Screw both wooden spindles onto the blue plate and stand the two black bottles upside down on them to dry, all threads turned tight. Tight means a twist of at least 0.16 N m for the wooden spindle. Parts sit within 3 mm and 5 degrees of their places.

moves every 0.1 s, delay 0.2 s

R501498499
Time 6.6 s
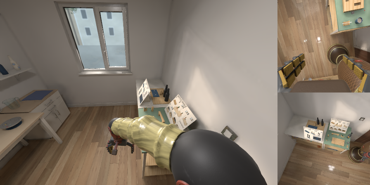C533 R471672326501600500600499494132e528544262

hold
B500503498
B501506497
B502509495
B502512493
B502515491
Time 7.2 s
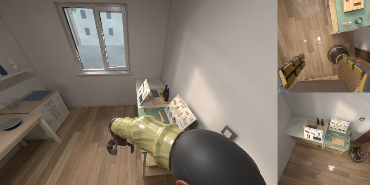C533 R471672327501600500600499494132e528544262

B502518490
B503520489
B504523487
B504526485
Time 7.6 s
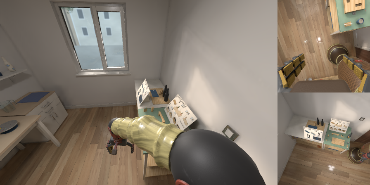C533 R471672326501600500600499494132e528544262

B505530483
B505532481
B506535480
B506537479
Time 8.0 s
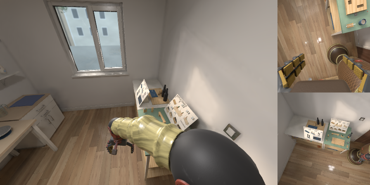C533 R471672326501600500600499494132e527544262

B507540478
B507542476
B507545474
B508548473
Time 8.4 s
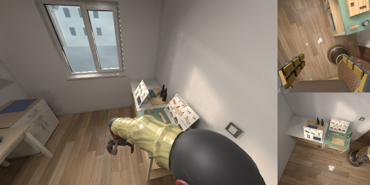C533 R471672327501600500600499494132e527544262

B508550472
B509552470
B509554469
B510556468
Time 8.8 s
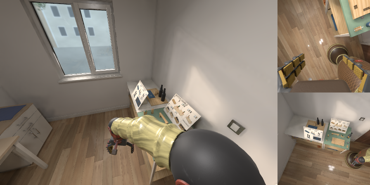C533 R471672327501600500600499494132e528544263

B510557467
B510559466
B511561465
B511563464
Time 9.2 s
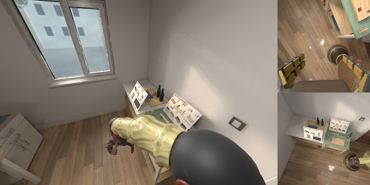C533 R471672327501600500600499494132e528544262

B511565463
B512566462
B512568461
B512569461
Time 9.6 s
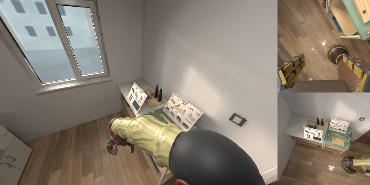C533 R471672327501600500600499494132e528544263

B512570460
B513570460
B513571459
B513572459
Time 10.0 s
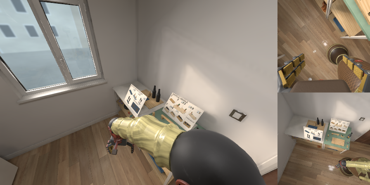C533 R471672327501600500600499494132e528544263

B513573458
B514573458
B514574458
B513574458
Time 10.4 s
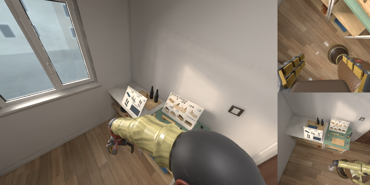C533 R471672327501600500600499494132e528544263

B513574458
B513574458
B514574458
B514573458
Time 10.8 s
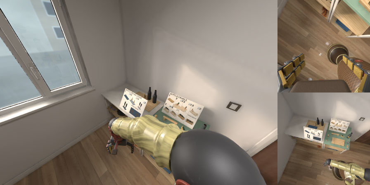C533 R471672327501600500600499494132e528544262

B514573458
B513573458
B513572458
B513571459
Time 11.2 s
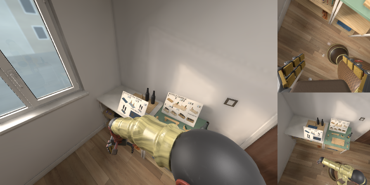C533 R471672327501600500600499494132e528544262

B513570460
B512570461
B512569461
B512567461
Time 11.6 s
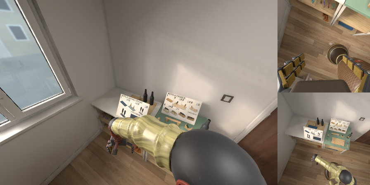C533 R471672326501600500600499494132e531544261

B512566462
B511565463
B511563464
B511561465
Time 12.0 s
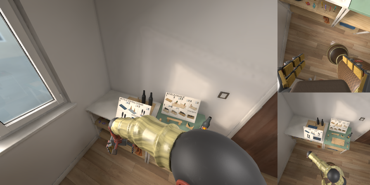C533 R471672327501600500600499494132e528544262

B511559466
B510558467
B509556468
B509554469
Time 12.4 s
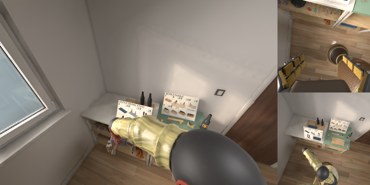C533 R471672326501600500600499494132e531544261

B509552470
B509550472
B508547473
B507544475
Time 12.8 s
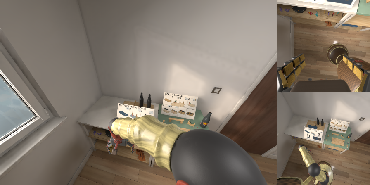C533 R471672326501600500600499494132e528543262

B507542476
B507540477
B506538478
B505535480
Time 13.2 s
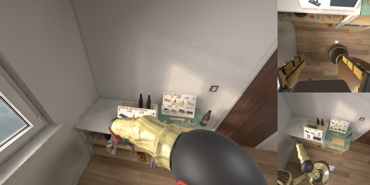C533 R471672326501600500600499494132e528543262

B505532482
B505529484
B504526485
B504524486
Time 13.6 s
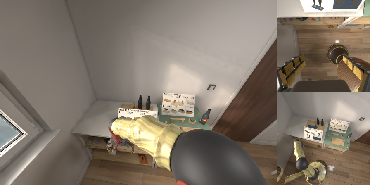C533 R471672326501600500600499494132e530543262

B503521488
B503518490
B502514492
B502512493
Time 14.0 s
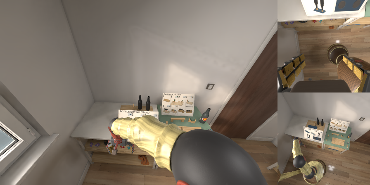C533 R471672326501600500600499494132e528543262

B501509495
B501506497
hold
hold
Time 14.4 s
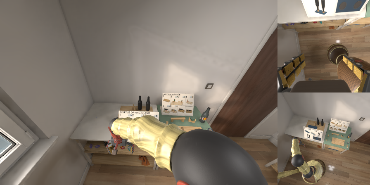C533 R471672326501600500600499494132e528543262

hold
B500501500
B501504498
B502510496
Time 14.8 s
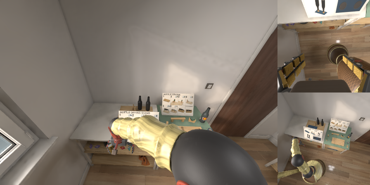C533 R471672326501600500600499494132e528544262

B502516493
B503522490
B504528487
B506534485
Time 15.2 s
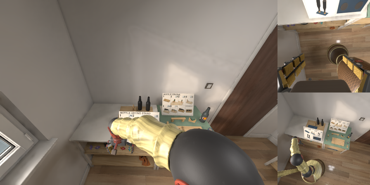C533 R470672327501600500600499494132e528544262

B506539483
B507544481
B508549478
B509553476
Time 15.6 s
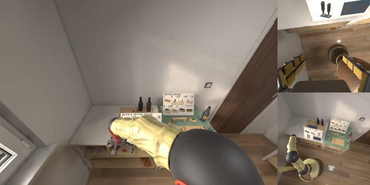C533 R470672327501600500600499494132e527544262

B510557475
B511560473
B511564472
B511566471
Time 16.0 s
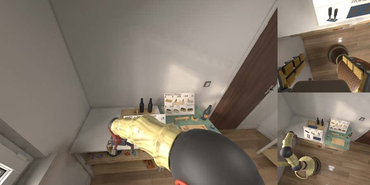C533 R471672327501600500600499494132e527544263

B512568470
B512569469
B512570469
B512571469
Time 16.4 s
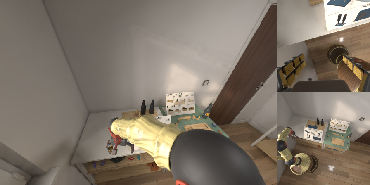C533 R471672327501600500600499494132e531544261

B513571469
B512570469
B512568469
B512566470
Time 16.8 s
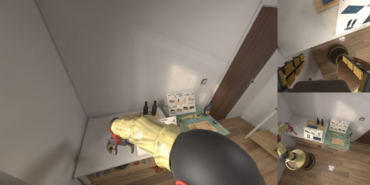C533 R471672326501600500600499494132e531544261

B511564472
B510561473
B510558474
B509554476
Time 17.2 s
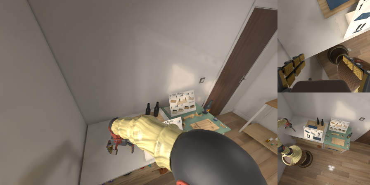C533 R471672326501600500600499494132e531543261

B508550478
B508545480
B507540482
B506535485
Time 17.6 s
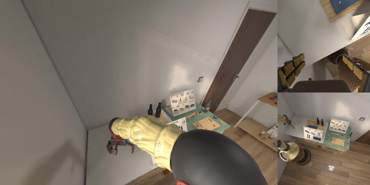C533 R472672326501600500600499494132e531543261

B504530487
B503524490
B503517492
B502511495
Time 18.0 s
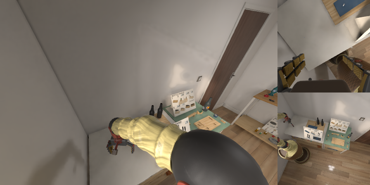C533 R472672326501600500600499494132e529543261

hold
hold
hold
R503500504500498500460
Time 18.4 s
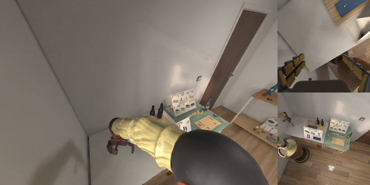C533 R472672326501600500600499494132e529543262

R505503512500496501460
R512506525500492501460
R518508536500488501500
R523511546500484500500
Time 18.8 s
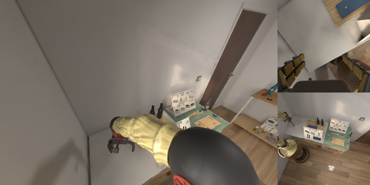C533 R474674334500600500600500502130e527545265

R526513552501483500460
R527513555502482500460
R527513555502481500460
R527513554502481500460
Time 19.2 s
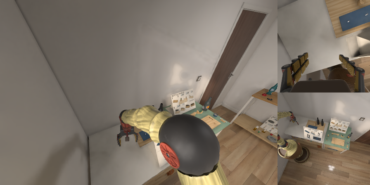C533 R483679352499600499597501523103e526550278

R527514554502481499460
R527513555502481499460
R526514555501481500460
R526513555501482500462
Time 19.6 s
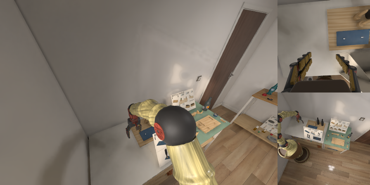C533 R493685374500600499588501548088e526558294

R527514555502482500500
R527513554502481500500
R527513554502481500500
R526513554502481500500
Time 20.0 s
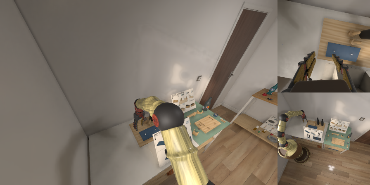C534 R503691396500600498572501569055e529569310

R526514555502481500500
R526514555502481500500
R526513554502481500500
R524512549502483500500
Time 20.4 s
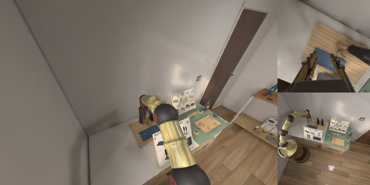C534 R514698422499600499548501588050e532585325

R520510542502486500500
R515506529502490500500
R509502518502493499500
R504499507
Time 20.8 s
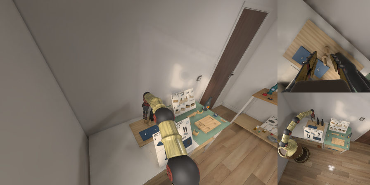C534 R521703436499600499532501595050e535602336

R501498501501499500500
hold
hold
hold
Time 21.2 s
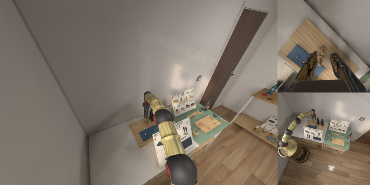C534 R522703439500600500530500595050e536604338

hold
R501498498
R502497497
R502496497
hold
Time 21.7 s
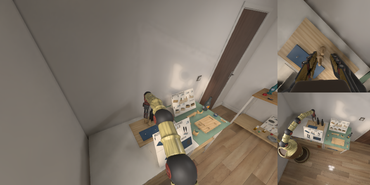C534 R522703438500600500530500595050e536604338

hold
hold
R500503498
R500508496500500500490
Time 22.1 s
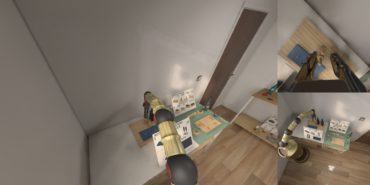C534 R522703438500600500530500595050e536604338

R500515495
R500519496500500500482
R500521497
R500520497500500500477
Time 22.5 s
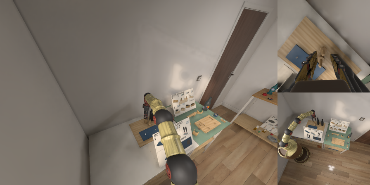C534 R521710437500600499530501595047e536606338

R501515498501500500500
R501509498
R501503498
hold
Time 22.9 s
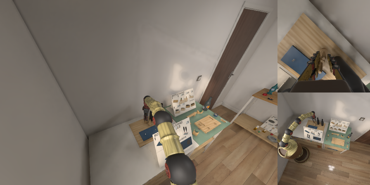C534 R521716437500600500530500595027e535609339

hold
R501497499500500500474
hold
hold
hold
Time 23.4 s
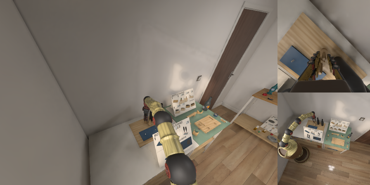C534 R521716437500600500530500595027e535610339

hold
hold
hold
hold
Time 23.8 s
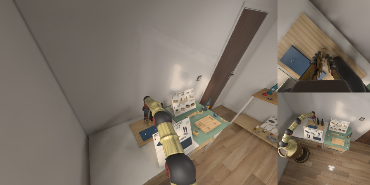C534 R521716437500600500530500595016e535610339

hold
hold
R501493498
R501487497500499500500
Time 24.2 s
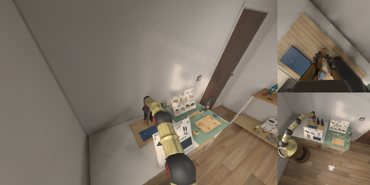C534 R521716437500600500530500595015e535610339

R499476494500493500500
R495467488500484500500
R490459478500471500500
R487456469500460500500
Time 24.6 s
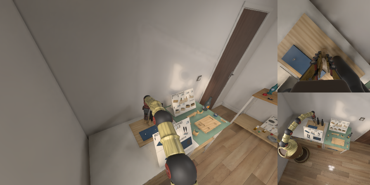C534 R520708435500600500520500598015e535603336

R486459461500451500500
R487466455499445500500
R493478450499442500500
R498489447499441500500
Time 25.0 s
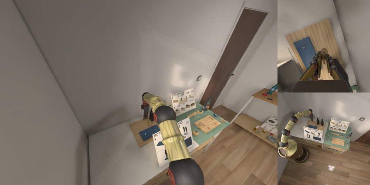C534 R515693421500600501457499590015e533583325

R504503449499444500500
R507514455499450500500
R510524468499460500500
R510529480499470500500
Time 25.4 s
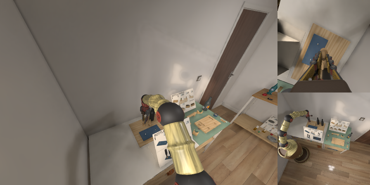C534 R515692404500600501409500542015e534571313

R508525490499481500500
R505518495500490500500
R503506499501496500500
hold
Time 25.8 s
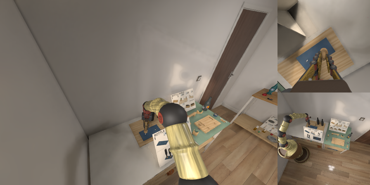C534 R518703397500600499400500505015e535573313

R501497499
R500498498500500500500
hold
hold
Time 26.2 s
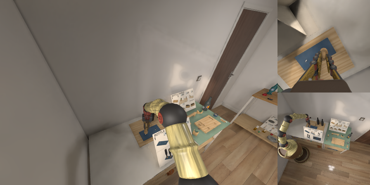C534 R519705397500600500400500503015e535573314

R501501500
R500504500
R500508499
R499510499
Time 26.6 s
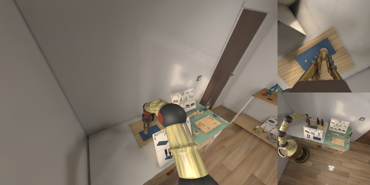C534 R519705397500600500400500503015e535574314

R499511499
R500509499
R501508499
R501508499
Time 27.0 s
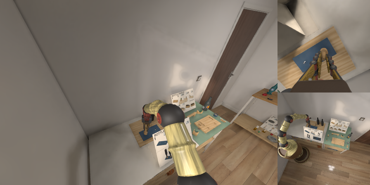C534 R518710397500600500400500503015e534576316

R501506499
R501504498500504500500
R501504498500523500500
R501504498500544500500
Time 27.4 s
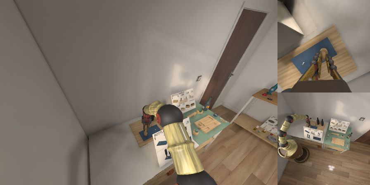C534 R518713397500600500400500503015e534578317

R501504498500557500500
R501504498500560500500
R501504498500560501500
R501504498500560501500
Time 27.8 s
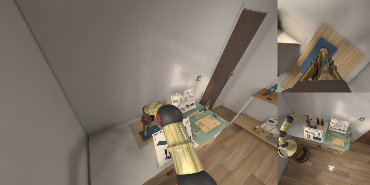C533 R518713398501600500420500559015e533578318

R500504498499561501500
R500504498499561500500
R500504498499560500500
R500504498500560500500
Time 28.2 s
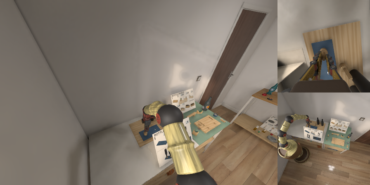C533 R518713398500600500501500600015e533578318

R500504499500560500500
R500504499500561500500
R500504499500560500500
R500503499500560500500
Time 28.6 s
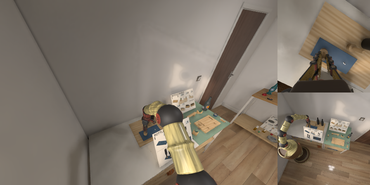C533 R518713398500600500575500567014e533578319

R500503499500560500500
R500503499500561501500
R500503499500561501500
R500503499500560500500
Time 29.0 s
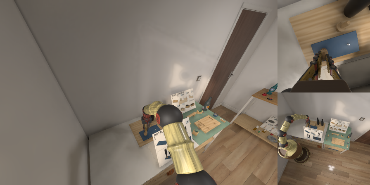C533 R518713398500600500599500490014e533578318

R500503499500560500500
R500503499501560500500
R501503499501561500500
R501503499500560500500
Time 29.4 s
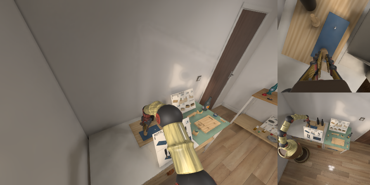C533 R518713398500600500559500419014e533578318

R501503499500560500500
R501503499500560500500
R501503499500561500500
R501503499500561500500
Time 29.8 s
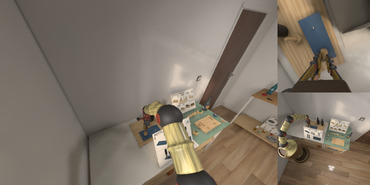C533 R518713398500600500480500402014e534578318

R501503499500560500500
R501502499500556500500
R501502499500537500500
R501502499500516500500
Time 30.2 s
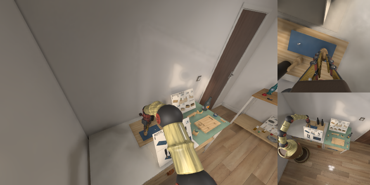C533 R518713398500600500420500440014e534578318

hold
hold
R501502499500500500514
hold
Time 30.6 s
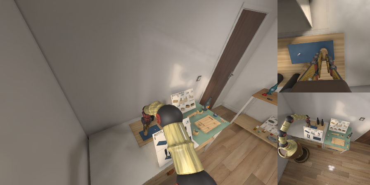C533 R518713398500600500408500460014e534578318

hold
hold
hold
hold
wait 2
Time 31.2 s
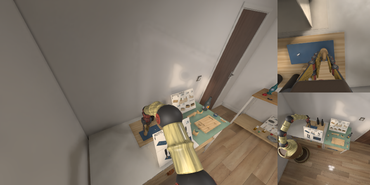C534 R518714397500600500408500460028e534578317

R501498498500496500500
R501499499500477500500
R501499499500456500500
R501498499500443500500
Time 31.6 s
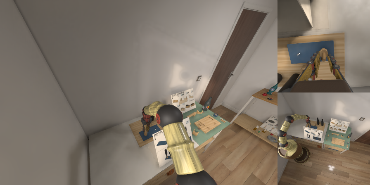C534 R518714397500600500414500450028e534578318

R501497499501441501500
R501497499501441501500
R501498499500441500500
R501498499500440500500
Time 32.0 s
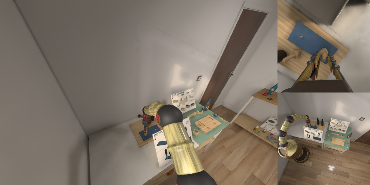C534 R518714397500600500487500401028e534578317

R500498499500440500500
R501498499500440500500
R501498499501440500500
R501498499501441501500
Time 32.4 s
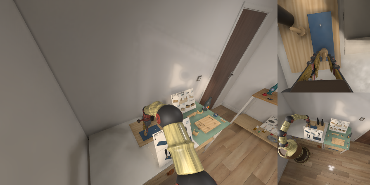C534 R518714397500600500565500424028e534578317

R501498498500441500500
R501498499500441500500
R501498500500440500500
R501498499500440500500
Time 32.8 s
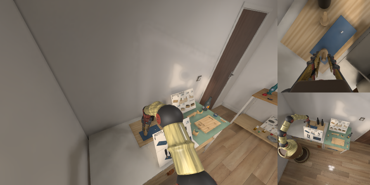C534 R518714397500600500599500486028e534578317

R501498499501440500500
R501497499501441500500
R501497499500441500500
R501498499500441500500
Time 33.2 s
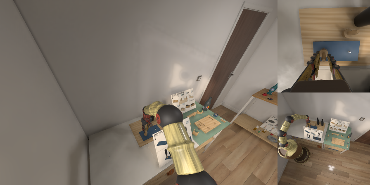C534 R518713397500600500576500565028e534578317

R500499499500440500500
R501498499501440501500
R500497499501441501500
R501497499501441500500
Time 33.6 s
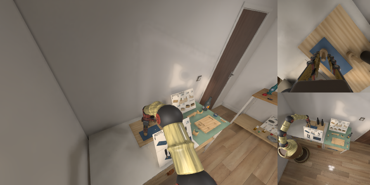C534 R518713397500600500503500600028e534578317

R501498499500440500500
R501498499500440500500
R501498499500441500484
R501498499501441500500
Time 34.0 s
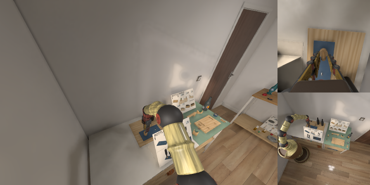C534 R518713397500600499421500562028e534578317

R501497499501444500472
R501498499501464501500
R500498499500485501500
hold
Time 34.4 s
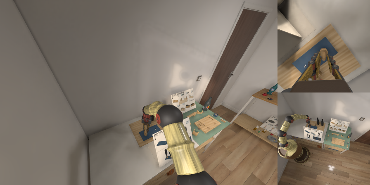C534 R518713397500600500400500505017e534578317

hold
hold
R501498499500504500500
R501498499500524500500
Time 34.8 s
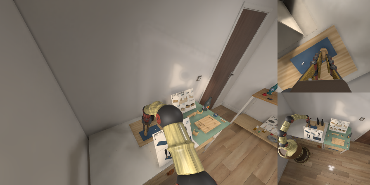C534 R518713397500600500400500502015e534578317

R501498499500545500500
R500498499500557500500
R500498499500559500500
R500498499499559500500
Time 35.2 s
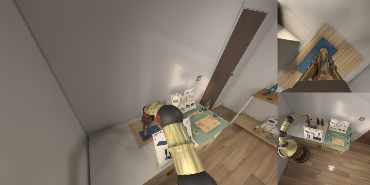C534 R518713397500600500414500551015e534578317

R500498499499560500500
R500498499499560500500
R499498499500560500500
R499498499500559500500
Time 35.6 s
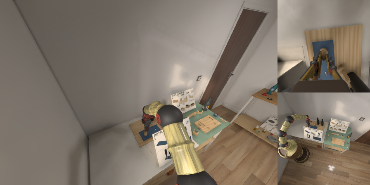C534 R518713397500600500491500600015e534578317

R499498500500559501500
R499498500500560501500
R499498500500560501500
R499498501500560500500
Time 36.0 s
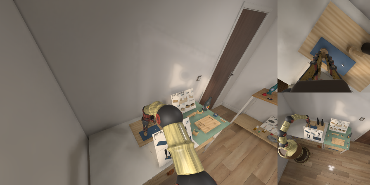C534 R518713397500600500559500580015e533578317

R499498501500560500500
R500498501501560500500
R500498501501560501500
R500498501501559501500
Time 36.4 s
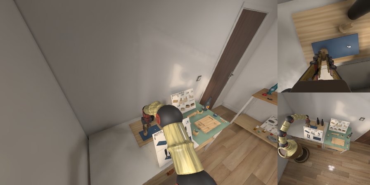C534 R518713397501600499600499509015e533578318

R500498501501559500500
R500498501501560500500
R501497501501560500500
R501497501501560500500
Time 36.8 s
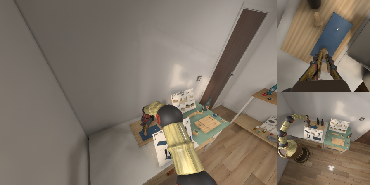C534 R518713397500600499566499425015e534578317

R501497501500560500500
R501497501500560500500
R501497500500559500500
R501497500500559500500
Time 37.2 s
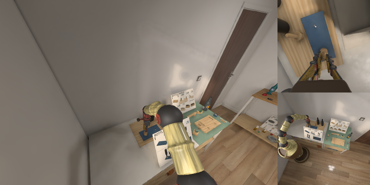C534 R518713397500600500489500401015e534578317

R501497500500560500513
R502497500500560500500
R501497500500556500500
R501497499500536500500
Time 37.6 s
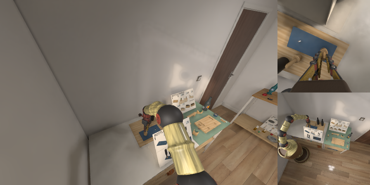C534 R518713397500600500419500441016e534578317

R501498498500515500500
R501499498
hold
hold
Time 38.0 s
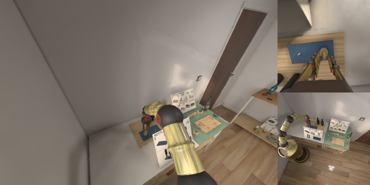C534 R518713397500600500408500461028e534578317

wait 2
R501498499500477500500
R501498499500453500500
R501498499500441500500
R501498499500441500500
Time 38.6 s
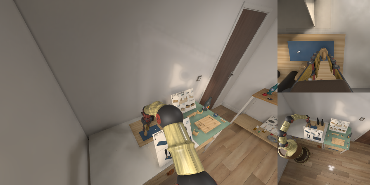C534 R518713397500600500424500435028e534578317

R501498499501441500500
R501498499501440500500
R501498498500440500500
R501498499500440500500
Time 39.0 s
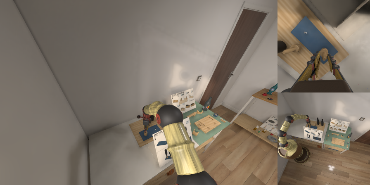C534 R518713397500600500497500400028e534578317

R501498499500441500500
R501498499500441501500
R501498499500441501500
R501498499501440500500
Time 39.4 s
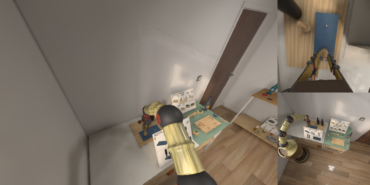C534 R518713397500600500579500439028e534578317

R501499499501440500500
R500498498500440500500
R501498499500441500500
R501498499501441500500
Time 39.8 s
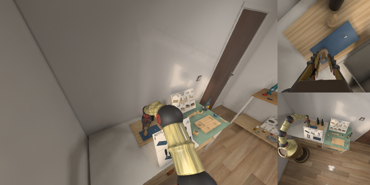C534 R518713397500600500600500508028e534578317

R501499499501440500500
R501498499500440500500
R501498499500440500500
R501498499500441500500
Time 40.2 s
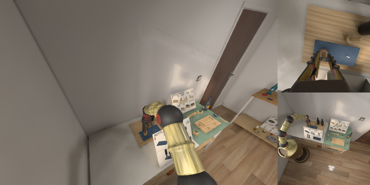C534 R518713397500600500553500585028e534578317

R501498499501441500500
R500498499501441500500
R500498498500440500500
R501498498500440500500
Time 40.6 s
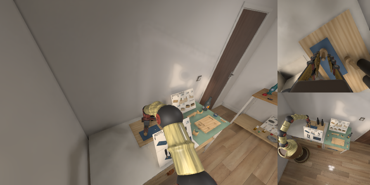C534 R518713397500600500473500596028e534578317

R501498499500440501500
R501498499500441501485
R501498499501441500500
R501498499501444500500
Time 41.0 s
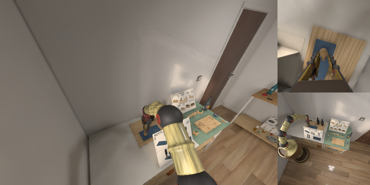C534 R518713397500600499415500553028e534578317

R501498499500463500500
hold
hold
R501499499501500501492
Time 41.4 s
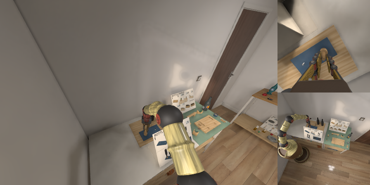C534 R518713397501600499400501502016e534578317

R501499499501500500492
R501499499500500500492
hold
R501499499500504500500
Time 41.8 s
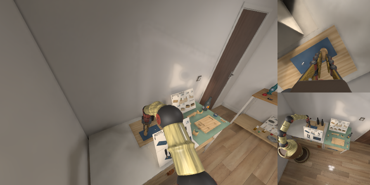C534 R518713398500600500400500502015e534578317

R501499499500524500500
R501499499500545500500
R501498499500557500500
R500498499500559500500
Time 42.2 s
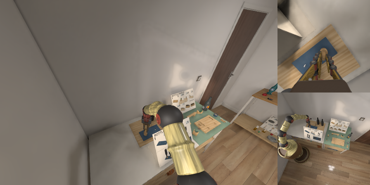C534 R518713397500600500405500532015e534578317

R500498499500560500500
R500498499500560500500
R500498499500560500500
R500498499500559500500
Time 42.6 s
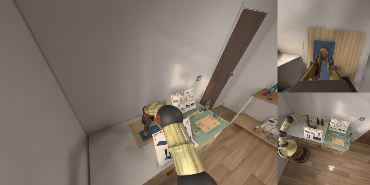C534 R518713397500600500461500592015e534578317

R500498500500559501500
R500498500500560501500
R500498500500560501500
R500498500500560501500
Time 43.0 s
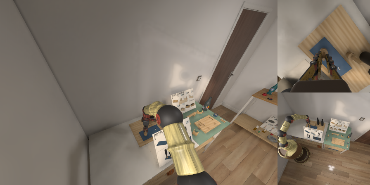C534 R518713397500600500551500586015e534578317

R500498500500560501500
R500498500500560500500
R500498500500559500500
R500498500500559500500
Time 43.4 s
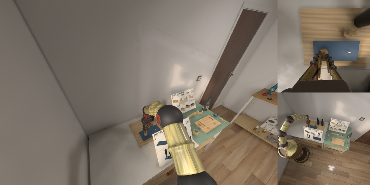C534 R518713397500600500595500530015e534578317

R500498501500560501500
R500498501500560501500
R500498501501560500500
R500498501501559500500
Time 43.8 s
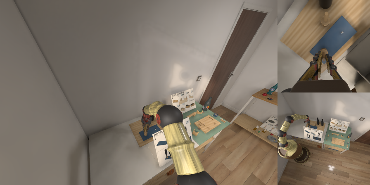C534 R518713397500600499586500449014e534578317

R501498501501559500500
R501498501500560500500
R501498500500560500500
R501498500500560500500
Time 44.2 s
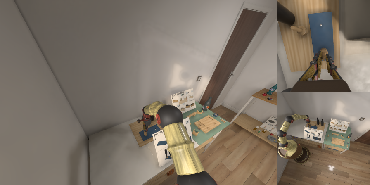C533 R518713397500600500521500402014e534578317

R501498500500560500500
R501497500500560500513
R501497500500559500500
R501497500500555500500
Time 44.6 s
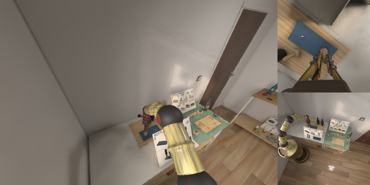C534 R518713397500600500441500419014e534578317

R501497500500536500500
R501498499500515500500
hold
hold
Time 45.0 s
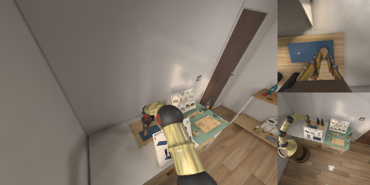C534 R518713397500600500408500460028e534578317

R501497499500500500500
hold
R501498499
hold
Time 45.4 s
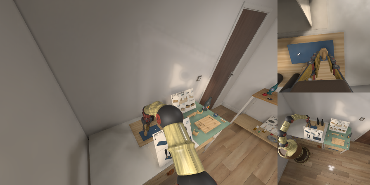C534 R518713397500600500408500460028e534578317

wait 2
R501498499500477500500
R501498499500454500500
R501498499501441500500
R501498499501440500500
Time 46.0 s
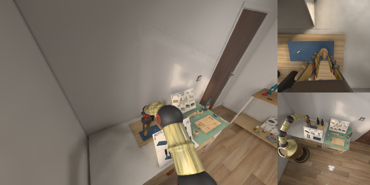C534 R518713397500600500431500427028e534578317

R501498499500440500500
R500498499500441500500
R500499499500441500500
R501498499500441500500
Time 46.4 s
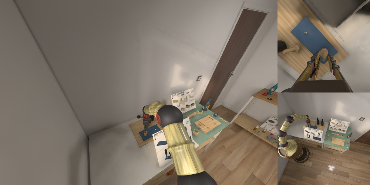C534 R518713397500600500497500400028e534578317

R501498498500440501500
R501498499500440501500
R501498499501441500500
R501498499501441500500
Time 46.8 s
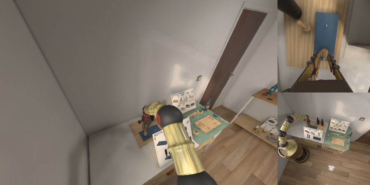C534 R518713397500600500573500431028e534578317

R501498498500440500500
R501498499500440500500
R501498499500441500500
R501499499501441500500
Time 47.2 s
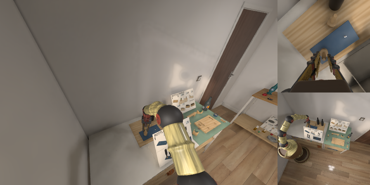C534 R518713397500600500600500508028e534578317

R501499499501440500500
R501498499500440500500
R501497499500441500500
R501498499500441500500
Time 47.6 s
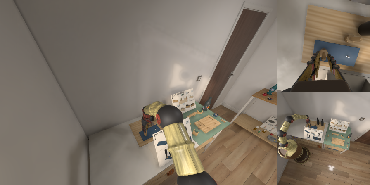C534 R518713397500600500561500579028e534578317

R501499499500441501500
R501498499500440500500
R501498499501440500500
R500498498501440500500
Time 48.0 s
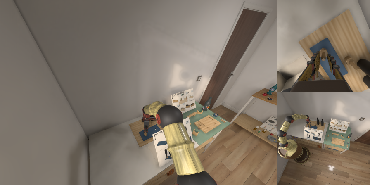C534 R518713397500600499483501599028e534578317

R501499498500441501500
R501498499500441500485
R501498499501441500500
R500498499501444500500
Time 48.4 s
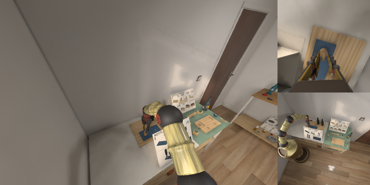C534 R518713397500600499415501553028e534578317

R501498498500463501500
R501498499
R501498499500498500500
R501498499500500500492
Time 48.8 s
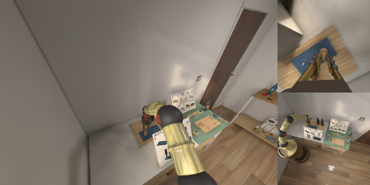C534 R518713397500600500400500503015e534578317

R501498499500500500492
R501498499500501500492
hold
R501498499501504500500
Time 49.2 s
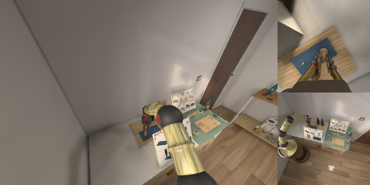C534 R518713397500600499400500503014e534578317

R501498499500523500500
R501498499500544500500
R501498499500557500500
R501498499500559500500
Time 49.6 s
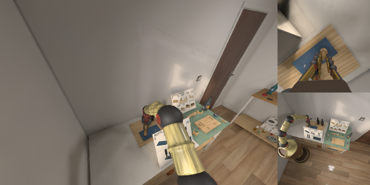C534 R518713397500600500405500533014e534578317

R501498499500560500500
R501498499500560500500
R500498499500560500500
R500498499499559500500
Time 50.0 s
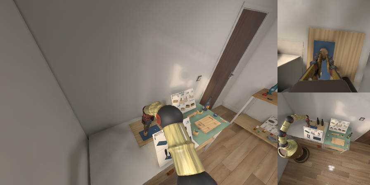C534 R518713397500600500471500596014e534578317

R500498499499559501500
R500498499500560501500
R500498499500560500500
R500498500500560500500
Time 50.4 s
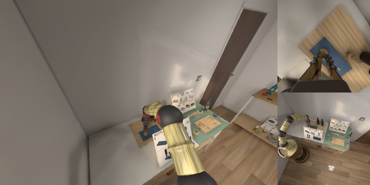C534 R518713397500600500542500591014e534578317

R500498500500560501500
R500498500500560501500
R500498500500559501500
R500498500500559501500
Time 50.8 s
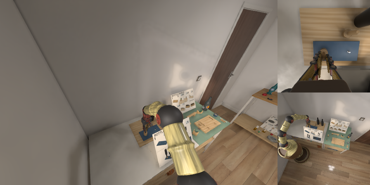C534 R518713397500600500595500530014e534578317

R500497500500560500500
R500497500500560500500
R500497500500560500500
R500497500501560500500
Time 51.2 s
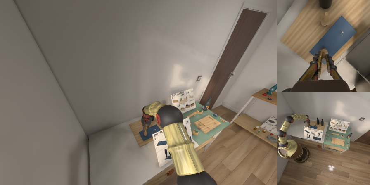C534 R518713397501600499586499449014e534578317

R500497500501560500500
R501497500500560500500
R501497500500559500500
R501497500500559500500
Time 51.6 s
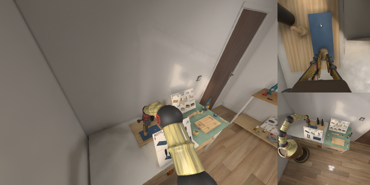C534 R518713397500600500520500402014e534578317

R501497500500560500500
R501497500500560500540
R501497500500560500540
R501497500500556500540
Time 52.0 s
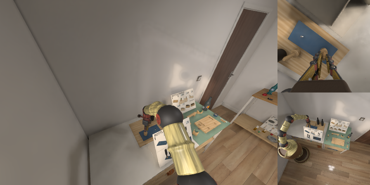C534 R518713397500600500433500426014e534578317

R501497500500536500540
R501498499500515500539
hold
hold
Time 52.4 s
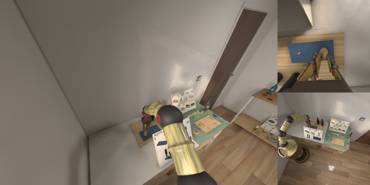C534 R518713397500600500408500461036e534578317

hold
hold
hold
R501498499500484500500
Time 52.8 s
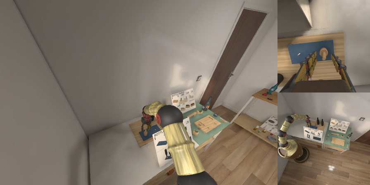C534 R518713397500600500408500461056e534578317

R501498499500467500500
R501498499500454500500
R501498499501449500500
R501499499501447500500
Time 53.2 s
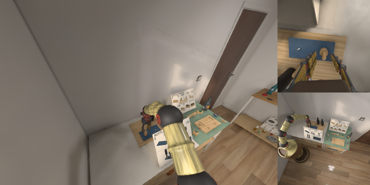C534 R518713397500600500429500429056e534578317

R501500498500446500500
R501503498500446500500
R501506499500446500500
R501508499500446500500
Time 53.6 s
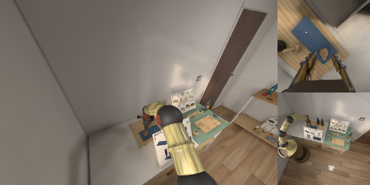C534 R518714397500600500497500400056e534579317

R501508499500445500500
R501508498500445501500
R501508498500446501500
R501507499501446500500
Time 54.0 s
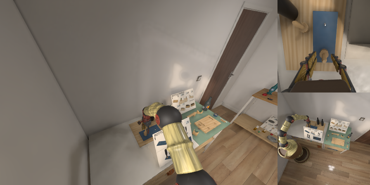C534 R518718397500600500567500426056e534581318

R500507499501446500500
R500508499501446500500
R501508499500446500500
R501508499500446500500
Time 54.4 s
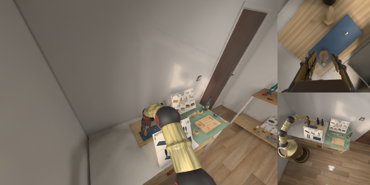C534 R518722397500600500600500493056e533583320

R501508499500447500490
R501507499501451501500
R501505499501458501460
R501502498501475500460
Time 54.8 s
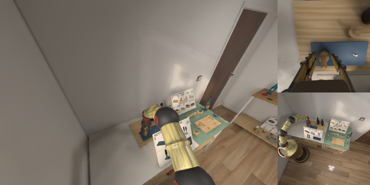C534 R518726397500600500579500562056e533585321

R501500498500490500460
R500498499500498500460
R501498500500500500460
R500498499500501500461
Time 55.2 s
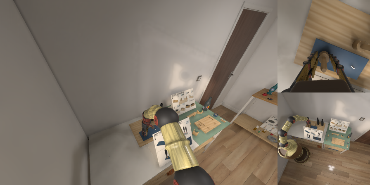C534 R518727397500600500562500578039e533586322

hold
hold
R500498499500503500500
R501498499500521500500
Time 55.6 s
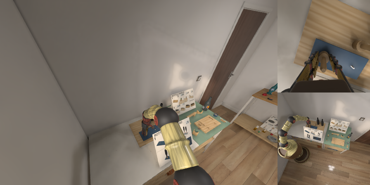C534 R518727397500600500563500578038e533586322

R501498499500541500500
R500498499500553500500
R500498499500555500500
R500498499500555500500
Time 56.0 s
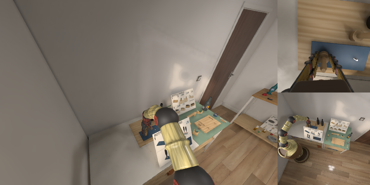C534 R518727397500600500591500541038e533586322

R500498499500555500500
R500498499500555500500
R500498499500555500500
R500498499500554500500
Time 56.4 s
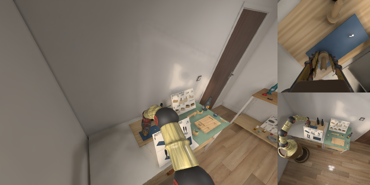C534 R518727397500600500590500457038e533586322

R500498499500554500500
R500498499500552500500
R500498499499550500500
R499498499499547500500
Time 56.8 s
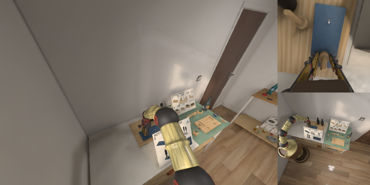C534 R518727397500600500545500411038e533586322

R500498499500545500500
R500498500500544500500
R501498499500543500500
R502498499500542500500
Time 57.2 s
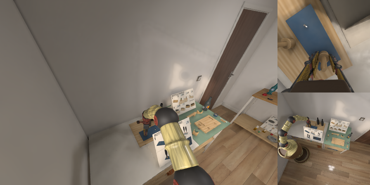C534 R517727397500600500477500403039e533586322

R504498498500538500500
R503498498500524500500
hold
hold
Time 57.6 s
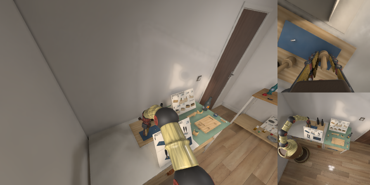C534 R518727397500600500440500420038e533586322

hold
R500498499500501500511
hold
hold
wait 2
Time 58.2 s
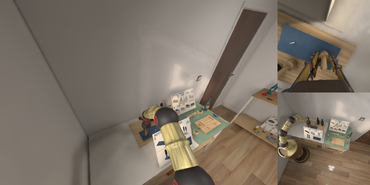C534 R518727397500600500439500420039e533586322

hold
hold
hold
R501496499500500500507
R501491499
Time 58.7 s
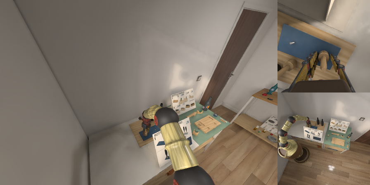C534 R518726397500600500439500421049e533586322

R501482499
R501472499
R501462499500499500500
R500455498500497500500
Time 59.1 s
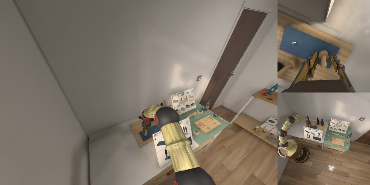C534 R518719397500600500439500421056e533582319

R500454500500489500494
R502459503500478500500
R506469511500466500500
R510478521500454500500
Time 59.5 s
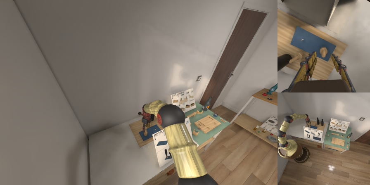C533 R518702398500600501457501410054e534574314

R513488529499447500500
R516494535500444500500
R519500538500443500500
R521503539501443500500
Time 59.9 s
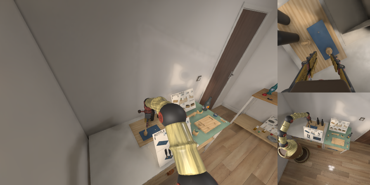C534 R523698411500600500529500404050e537577318

R521505537501446500500
R519505533501451500500
R515504526501461500500
R511502517501473500500
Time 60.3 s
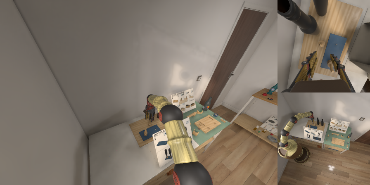C534 R530700424500600499581499442050e540589328

R506500508501485500500
hold
R501498499501499500500
hold
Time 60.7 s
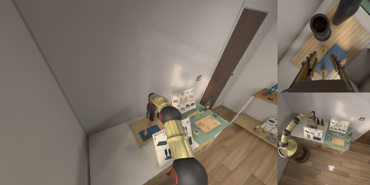C534 R532701429500600500594500465050e541593331

R501499499
R501500499
R501503498
R501508498500500500490
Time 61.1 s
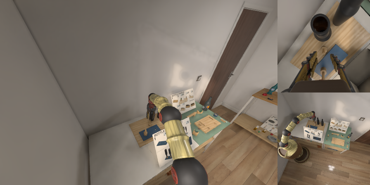C534 R532701429500600500594500465050e541593331

R501516498
R500523499500500500482
R500525498
R501522498501500500476
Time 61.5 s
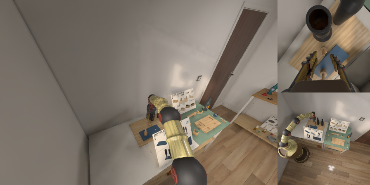C534 R532709429500600499594500465050e541597333

R501516498
R501510498
R501503499
R501500499
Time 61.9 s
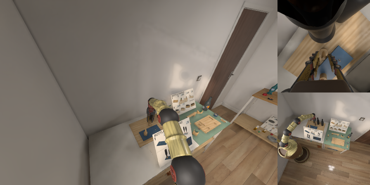C534 R532716429500600500594500465026e541600334

hold
R501498498500500501474
hold
R501498498500500500500
hold
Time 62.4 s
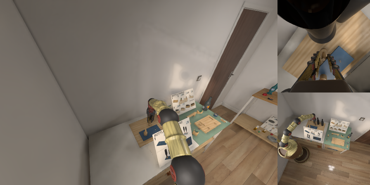C534 R532716429500600500594500465026e541600334

hold
hold
hold
hold
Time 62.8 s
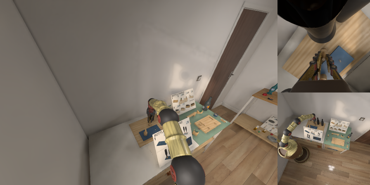C534 R532716429500600500594500465016e541600334

hold
hold
R501493499
R501486499500499500500
R503474498500493500500
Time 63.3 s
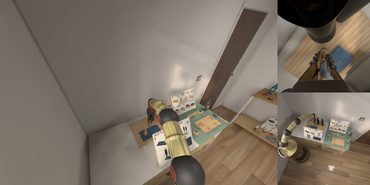C534 R532716429500600500594500465015e541600334

R507463496500486500500
R512452495500474500500
R517445493500463500500
R520444491500454500500
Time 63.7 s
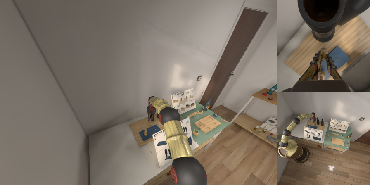C534 R535703428500600500599500484015e542592331

R520447490500449500500
R516457489499445500500
R512470489499444500500
R506486488500442499500
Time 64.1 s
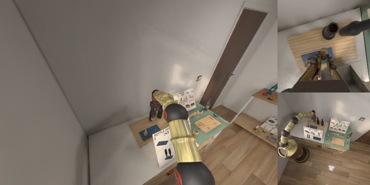C534 R541683425500600501586500550015e546581324

R501497487500441500500
R499504485500440500500
R499505486501440500500
R500508486501440500500
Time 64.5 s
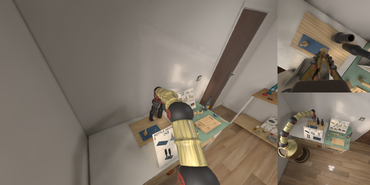C534 R543680421500600499532501595015e546577321

R501513486500441500500
R504524486500441500500
R507534487500441500500
R510541488501446500500
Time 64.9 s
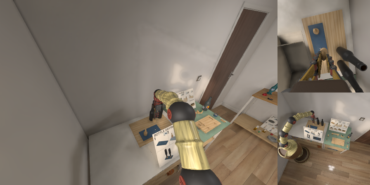C534 R542685416500600500451501587015e546575319

R510539490501453500500
R508530491501466500500
R505517494500478500500
R503507496500490500500
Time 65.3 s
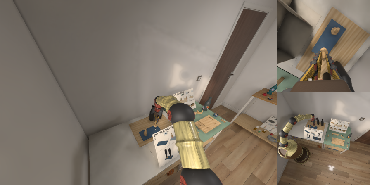C534 R546703411500600500404500529015e548580321

hold
hold
hold
R501500500
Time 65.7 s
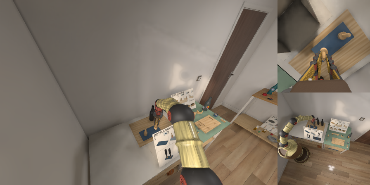C534 R547705411501600500402501521015e548580321

R501504501500499501500
R502508502
R502510502
R502509500
R501508499
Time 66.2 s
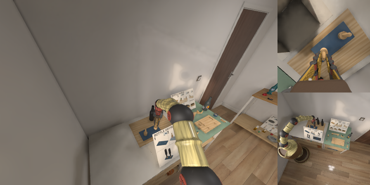C534 R547708412500600499402500520015e548583323

R501508498
R501508499
R501506499
R501504499500504500500
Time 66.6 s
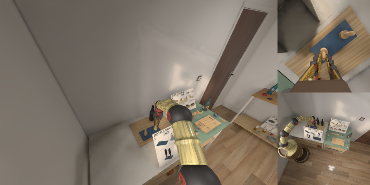C534 R547712412500600500402500520015e548585324

R501502498500523500500
R501502498500545500500
R501502498500557500500
R501502498500560500500
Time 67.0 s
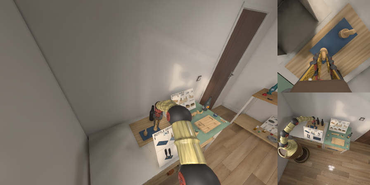C534 R547713412500600500408500539015e548586325

R500502499500560500500
R500502499499560500500
R500502499499560500500
R500502500500561500500
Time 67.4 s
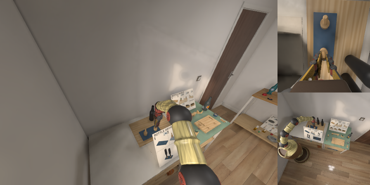C533 R547713412500600500466500594015e548586326

R500502500500561500500
R500502500500560500500
R500502501500560500500
R500502501501560500500
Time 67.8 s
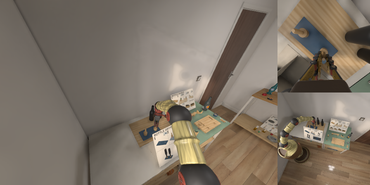C533 R547713412500600499547501588015e548586326

R500502501501561500500
R501501500501561500500
R501501501500560500500
R501501501500560500500
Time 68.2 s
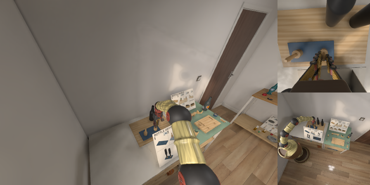C533 R547713412500600499597500524014e548586326

R501501501501560500500
R501501501501561500500
R501501501501560500500
R502501501501560500500
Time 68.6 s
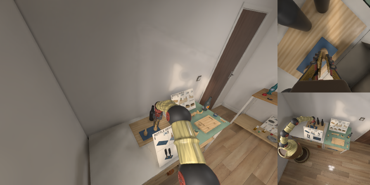C533 R547713412500600499583499445014e548586326

R502501501501560500500
R502501501501561500500
R502501501500561499500
R502501501500560499500
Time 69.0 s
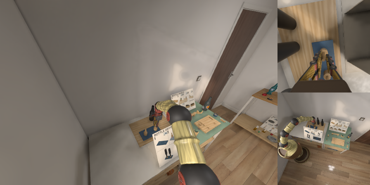C533 R547713412500600500515500401014e549586326

R502500501500560500500
R502500500501560500500
R502500500501560500500
R502500500500557499500
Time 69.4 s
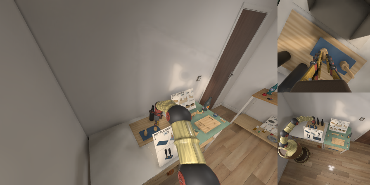C533 R547713412500600499429499430014e549586326

R502500500500538499500
hold
R502500500501503500500
hold
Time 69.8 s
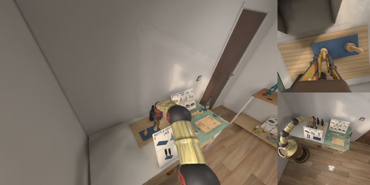C533 R547713412500600499403500475014e548586326

hold
R502500500500500500513
hold
hold
hold
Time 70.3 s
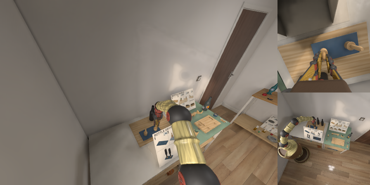C533 R547713412500600499403500476014e548586326

hold
R501498498501500500500
hold
hold
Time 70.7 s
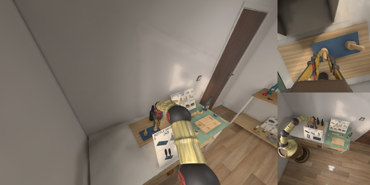C534 R547714412500600500403500476028e548586325

R500498499500488500500
R501498499500466500500
R501498499500448500500
R501497499501441500500
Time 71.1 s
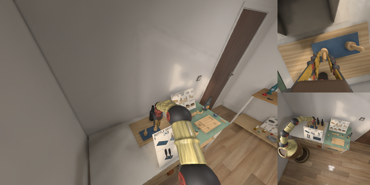C534 R547714412500600500410500457028e548586325

R500497499501440500500
R500498498500441500500
R501498498500441500500
R501498499500441500500
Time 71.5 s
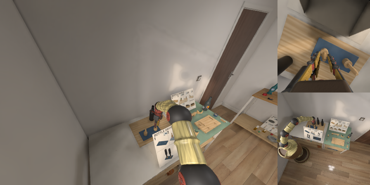C534 R547714412500600500461500408028e548585325

R501498499500441501500
R501498499500440500500
R501498499501440500500
R501497499501441500500
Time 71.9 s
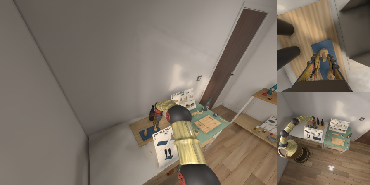C534 R547714412500600500541500409028e548585325

R501498498500441500500
R501498499500441500500
R500498499500441500500
R501498499500441500500
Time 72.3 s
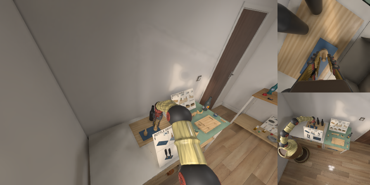C534 R547713412500600500595500470028e548585325

R501498499500440500500
R501498499501440500500
R500498499501441500500
R500498498500441500500
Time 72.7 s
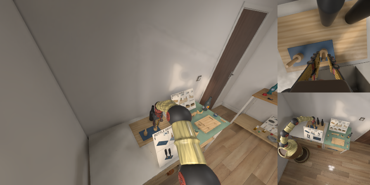C534 R547713412500600500586500550028e548585325

R501498498500441500500
R501498499500440500500
R501497499501440500500
R500497499501441500500
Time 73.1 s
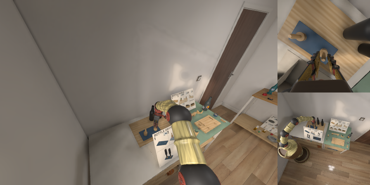C534 R547713412500600500511500599028e548585325

R501498498500441500500
R501498498500441500500
R501498499500441501485
R501498499500441501500
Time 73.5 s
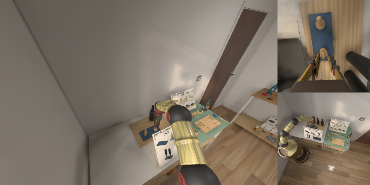C534 R547713412501600500434501575028e548585325

R501498499500453500472
R501498499501475500500
hold
hold
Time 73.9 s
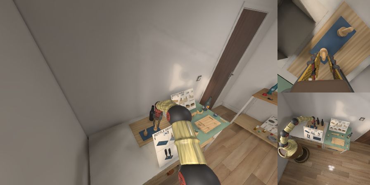C534 R547713412500600499403500523026e548585324

R501498499500500500500
hold
hold
hold
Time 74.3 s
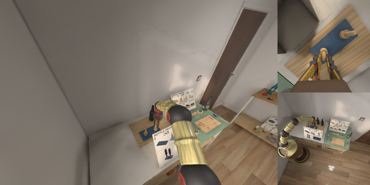C534 R547713412500600500402500520015e548585324

R500498499500513500500
R500498499500535500500
R500498498500552500500
R500498499500559500500
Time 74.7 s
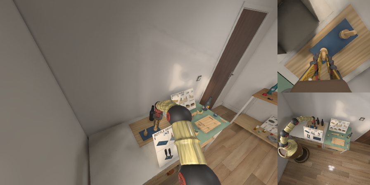C534 R547713412500600500405500532015e548585324

R500498499499560500500
R500498499499560501500
R500498499500560501500
R500498499500560500500
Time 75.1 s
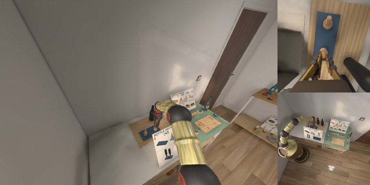C534 R547713412501600500458501591015e548585325

R499498499500560500500
R499498500500560500500
R499498500500560501500
R499498500500560501500
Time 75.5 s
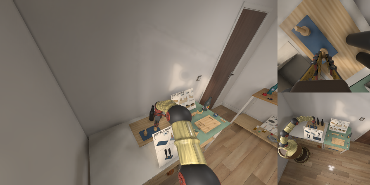C534 R547713412501600500548500588015e548585325

R499498500500560501500
R500498500500560500500
R500498500500560500500
R500498501501560500500
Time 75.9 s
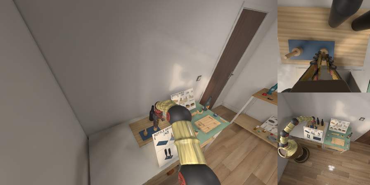C534 R547713412500600499597500523015e548585325

R500498501501560500500
R500498501501560500500
R500497501501560500500
R501497501501560500500
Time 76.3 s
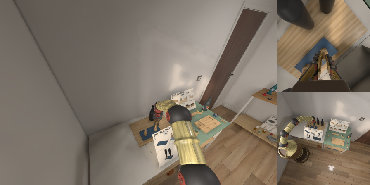C534 R547713412500600499582499443015e548585325

R501497501501560500500
R501497500501560500500
R501497500500560500500
R501497500500560500500
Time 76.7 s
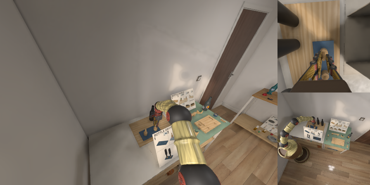C534 R547713412500600500524499403015e548585325

R501497500500560500500
R501497500500560500500
R501497500500560500513
R501497499500560500500
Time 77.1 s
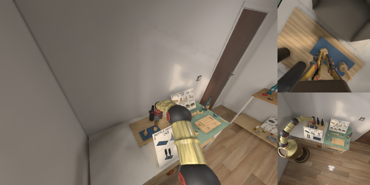C534 R546713412500600500443500418015e548585325

R501497499500547500500
R501497499500525500500
hold
hold
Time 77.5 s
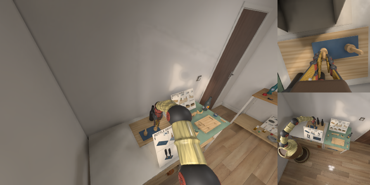C534 R546713412500600500403500476015e548585324

hold
hold
hold
hold
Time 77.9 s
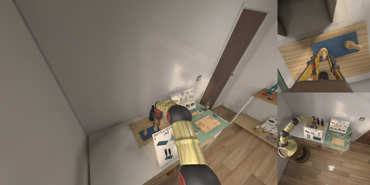C534 R546713412500600500402500478028e548585324

R501498499500477500500
R501498499501454500500
R501498499501441500500
R501498498500440500500
R501498498500440500500
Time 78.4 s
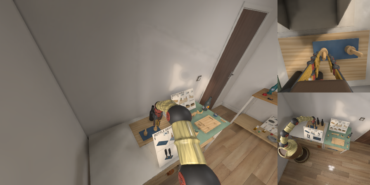C534 R547713412500600500419500441028e548585324

R501499499500441500500
R501499499501441500500
R501498499500440500500
R500498499500440500500
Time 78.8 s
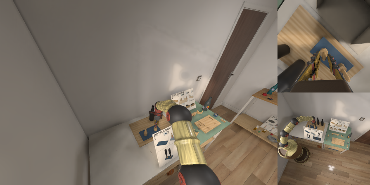C534 R547713412500600500500500400028e548585324

R500498499500441500500
R501499498500441501500
R501498499500440501500
R501498499501440500500
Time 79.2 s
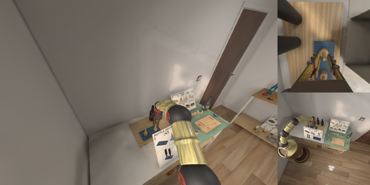C534 R546713412500600500574500433028e548585324

R501498499501440500500
R501498498501441500500
R501498499500441500500
R501498499500440500500
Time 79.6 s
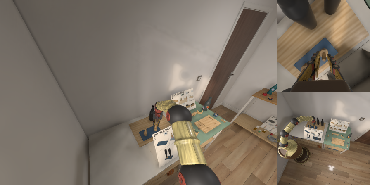C534 R546713412500600500599500510028e548585324

R501498499500440500500
R501499499501441500500
R501498499501441500500
R501498498501440500500
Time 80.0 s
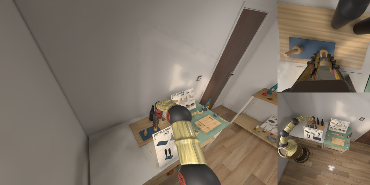C534 R547713412500600500559500581028e548585324

R501498499500440500500
R501499499500441500500
R500499499500441500500
R500498499501440500500
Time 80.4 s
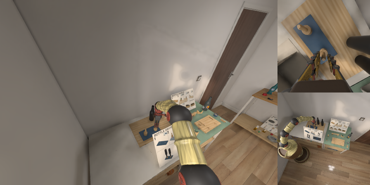C534 R547713412500600500490500599028e548585325

R501497498501440500485
R501497498501440500500
R501498499500444500500
R501499499500464501500
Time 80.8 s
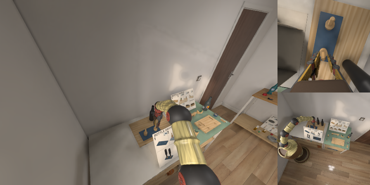C534 R547713412501600500419500559028e548585324

R501499499500486501500
hold
R501498499500500500480
Re499502506
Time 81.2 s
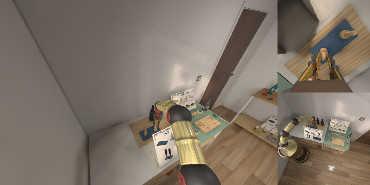C534 R547713412500600500402500520016e548585324

hold
hold
R500497499500504500500
R500497499500523500500
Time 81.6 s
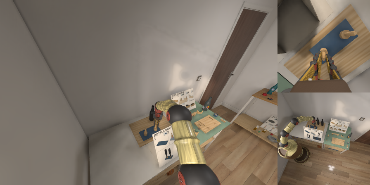C534 R547713412500600500402500520015e548585325

R501497499500545500500
R500497499500557500500
R500497499500560500500
R500497499500559500500
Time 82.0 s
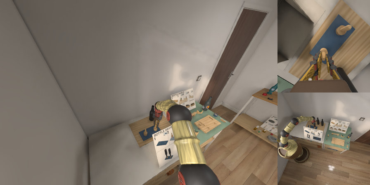C534 R547713412500600500425500566015e548585324

R500497499499560500500
R500497499499560501500
R500497499500560501500
R500497499500559500500
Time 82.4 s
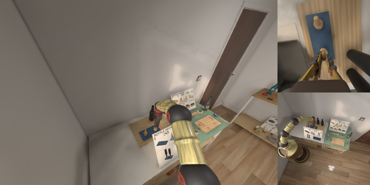C534 R547713412501600500488500599015e548585325

R499497500500559500500
R499497500500560501500
R499497500500560501500
R500497500500560501500
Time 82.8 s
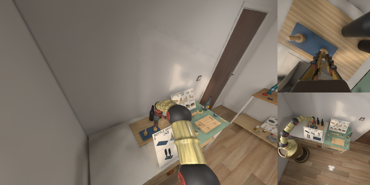C534 R547713411501600500573500569015e548585325

R500497500500560500500
R500497500500560500500
R500497501500559500500
R500497501501559500500
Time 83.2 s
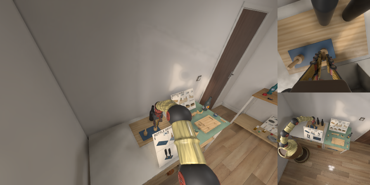C534 R547713411501600499600499502015e548585325

R500497501501560500500
R501497501501560500500
R501497501501560500500
R501497500501560500500
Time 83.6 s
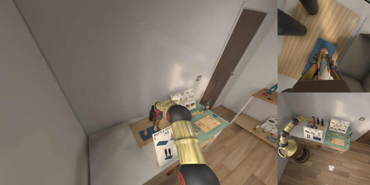C534 R546713412500600499569499427015e548585325

R501497500500560500500
R501497500500559500500
R501497500500559500500
R501497500500560500500
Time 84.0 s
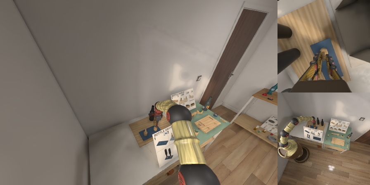C534 R546713412500600499492499400015e548585325

R501497500500560500513
R501497499500560500500
R501497499500556500500
R501496499500536500500
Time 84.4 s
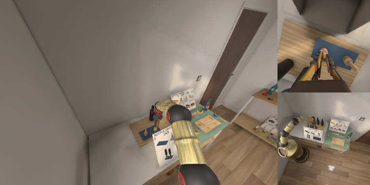C534 R546713412500600500415500448015e548585325

R501497499500515500500
hold
hold
hold
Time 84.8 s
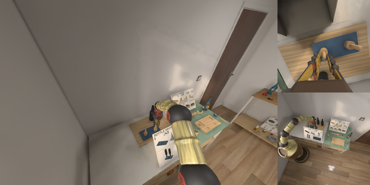C534 R546713412500600500402500478028e548585325

hold
hold
R501498498500476500500
R501498499500453500500
R501498499500441500500
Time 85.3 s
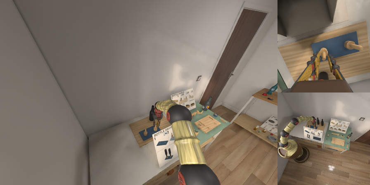C534 R547713412500600500405500468028e548585325

R501498499501441500500
R501498498501441500500
R501498498500441500500
R501498499500440500500
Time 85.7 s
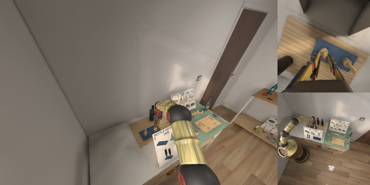C534 R547713412500600500469500405028e548584324

R500498500500440500500
R501498499500440500500
R501498499500441500500
R501498498500441501500
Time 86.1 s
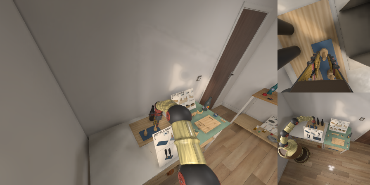C534 R547713412501600500551500414028e548585324

R501498499500440501500
R501498499501440500500
R501499499501440500500
R500499498500441500500
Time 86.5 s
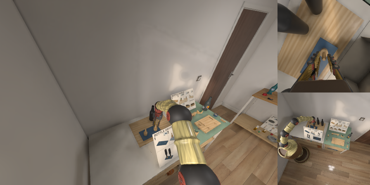C534 R547713412500600500595500470028e548585325

R501498499500441500500
R501498499501440500500
R501498499501440500500
R501498498500441500500
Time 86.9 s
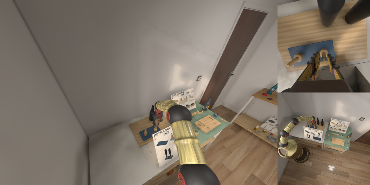C534 R547713412500600500581500559028e548585324

R501498499500441500500
R501498499500440500500
R501498499501440500500
R501498499501440500500
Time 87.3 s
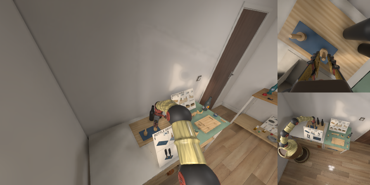C534 R547713412500600499521500598028e548585325

R501498498500441500500
R500498499500441500500
R500499499500441501485
R501499499501440501500
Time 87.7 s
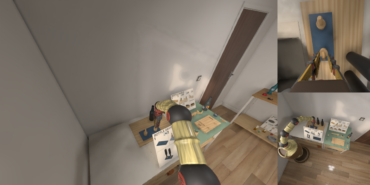C534 R546713412500600500433501575028e548585325

R501498498501444500500
R501497498501463500500
R501498499500485500500
hold
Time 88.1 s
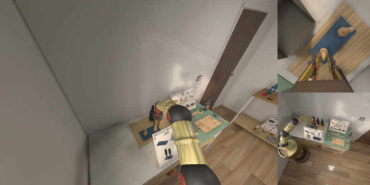C534 R546713412500600500402500520015e548585324

R501498499500500500492
R501498499500501500492
R501498499500501500492
hold
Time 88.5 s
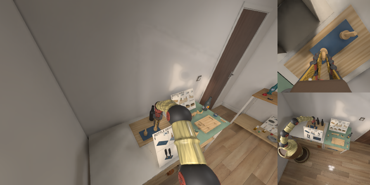C534 R547713412500600500402500520015e548585325

R501498499501504500500
R501498499500523500500
R501498499500544500500
R501498499500557500500
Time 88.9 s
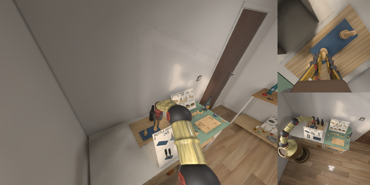C534 R547713412500600500405500531014e548585325

R501498499500559500500
R501498499500560500500
R501498499500560500500
R500498499500560500500
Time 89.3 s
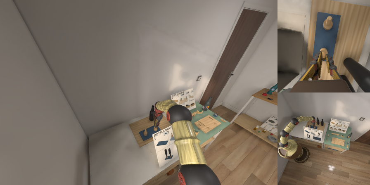C534 R547713412500600500467500594014e548585324

R500498499499559500500
R500498499499559500500
R500498499500560501500
R500498499500560501500
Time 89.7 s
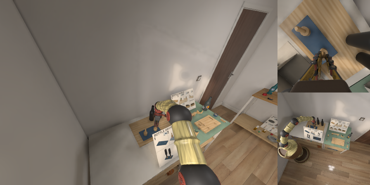C534 R546713412501600500548500588014e548585325

R500498499500560501500
R500498499500559501500
R500498500500559501500
R500498500500560501500
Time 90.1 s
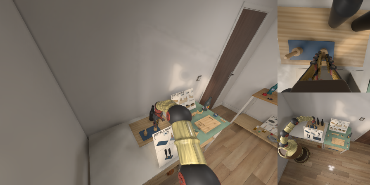C534 R546713412500600500594500534014e548585324

R500498500500560501500
R500498500500560501500
R500498500500560501500
R500498500500560501500
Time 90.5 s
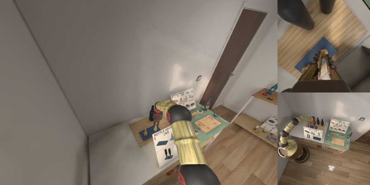C534 R547713412500600500583500444014e548585325

R500498500500560500500
R500498500500559500500
R500498500500559500500
R501497500500560500500
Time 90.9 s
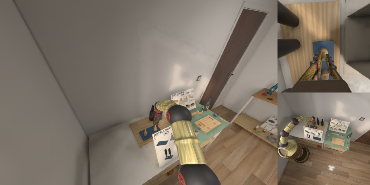C534 R546713412500600500514500401014e548585325

R501497500500560500500
R501497500500560500500
R501497500500560500540
R501497500500560500540
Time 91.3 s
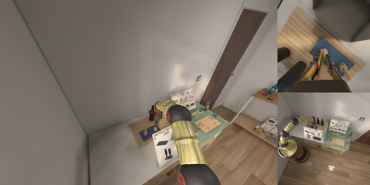C534 R547713412500600500436500423014e548585325

R501497500500556500540
R501497500500536500540
R501498499500515500539
hold
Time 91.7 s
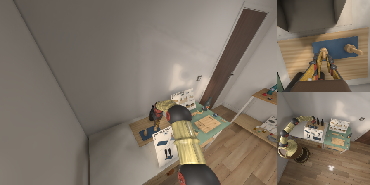C534 R547713412500600500403500476026e548585325

hold
hold
hold
hold
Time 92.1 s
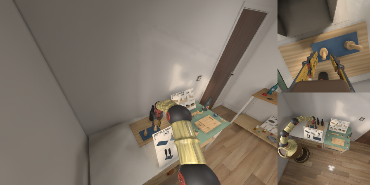C534 R547713412500600500403500477056e548585325

R501498499500484500500
R501498499501467500500
R501498499501454500500
R501498498500449500500
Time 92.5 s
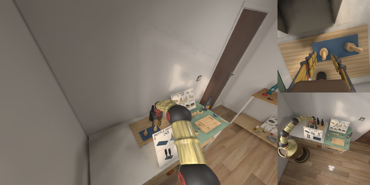C534 R547713412500600500410500457056e548585324

R501499499500447500500
R500500499500446501500
R501503499500446501500
R501506499500446500500
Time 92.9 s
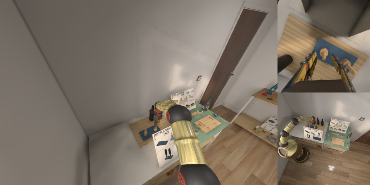C534 R546713412500600500471500404056e548585325

R501508498501446500500
R500508498501445500500
R501508498501445500500
R501508498500446500500
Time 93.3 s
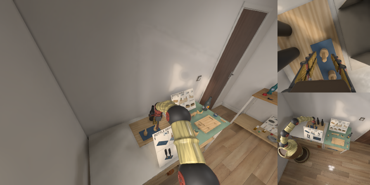C534 R546717412500600500536500407056e548587325

R501508498500446500500
R501508499500446500500
R501508499501446500500
R501508499501446500500
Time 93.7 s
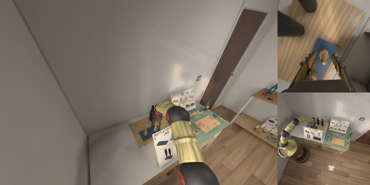C534 R546721412500600500594500467056e548589327

R501508499501446500500
R501508499500446500490
R501507499500451500500
R500505499500458500460
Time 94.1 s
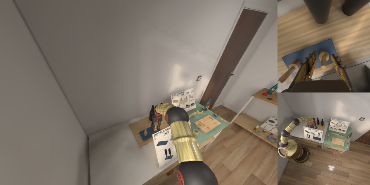C534 R546725412500600500591500541056e548591328

R500502499501475500460
R500499499501490500460
R501498499500499500460
R501498498500500500461
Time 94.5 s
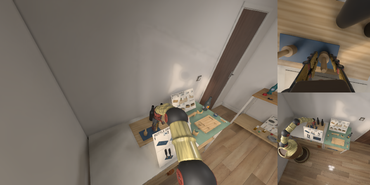C534 R546727412500600500575500566039e548593329

hold
R501498498500504501500
R501498498500522501500
R500498498500542500500
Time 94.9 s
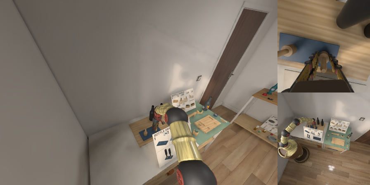C534 R546727412500600500576500565038e548593328

R500498498499553500500
R500498498499555501500
R500497498500556501500
R500497498500556500500
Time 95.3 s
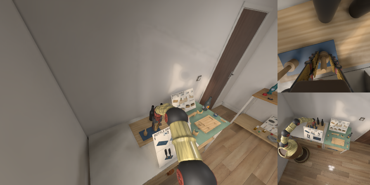C534 R546727412500600500600500506038e548592328

R500497498500556501500
R500497498500556501500
R499497498499556501500
R499497499500555501500
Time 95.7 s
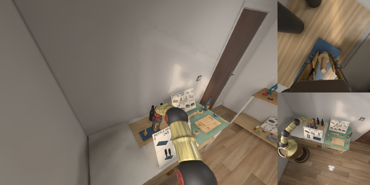C534 R547727411501600500576500435038e548592328

R499497499500553501500
R499497499500550501500
R499497499500548501500
R500497500500547500500
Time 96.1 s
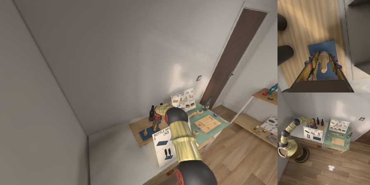C534 R546727411500600500514500401038e548592328

R500498500501545500500
R501498499501543500500
R501498499500541501500
R500498499500537501500
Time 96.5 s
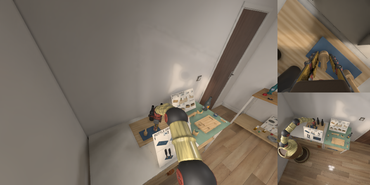C534 R546727412501600500454500411039e548592329

R501498499500524500500
hold
R501498498500503500500
R501498498500502500500
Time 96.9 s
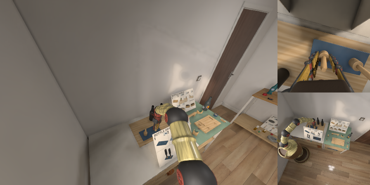C534 R546727412500600500427500432038e548593329

hold
hold
R501498498500502500511
hold
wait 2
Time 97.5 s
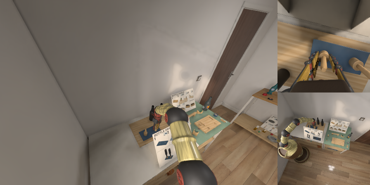C534 R546727411500600501426500432039e548592328

hold
hold
R501496500500500500507
R501491500
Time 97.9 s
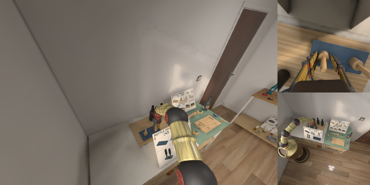C534 R546727411500600500426500433050e548592329

R500482499
R500472499
R500463499500499500500
R500458499500498499500
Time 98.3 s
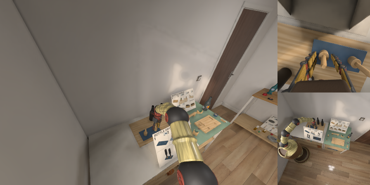C534 R546721411500600501426501433056e548589326

R497461501501494496532
R492467503503488491500
R487476506504480486500
R483483508504474481500
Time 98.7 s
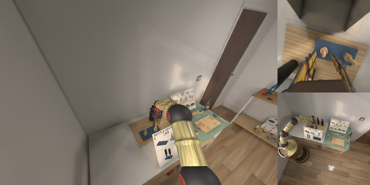C534 R544705413508600504434508425059e545581322

R480489509503470476500
R479491509502469474500
R480492510500469473500
R482493511498471472500
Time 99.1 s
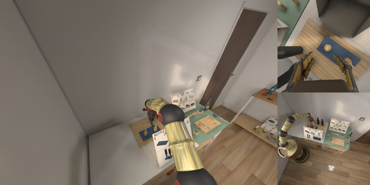C534 R537700417535592517476526407088e533579319

R484495512496473471500
R486498514495476470500
R488499516494479469500
R489501518494482469500
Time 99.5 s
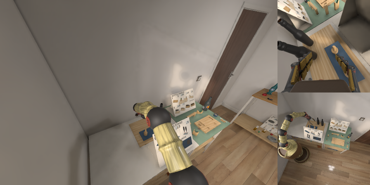C534 R530698423561574529521521404088e520586321

R491501519496486470500
R494503519499491472500
R496503520503495473500
R498504522506498475500
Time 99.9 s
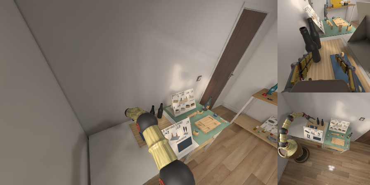C534 R526699431580547538541504409088e509603326

R498505521508499477500
R498504519508499479500
R499504513507499483500
R500501508505500488500
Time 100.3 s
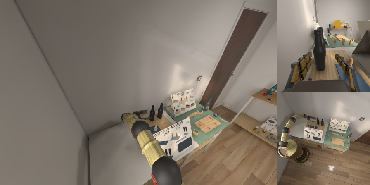C534 R525701439589521541542500409088e503627332

R501499503503500493500
R502499500
hold
hold
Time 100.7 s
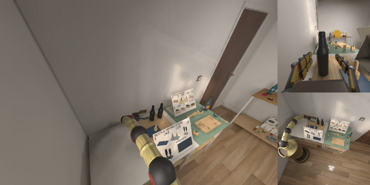C534 R525702441591509541542499409088e502638333

hold
R504501501
R508503504
R515507508
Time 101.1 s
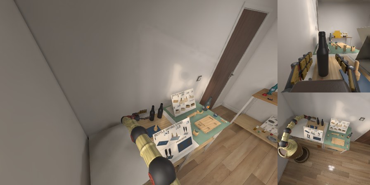C534 R525702442591509542542499409088e502639334

R519509510
R522509510
R521506509
R521504508
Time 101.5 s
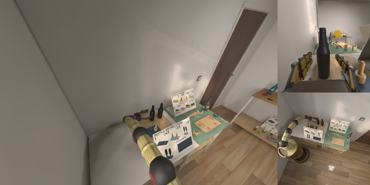C534 R532706447591509541542499409088e505644336

R520503507500499500484
R516502505
R511500503
R505499500
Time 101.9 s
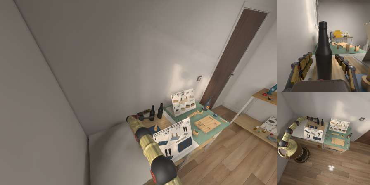C534 R539708450590508542542499409088e510646338

hold
R501498498501500501460
R501498498501500501460
R502498498500500500460
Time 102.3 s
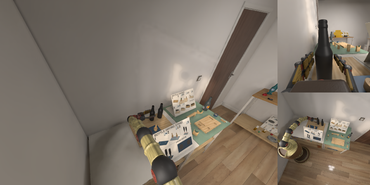C534 R540709450590509542542500409068e510647338

R501498498500500500460
R501498498500500500490
R501498498500500500490
R501498498499500500490
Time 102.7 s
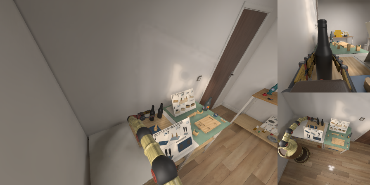C534 R540709450590509542542500409061e510646338

hold
hold
R501498498500500500500
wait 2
R501493498
R501487498499500500500
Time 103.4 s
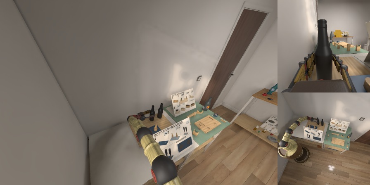C534 R540709451590509542542500409061e510647338

R501474497496500498500
R501463495491500495500
R500452490481501490500
R499446487472501486500
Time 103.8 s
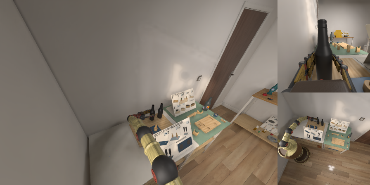C534 R540701449590508542543493410061e510638337

R499444484464502482500
R499447482459503480500
R499456481455503480500
R498465481454504481500
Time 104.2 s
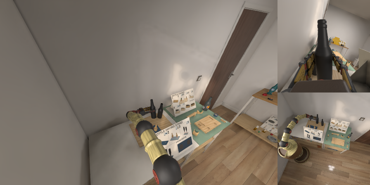C534 R539682445592506538536451421061e509621335

R498478479453505483500
R498488479453505485500
R497493479452505486500
R497495480452504487500
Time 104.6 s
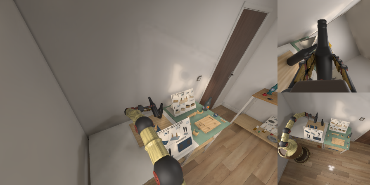C534 R538671436596504529511404476061e508614333

R495498481452505487500
R494500483452505487500
R492503485452505487500
R490505487452505487500
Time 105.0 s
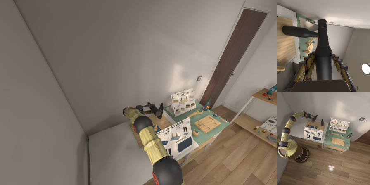C534 R536670430598503521495406534061e506614333

R489506488452505488500
R489506488453506489500
R491504489457506490500
R493504490463506492500
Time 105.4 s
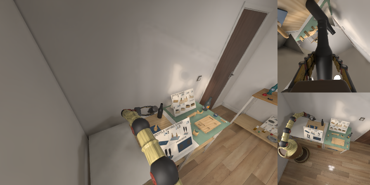C534 R531673425599497514486451586061e502621334

R495502493473504494500
R497501495483503497500
R499499496
hold
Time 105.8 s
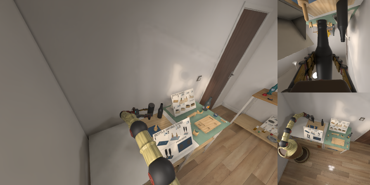C534 R528675422599492509491498600061e501627334

R501497498500500500500
hold
hold
R506499496
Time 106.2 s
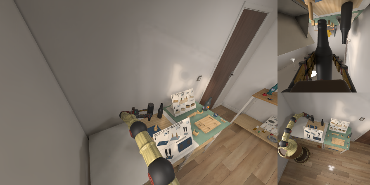C534 R528675422599492508492500600061e501628335

R512499492500500499500
R521499487
R528499483
R533500480
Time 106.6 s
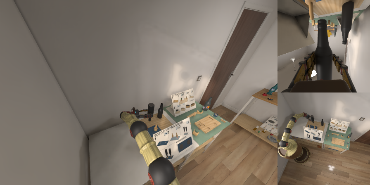C534 R532675420599491509491501600061e502624334

R532501481500501500500
R526503484500501499500
R518507489
R510510493
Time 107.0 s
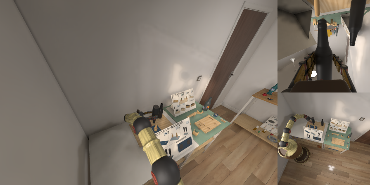C534 R544677413599490509491501600061e507615334

R504512496
R501515498
R501518499
R501522498
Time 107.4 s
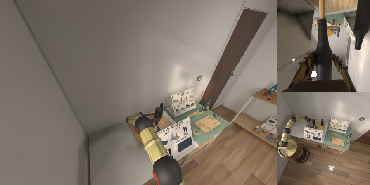C534 R546682412599489508492500600061e508618335

R501524498
R501522498
R501518498
R501511498
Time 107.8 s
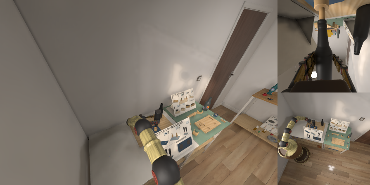C534 R546692412599489508492500600061e507627336

R501505498
R501501498
hold
hold
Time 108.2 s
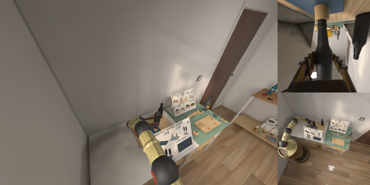C534 R546695412599489508492500600061e507629337

R501500498499500500513
hold
hold
hold
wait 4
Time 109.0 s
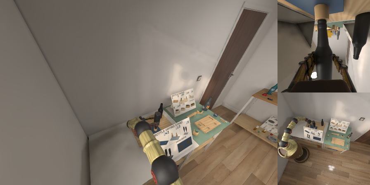C534 R546695412599489508492500600061e507630337

hold
hold
R500498498500500501514
R496497498
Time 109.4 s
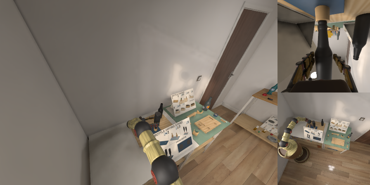C534 R546696412599489508492501600074e507630337

R490496498
R480494498502500500500
R470491498504499501500
R462487499513498504500
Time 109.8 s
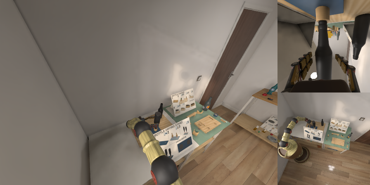C534 R543696411599490508492500600088e505630336

R459483500524496508500
R466483506537495512500
R475486512546495515500
R490493521553496518500
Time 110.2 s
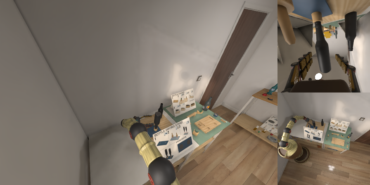C534 R526690412599497511488469594088e498627332

R501499526555497519500
R512504530556499520500
R517506532556500520500
R522508531556503520500
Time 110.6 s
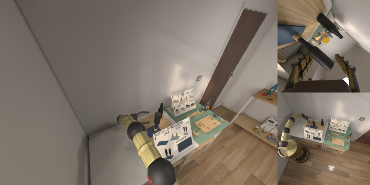C534 R524689421598510518499416554088e499624332

R527510530556505520500
R530511530556506520500
R533511530556507520500
R533511530555509520500
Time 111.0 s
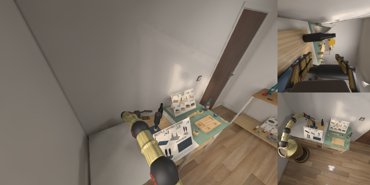C534 R532693434595520525526406478088e506626335

R533511529554509521500
R530510526549509520500
R526508522542508517500
R519505515530506513500
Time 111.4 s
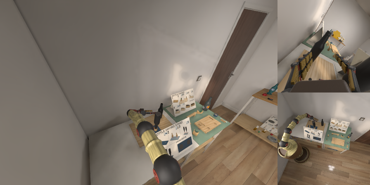C534 R546699448591525532539466414088e514632338

R513503509519503508500
R507500503509501504500
hold
hold
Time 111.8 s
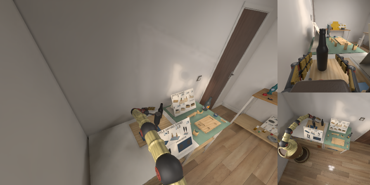C534 R551701453590527534536499407088e517635339

hold
hold
hold
R502498498
hold
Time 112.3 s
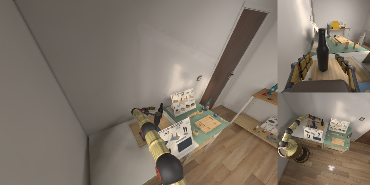C534 R551701453590527534536499407088e518635339

hold
Re499499507
Re499499507
hold
R503499499
R506501501
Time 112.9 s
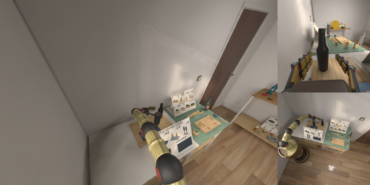C534 R551701453590527534536499407088e517634339

R512505504
R517508508
R521509509
R522507508
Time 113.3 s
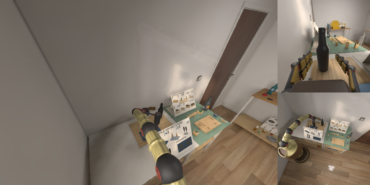C534 R555704455590528534536499407088e520638341

R522504506
R521503506
R518502505501499500484
R514502503e506512506
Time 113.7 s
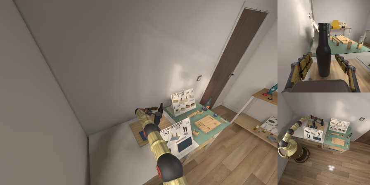C534 R562707458590527534535499407088e524644342

R509501500e504509505
Re501511504
R501498497500500501500
hold
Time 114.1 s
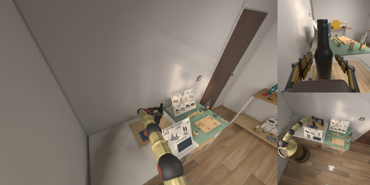C534 R567709461590527535536500407080e526644343

R501497498500500500460
R501498498500500500460
R501498498500500500460
R501497498500500500460
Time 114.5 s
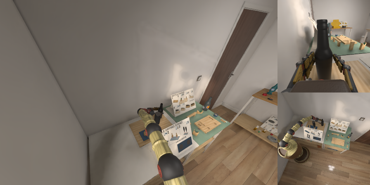C534 R567708461590527535536500407063e526643344

R501498498500500500490
R501498497500500500490
R501498497500500500490
hold
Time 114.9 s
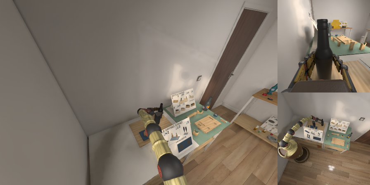C534 R567708461590527534536500407062e526643344

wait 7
R501497497
hold
hold
hold
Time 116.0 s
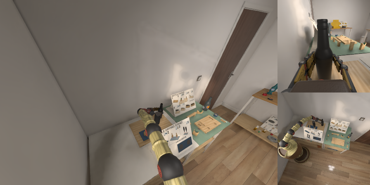C534 R567708460590527534536500407062e526643343

R501493498
R501487498
R499475497497499498500
R497464494493497495500
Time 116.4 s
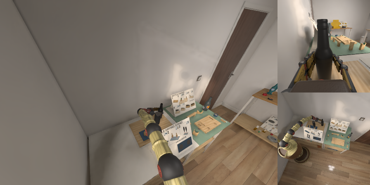C534 R567706460590527535536499407062e526642343

R492455490485495489500
R488450486477494484500
R484448484470493479500
R482448482466492475500
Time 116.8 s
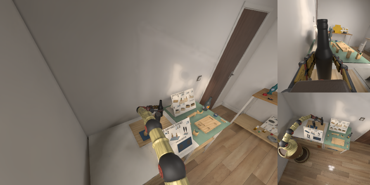C534 R563691457591521536541476412062e523628341

R481448481463493473500
R481448480462496473500
R480448480462498473500
R479452479463499473500
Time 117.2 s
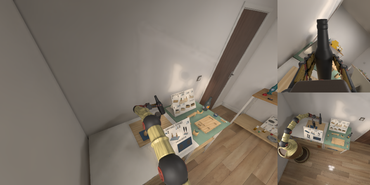C534 R556671450592507538530425441062e519613336

R474460476462499474500
R469470472462500475500
R463482468461500477500
R460491466461500478500
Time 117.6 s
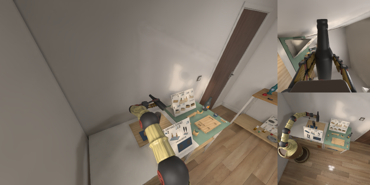C534 R545655441591494540497401490062e513602330

R458498465462501479500
R458503465464502480500
R460510466466503481500
R461516466467504482500
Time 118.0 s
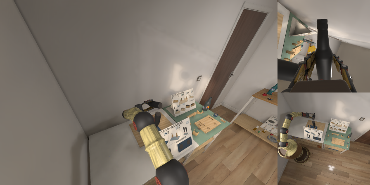C534 R526655426588489545466418546062e505596324

R462522466468505484500
R462524466470505485500
R463525467470505485500
R464525467471505485500
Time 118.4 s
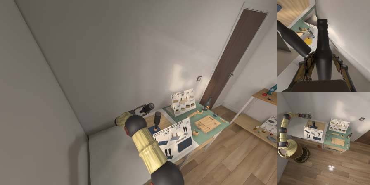C534 R511664413588488545455454577062e495599319

R467523469473505487500
R471519473477504489500
R480513481483503492500
R488508488489502495500
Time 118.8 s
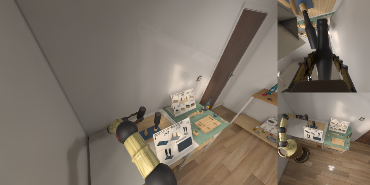C534 R498673402589488544455493589062e485605316

R496503494495502498500
hold
R501499498500500500500
hold
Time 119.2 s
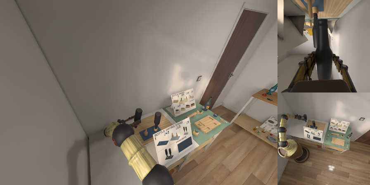C534 R496675400589488543457500590062e482608315

hold
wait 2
R501498500
hold
hold
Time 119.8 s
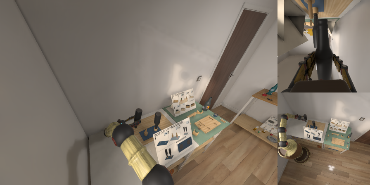C534 R496675400589488543456500590062e482608315

hold
R506498498501500499500
R512498498501500498500
R521500497502500496500
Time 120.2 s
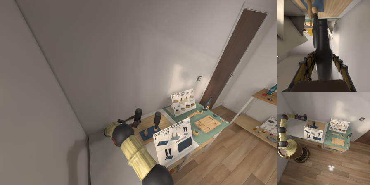C534 R496675400589487543456500590062e483608315

R529500495503500494500
R535501494503500493500
R535501494503500493500
R532502495503501494500
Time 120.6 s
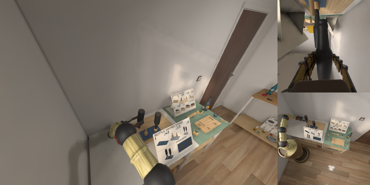C534 R506676399588479543456501590062e487608317

R528504495503501495500
R520506496502501496500
R511508497501500498500
R504510498
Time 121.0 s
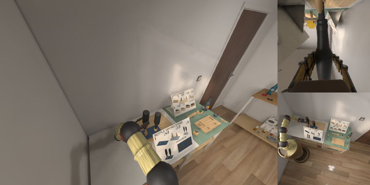C534 R517678398586471542456501590062e491611321

R502512498
R501515499
R501518499
R501521499
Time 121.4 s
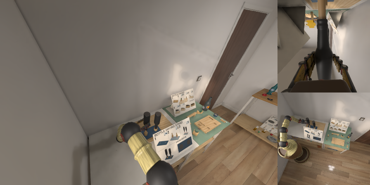C534 R518684398586471542457500590062e490616323

R502522498
R502520498
R502515499
R501509499
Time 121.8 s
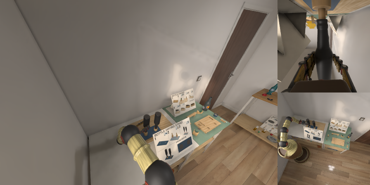C534 R518693397586471542457500590062e490624324

R501504499
hold
hold
R501500499500500500512
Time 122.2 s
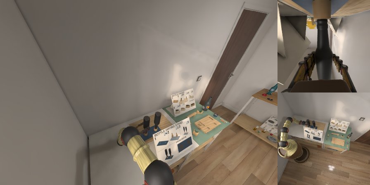C534 R518696398586471542456500590062e489626325

hold
hold
hold
hold
R501498498
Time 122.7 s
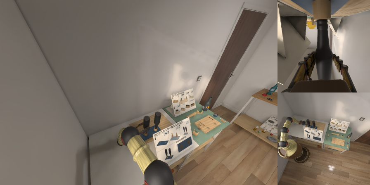C534 R518697398586471542456500590068e489627325

R499497497500500500514
R494497495
R486494492
R477491488
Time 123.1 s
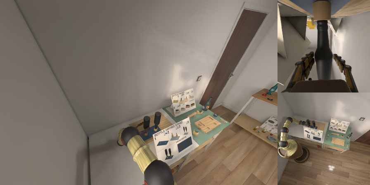C534 R517697397586471542456501590080e488627324

R472483487
R473475490
R479464495500500500512
R486456501
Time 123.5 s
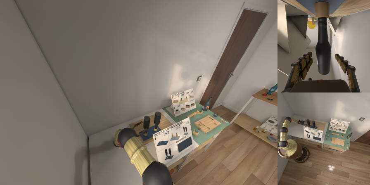C534 R507691393586471542456501590088e483623320

R491450506
R493448508
R494447508
R493447507
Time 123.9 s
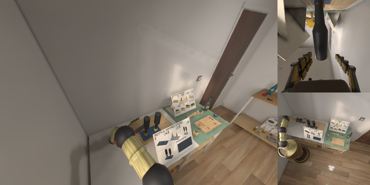C534 R502675394586471542456501590095e484610316

R494450507
R495455506
R497465505
R498475503
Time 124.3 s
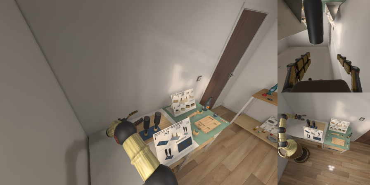C534 R499655398586471542456501590100e487598313

R499486501
R500493499
hold
hold
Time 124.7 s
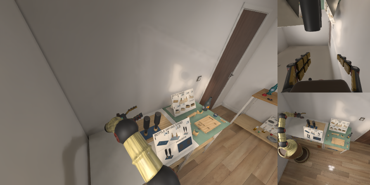C534 R498647399586471542457501590100e488595312

hold
hold
hold
hold
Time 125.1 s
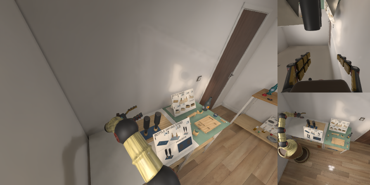C534 R498647399586471542456501590100e488595312

hold
hold
hold
hold
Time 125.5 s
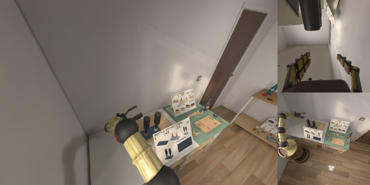C534 R498647399586471542456501590100e488595312

done
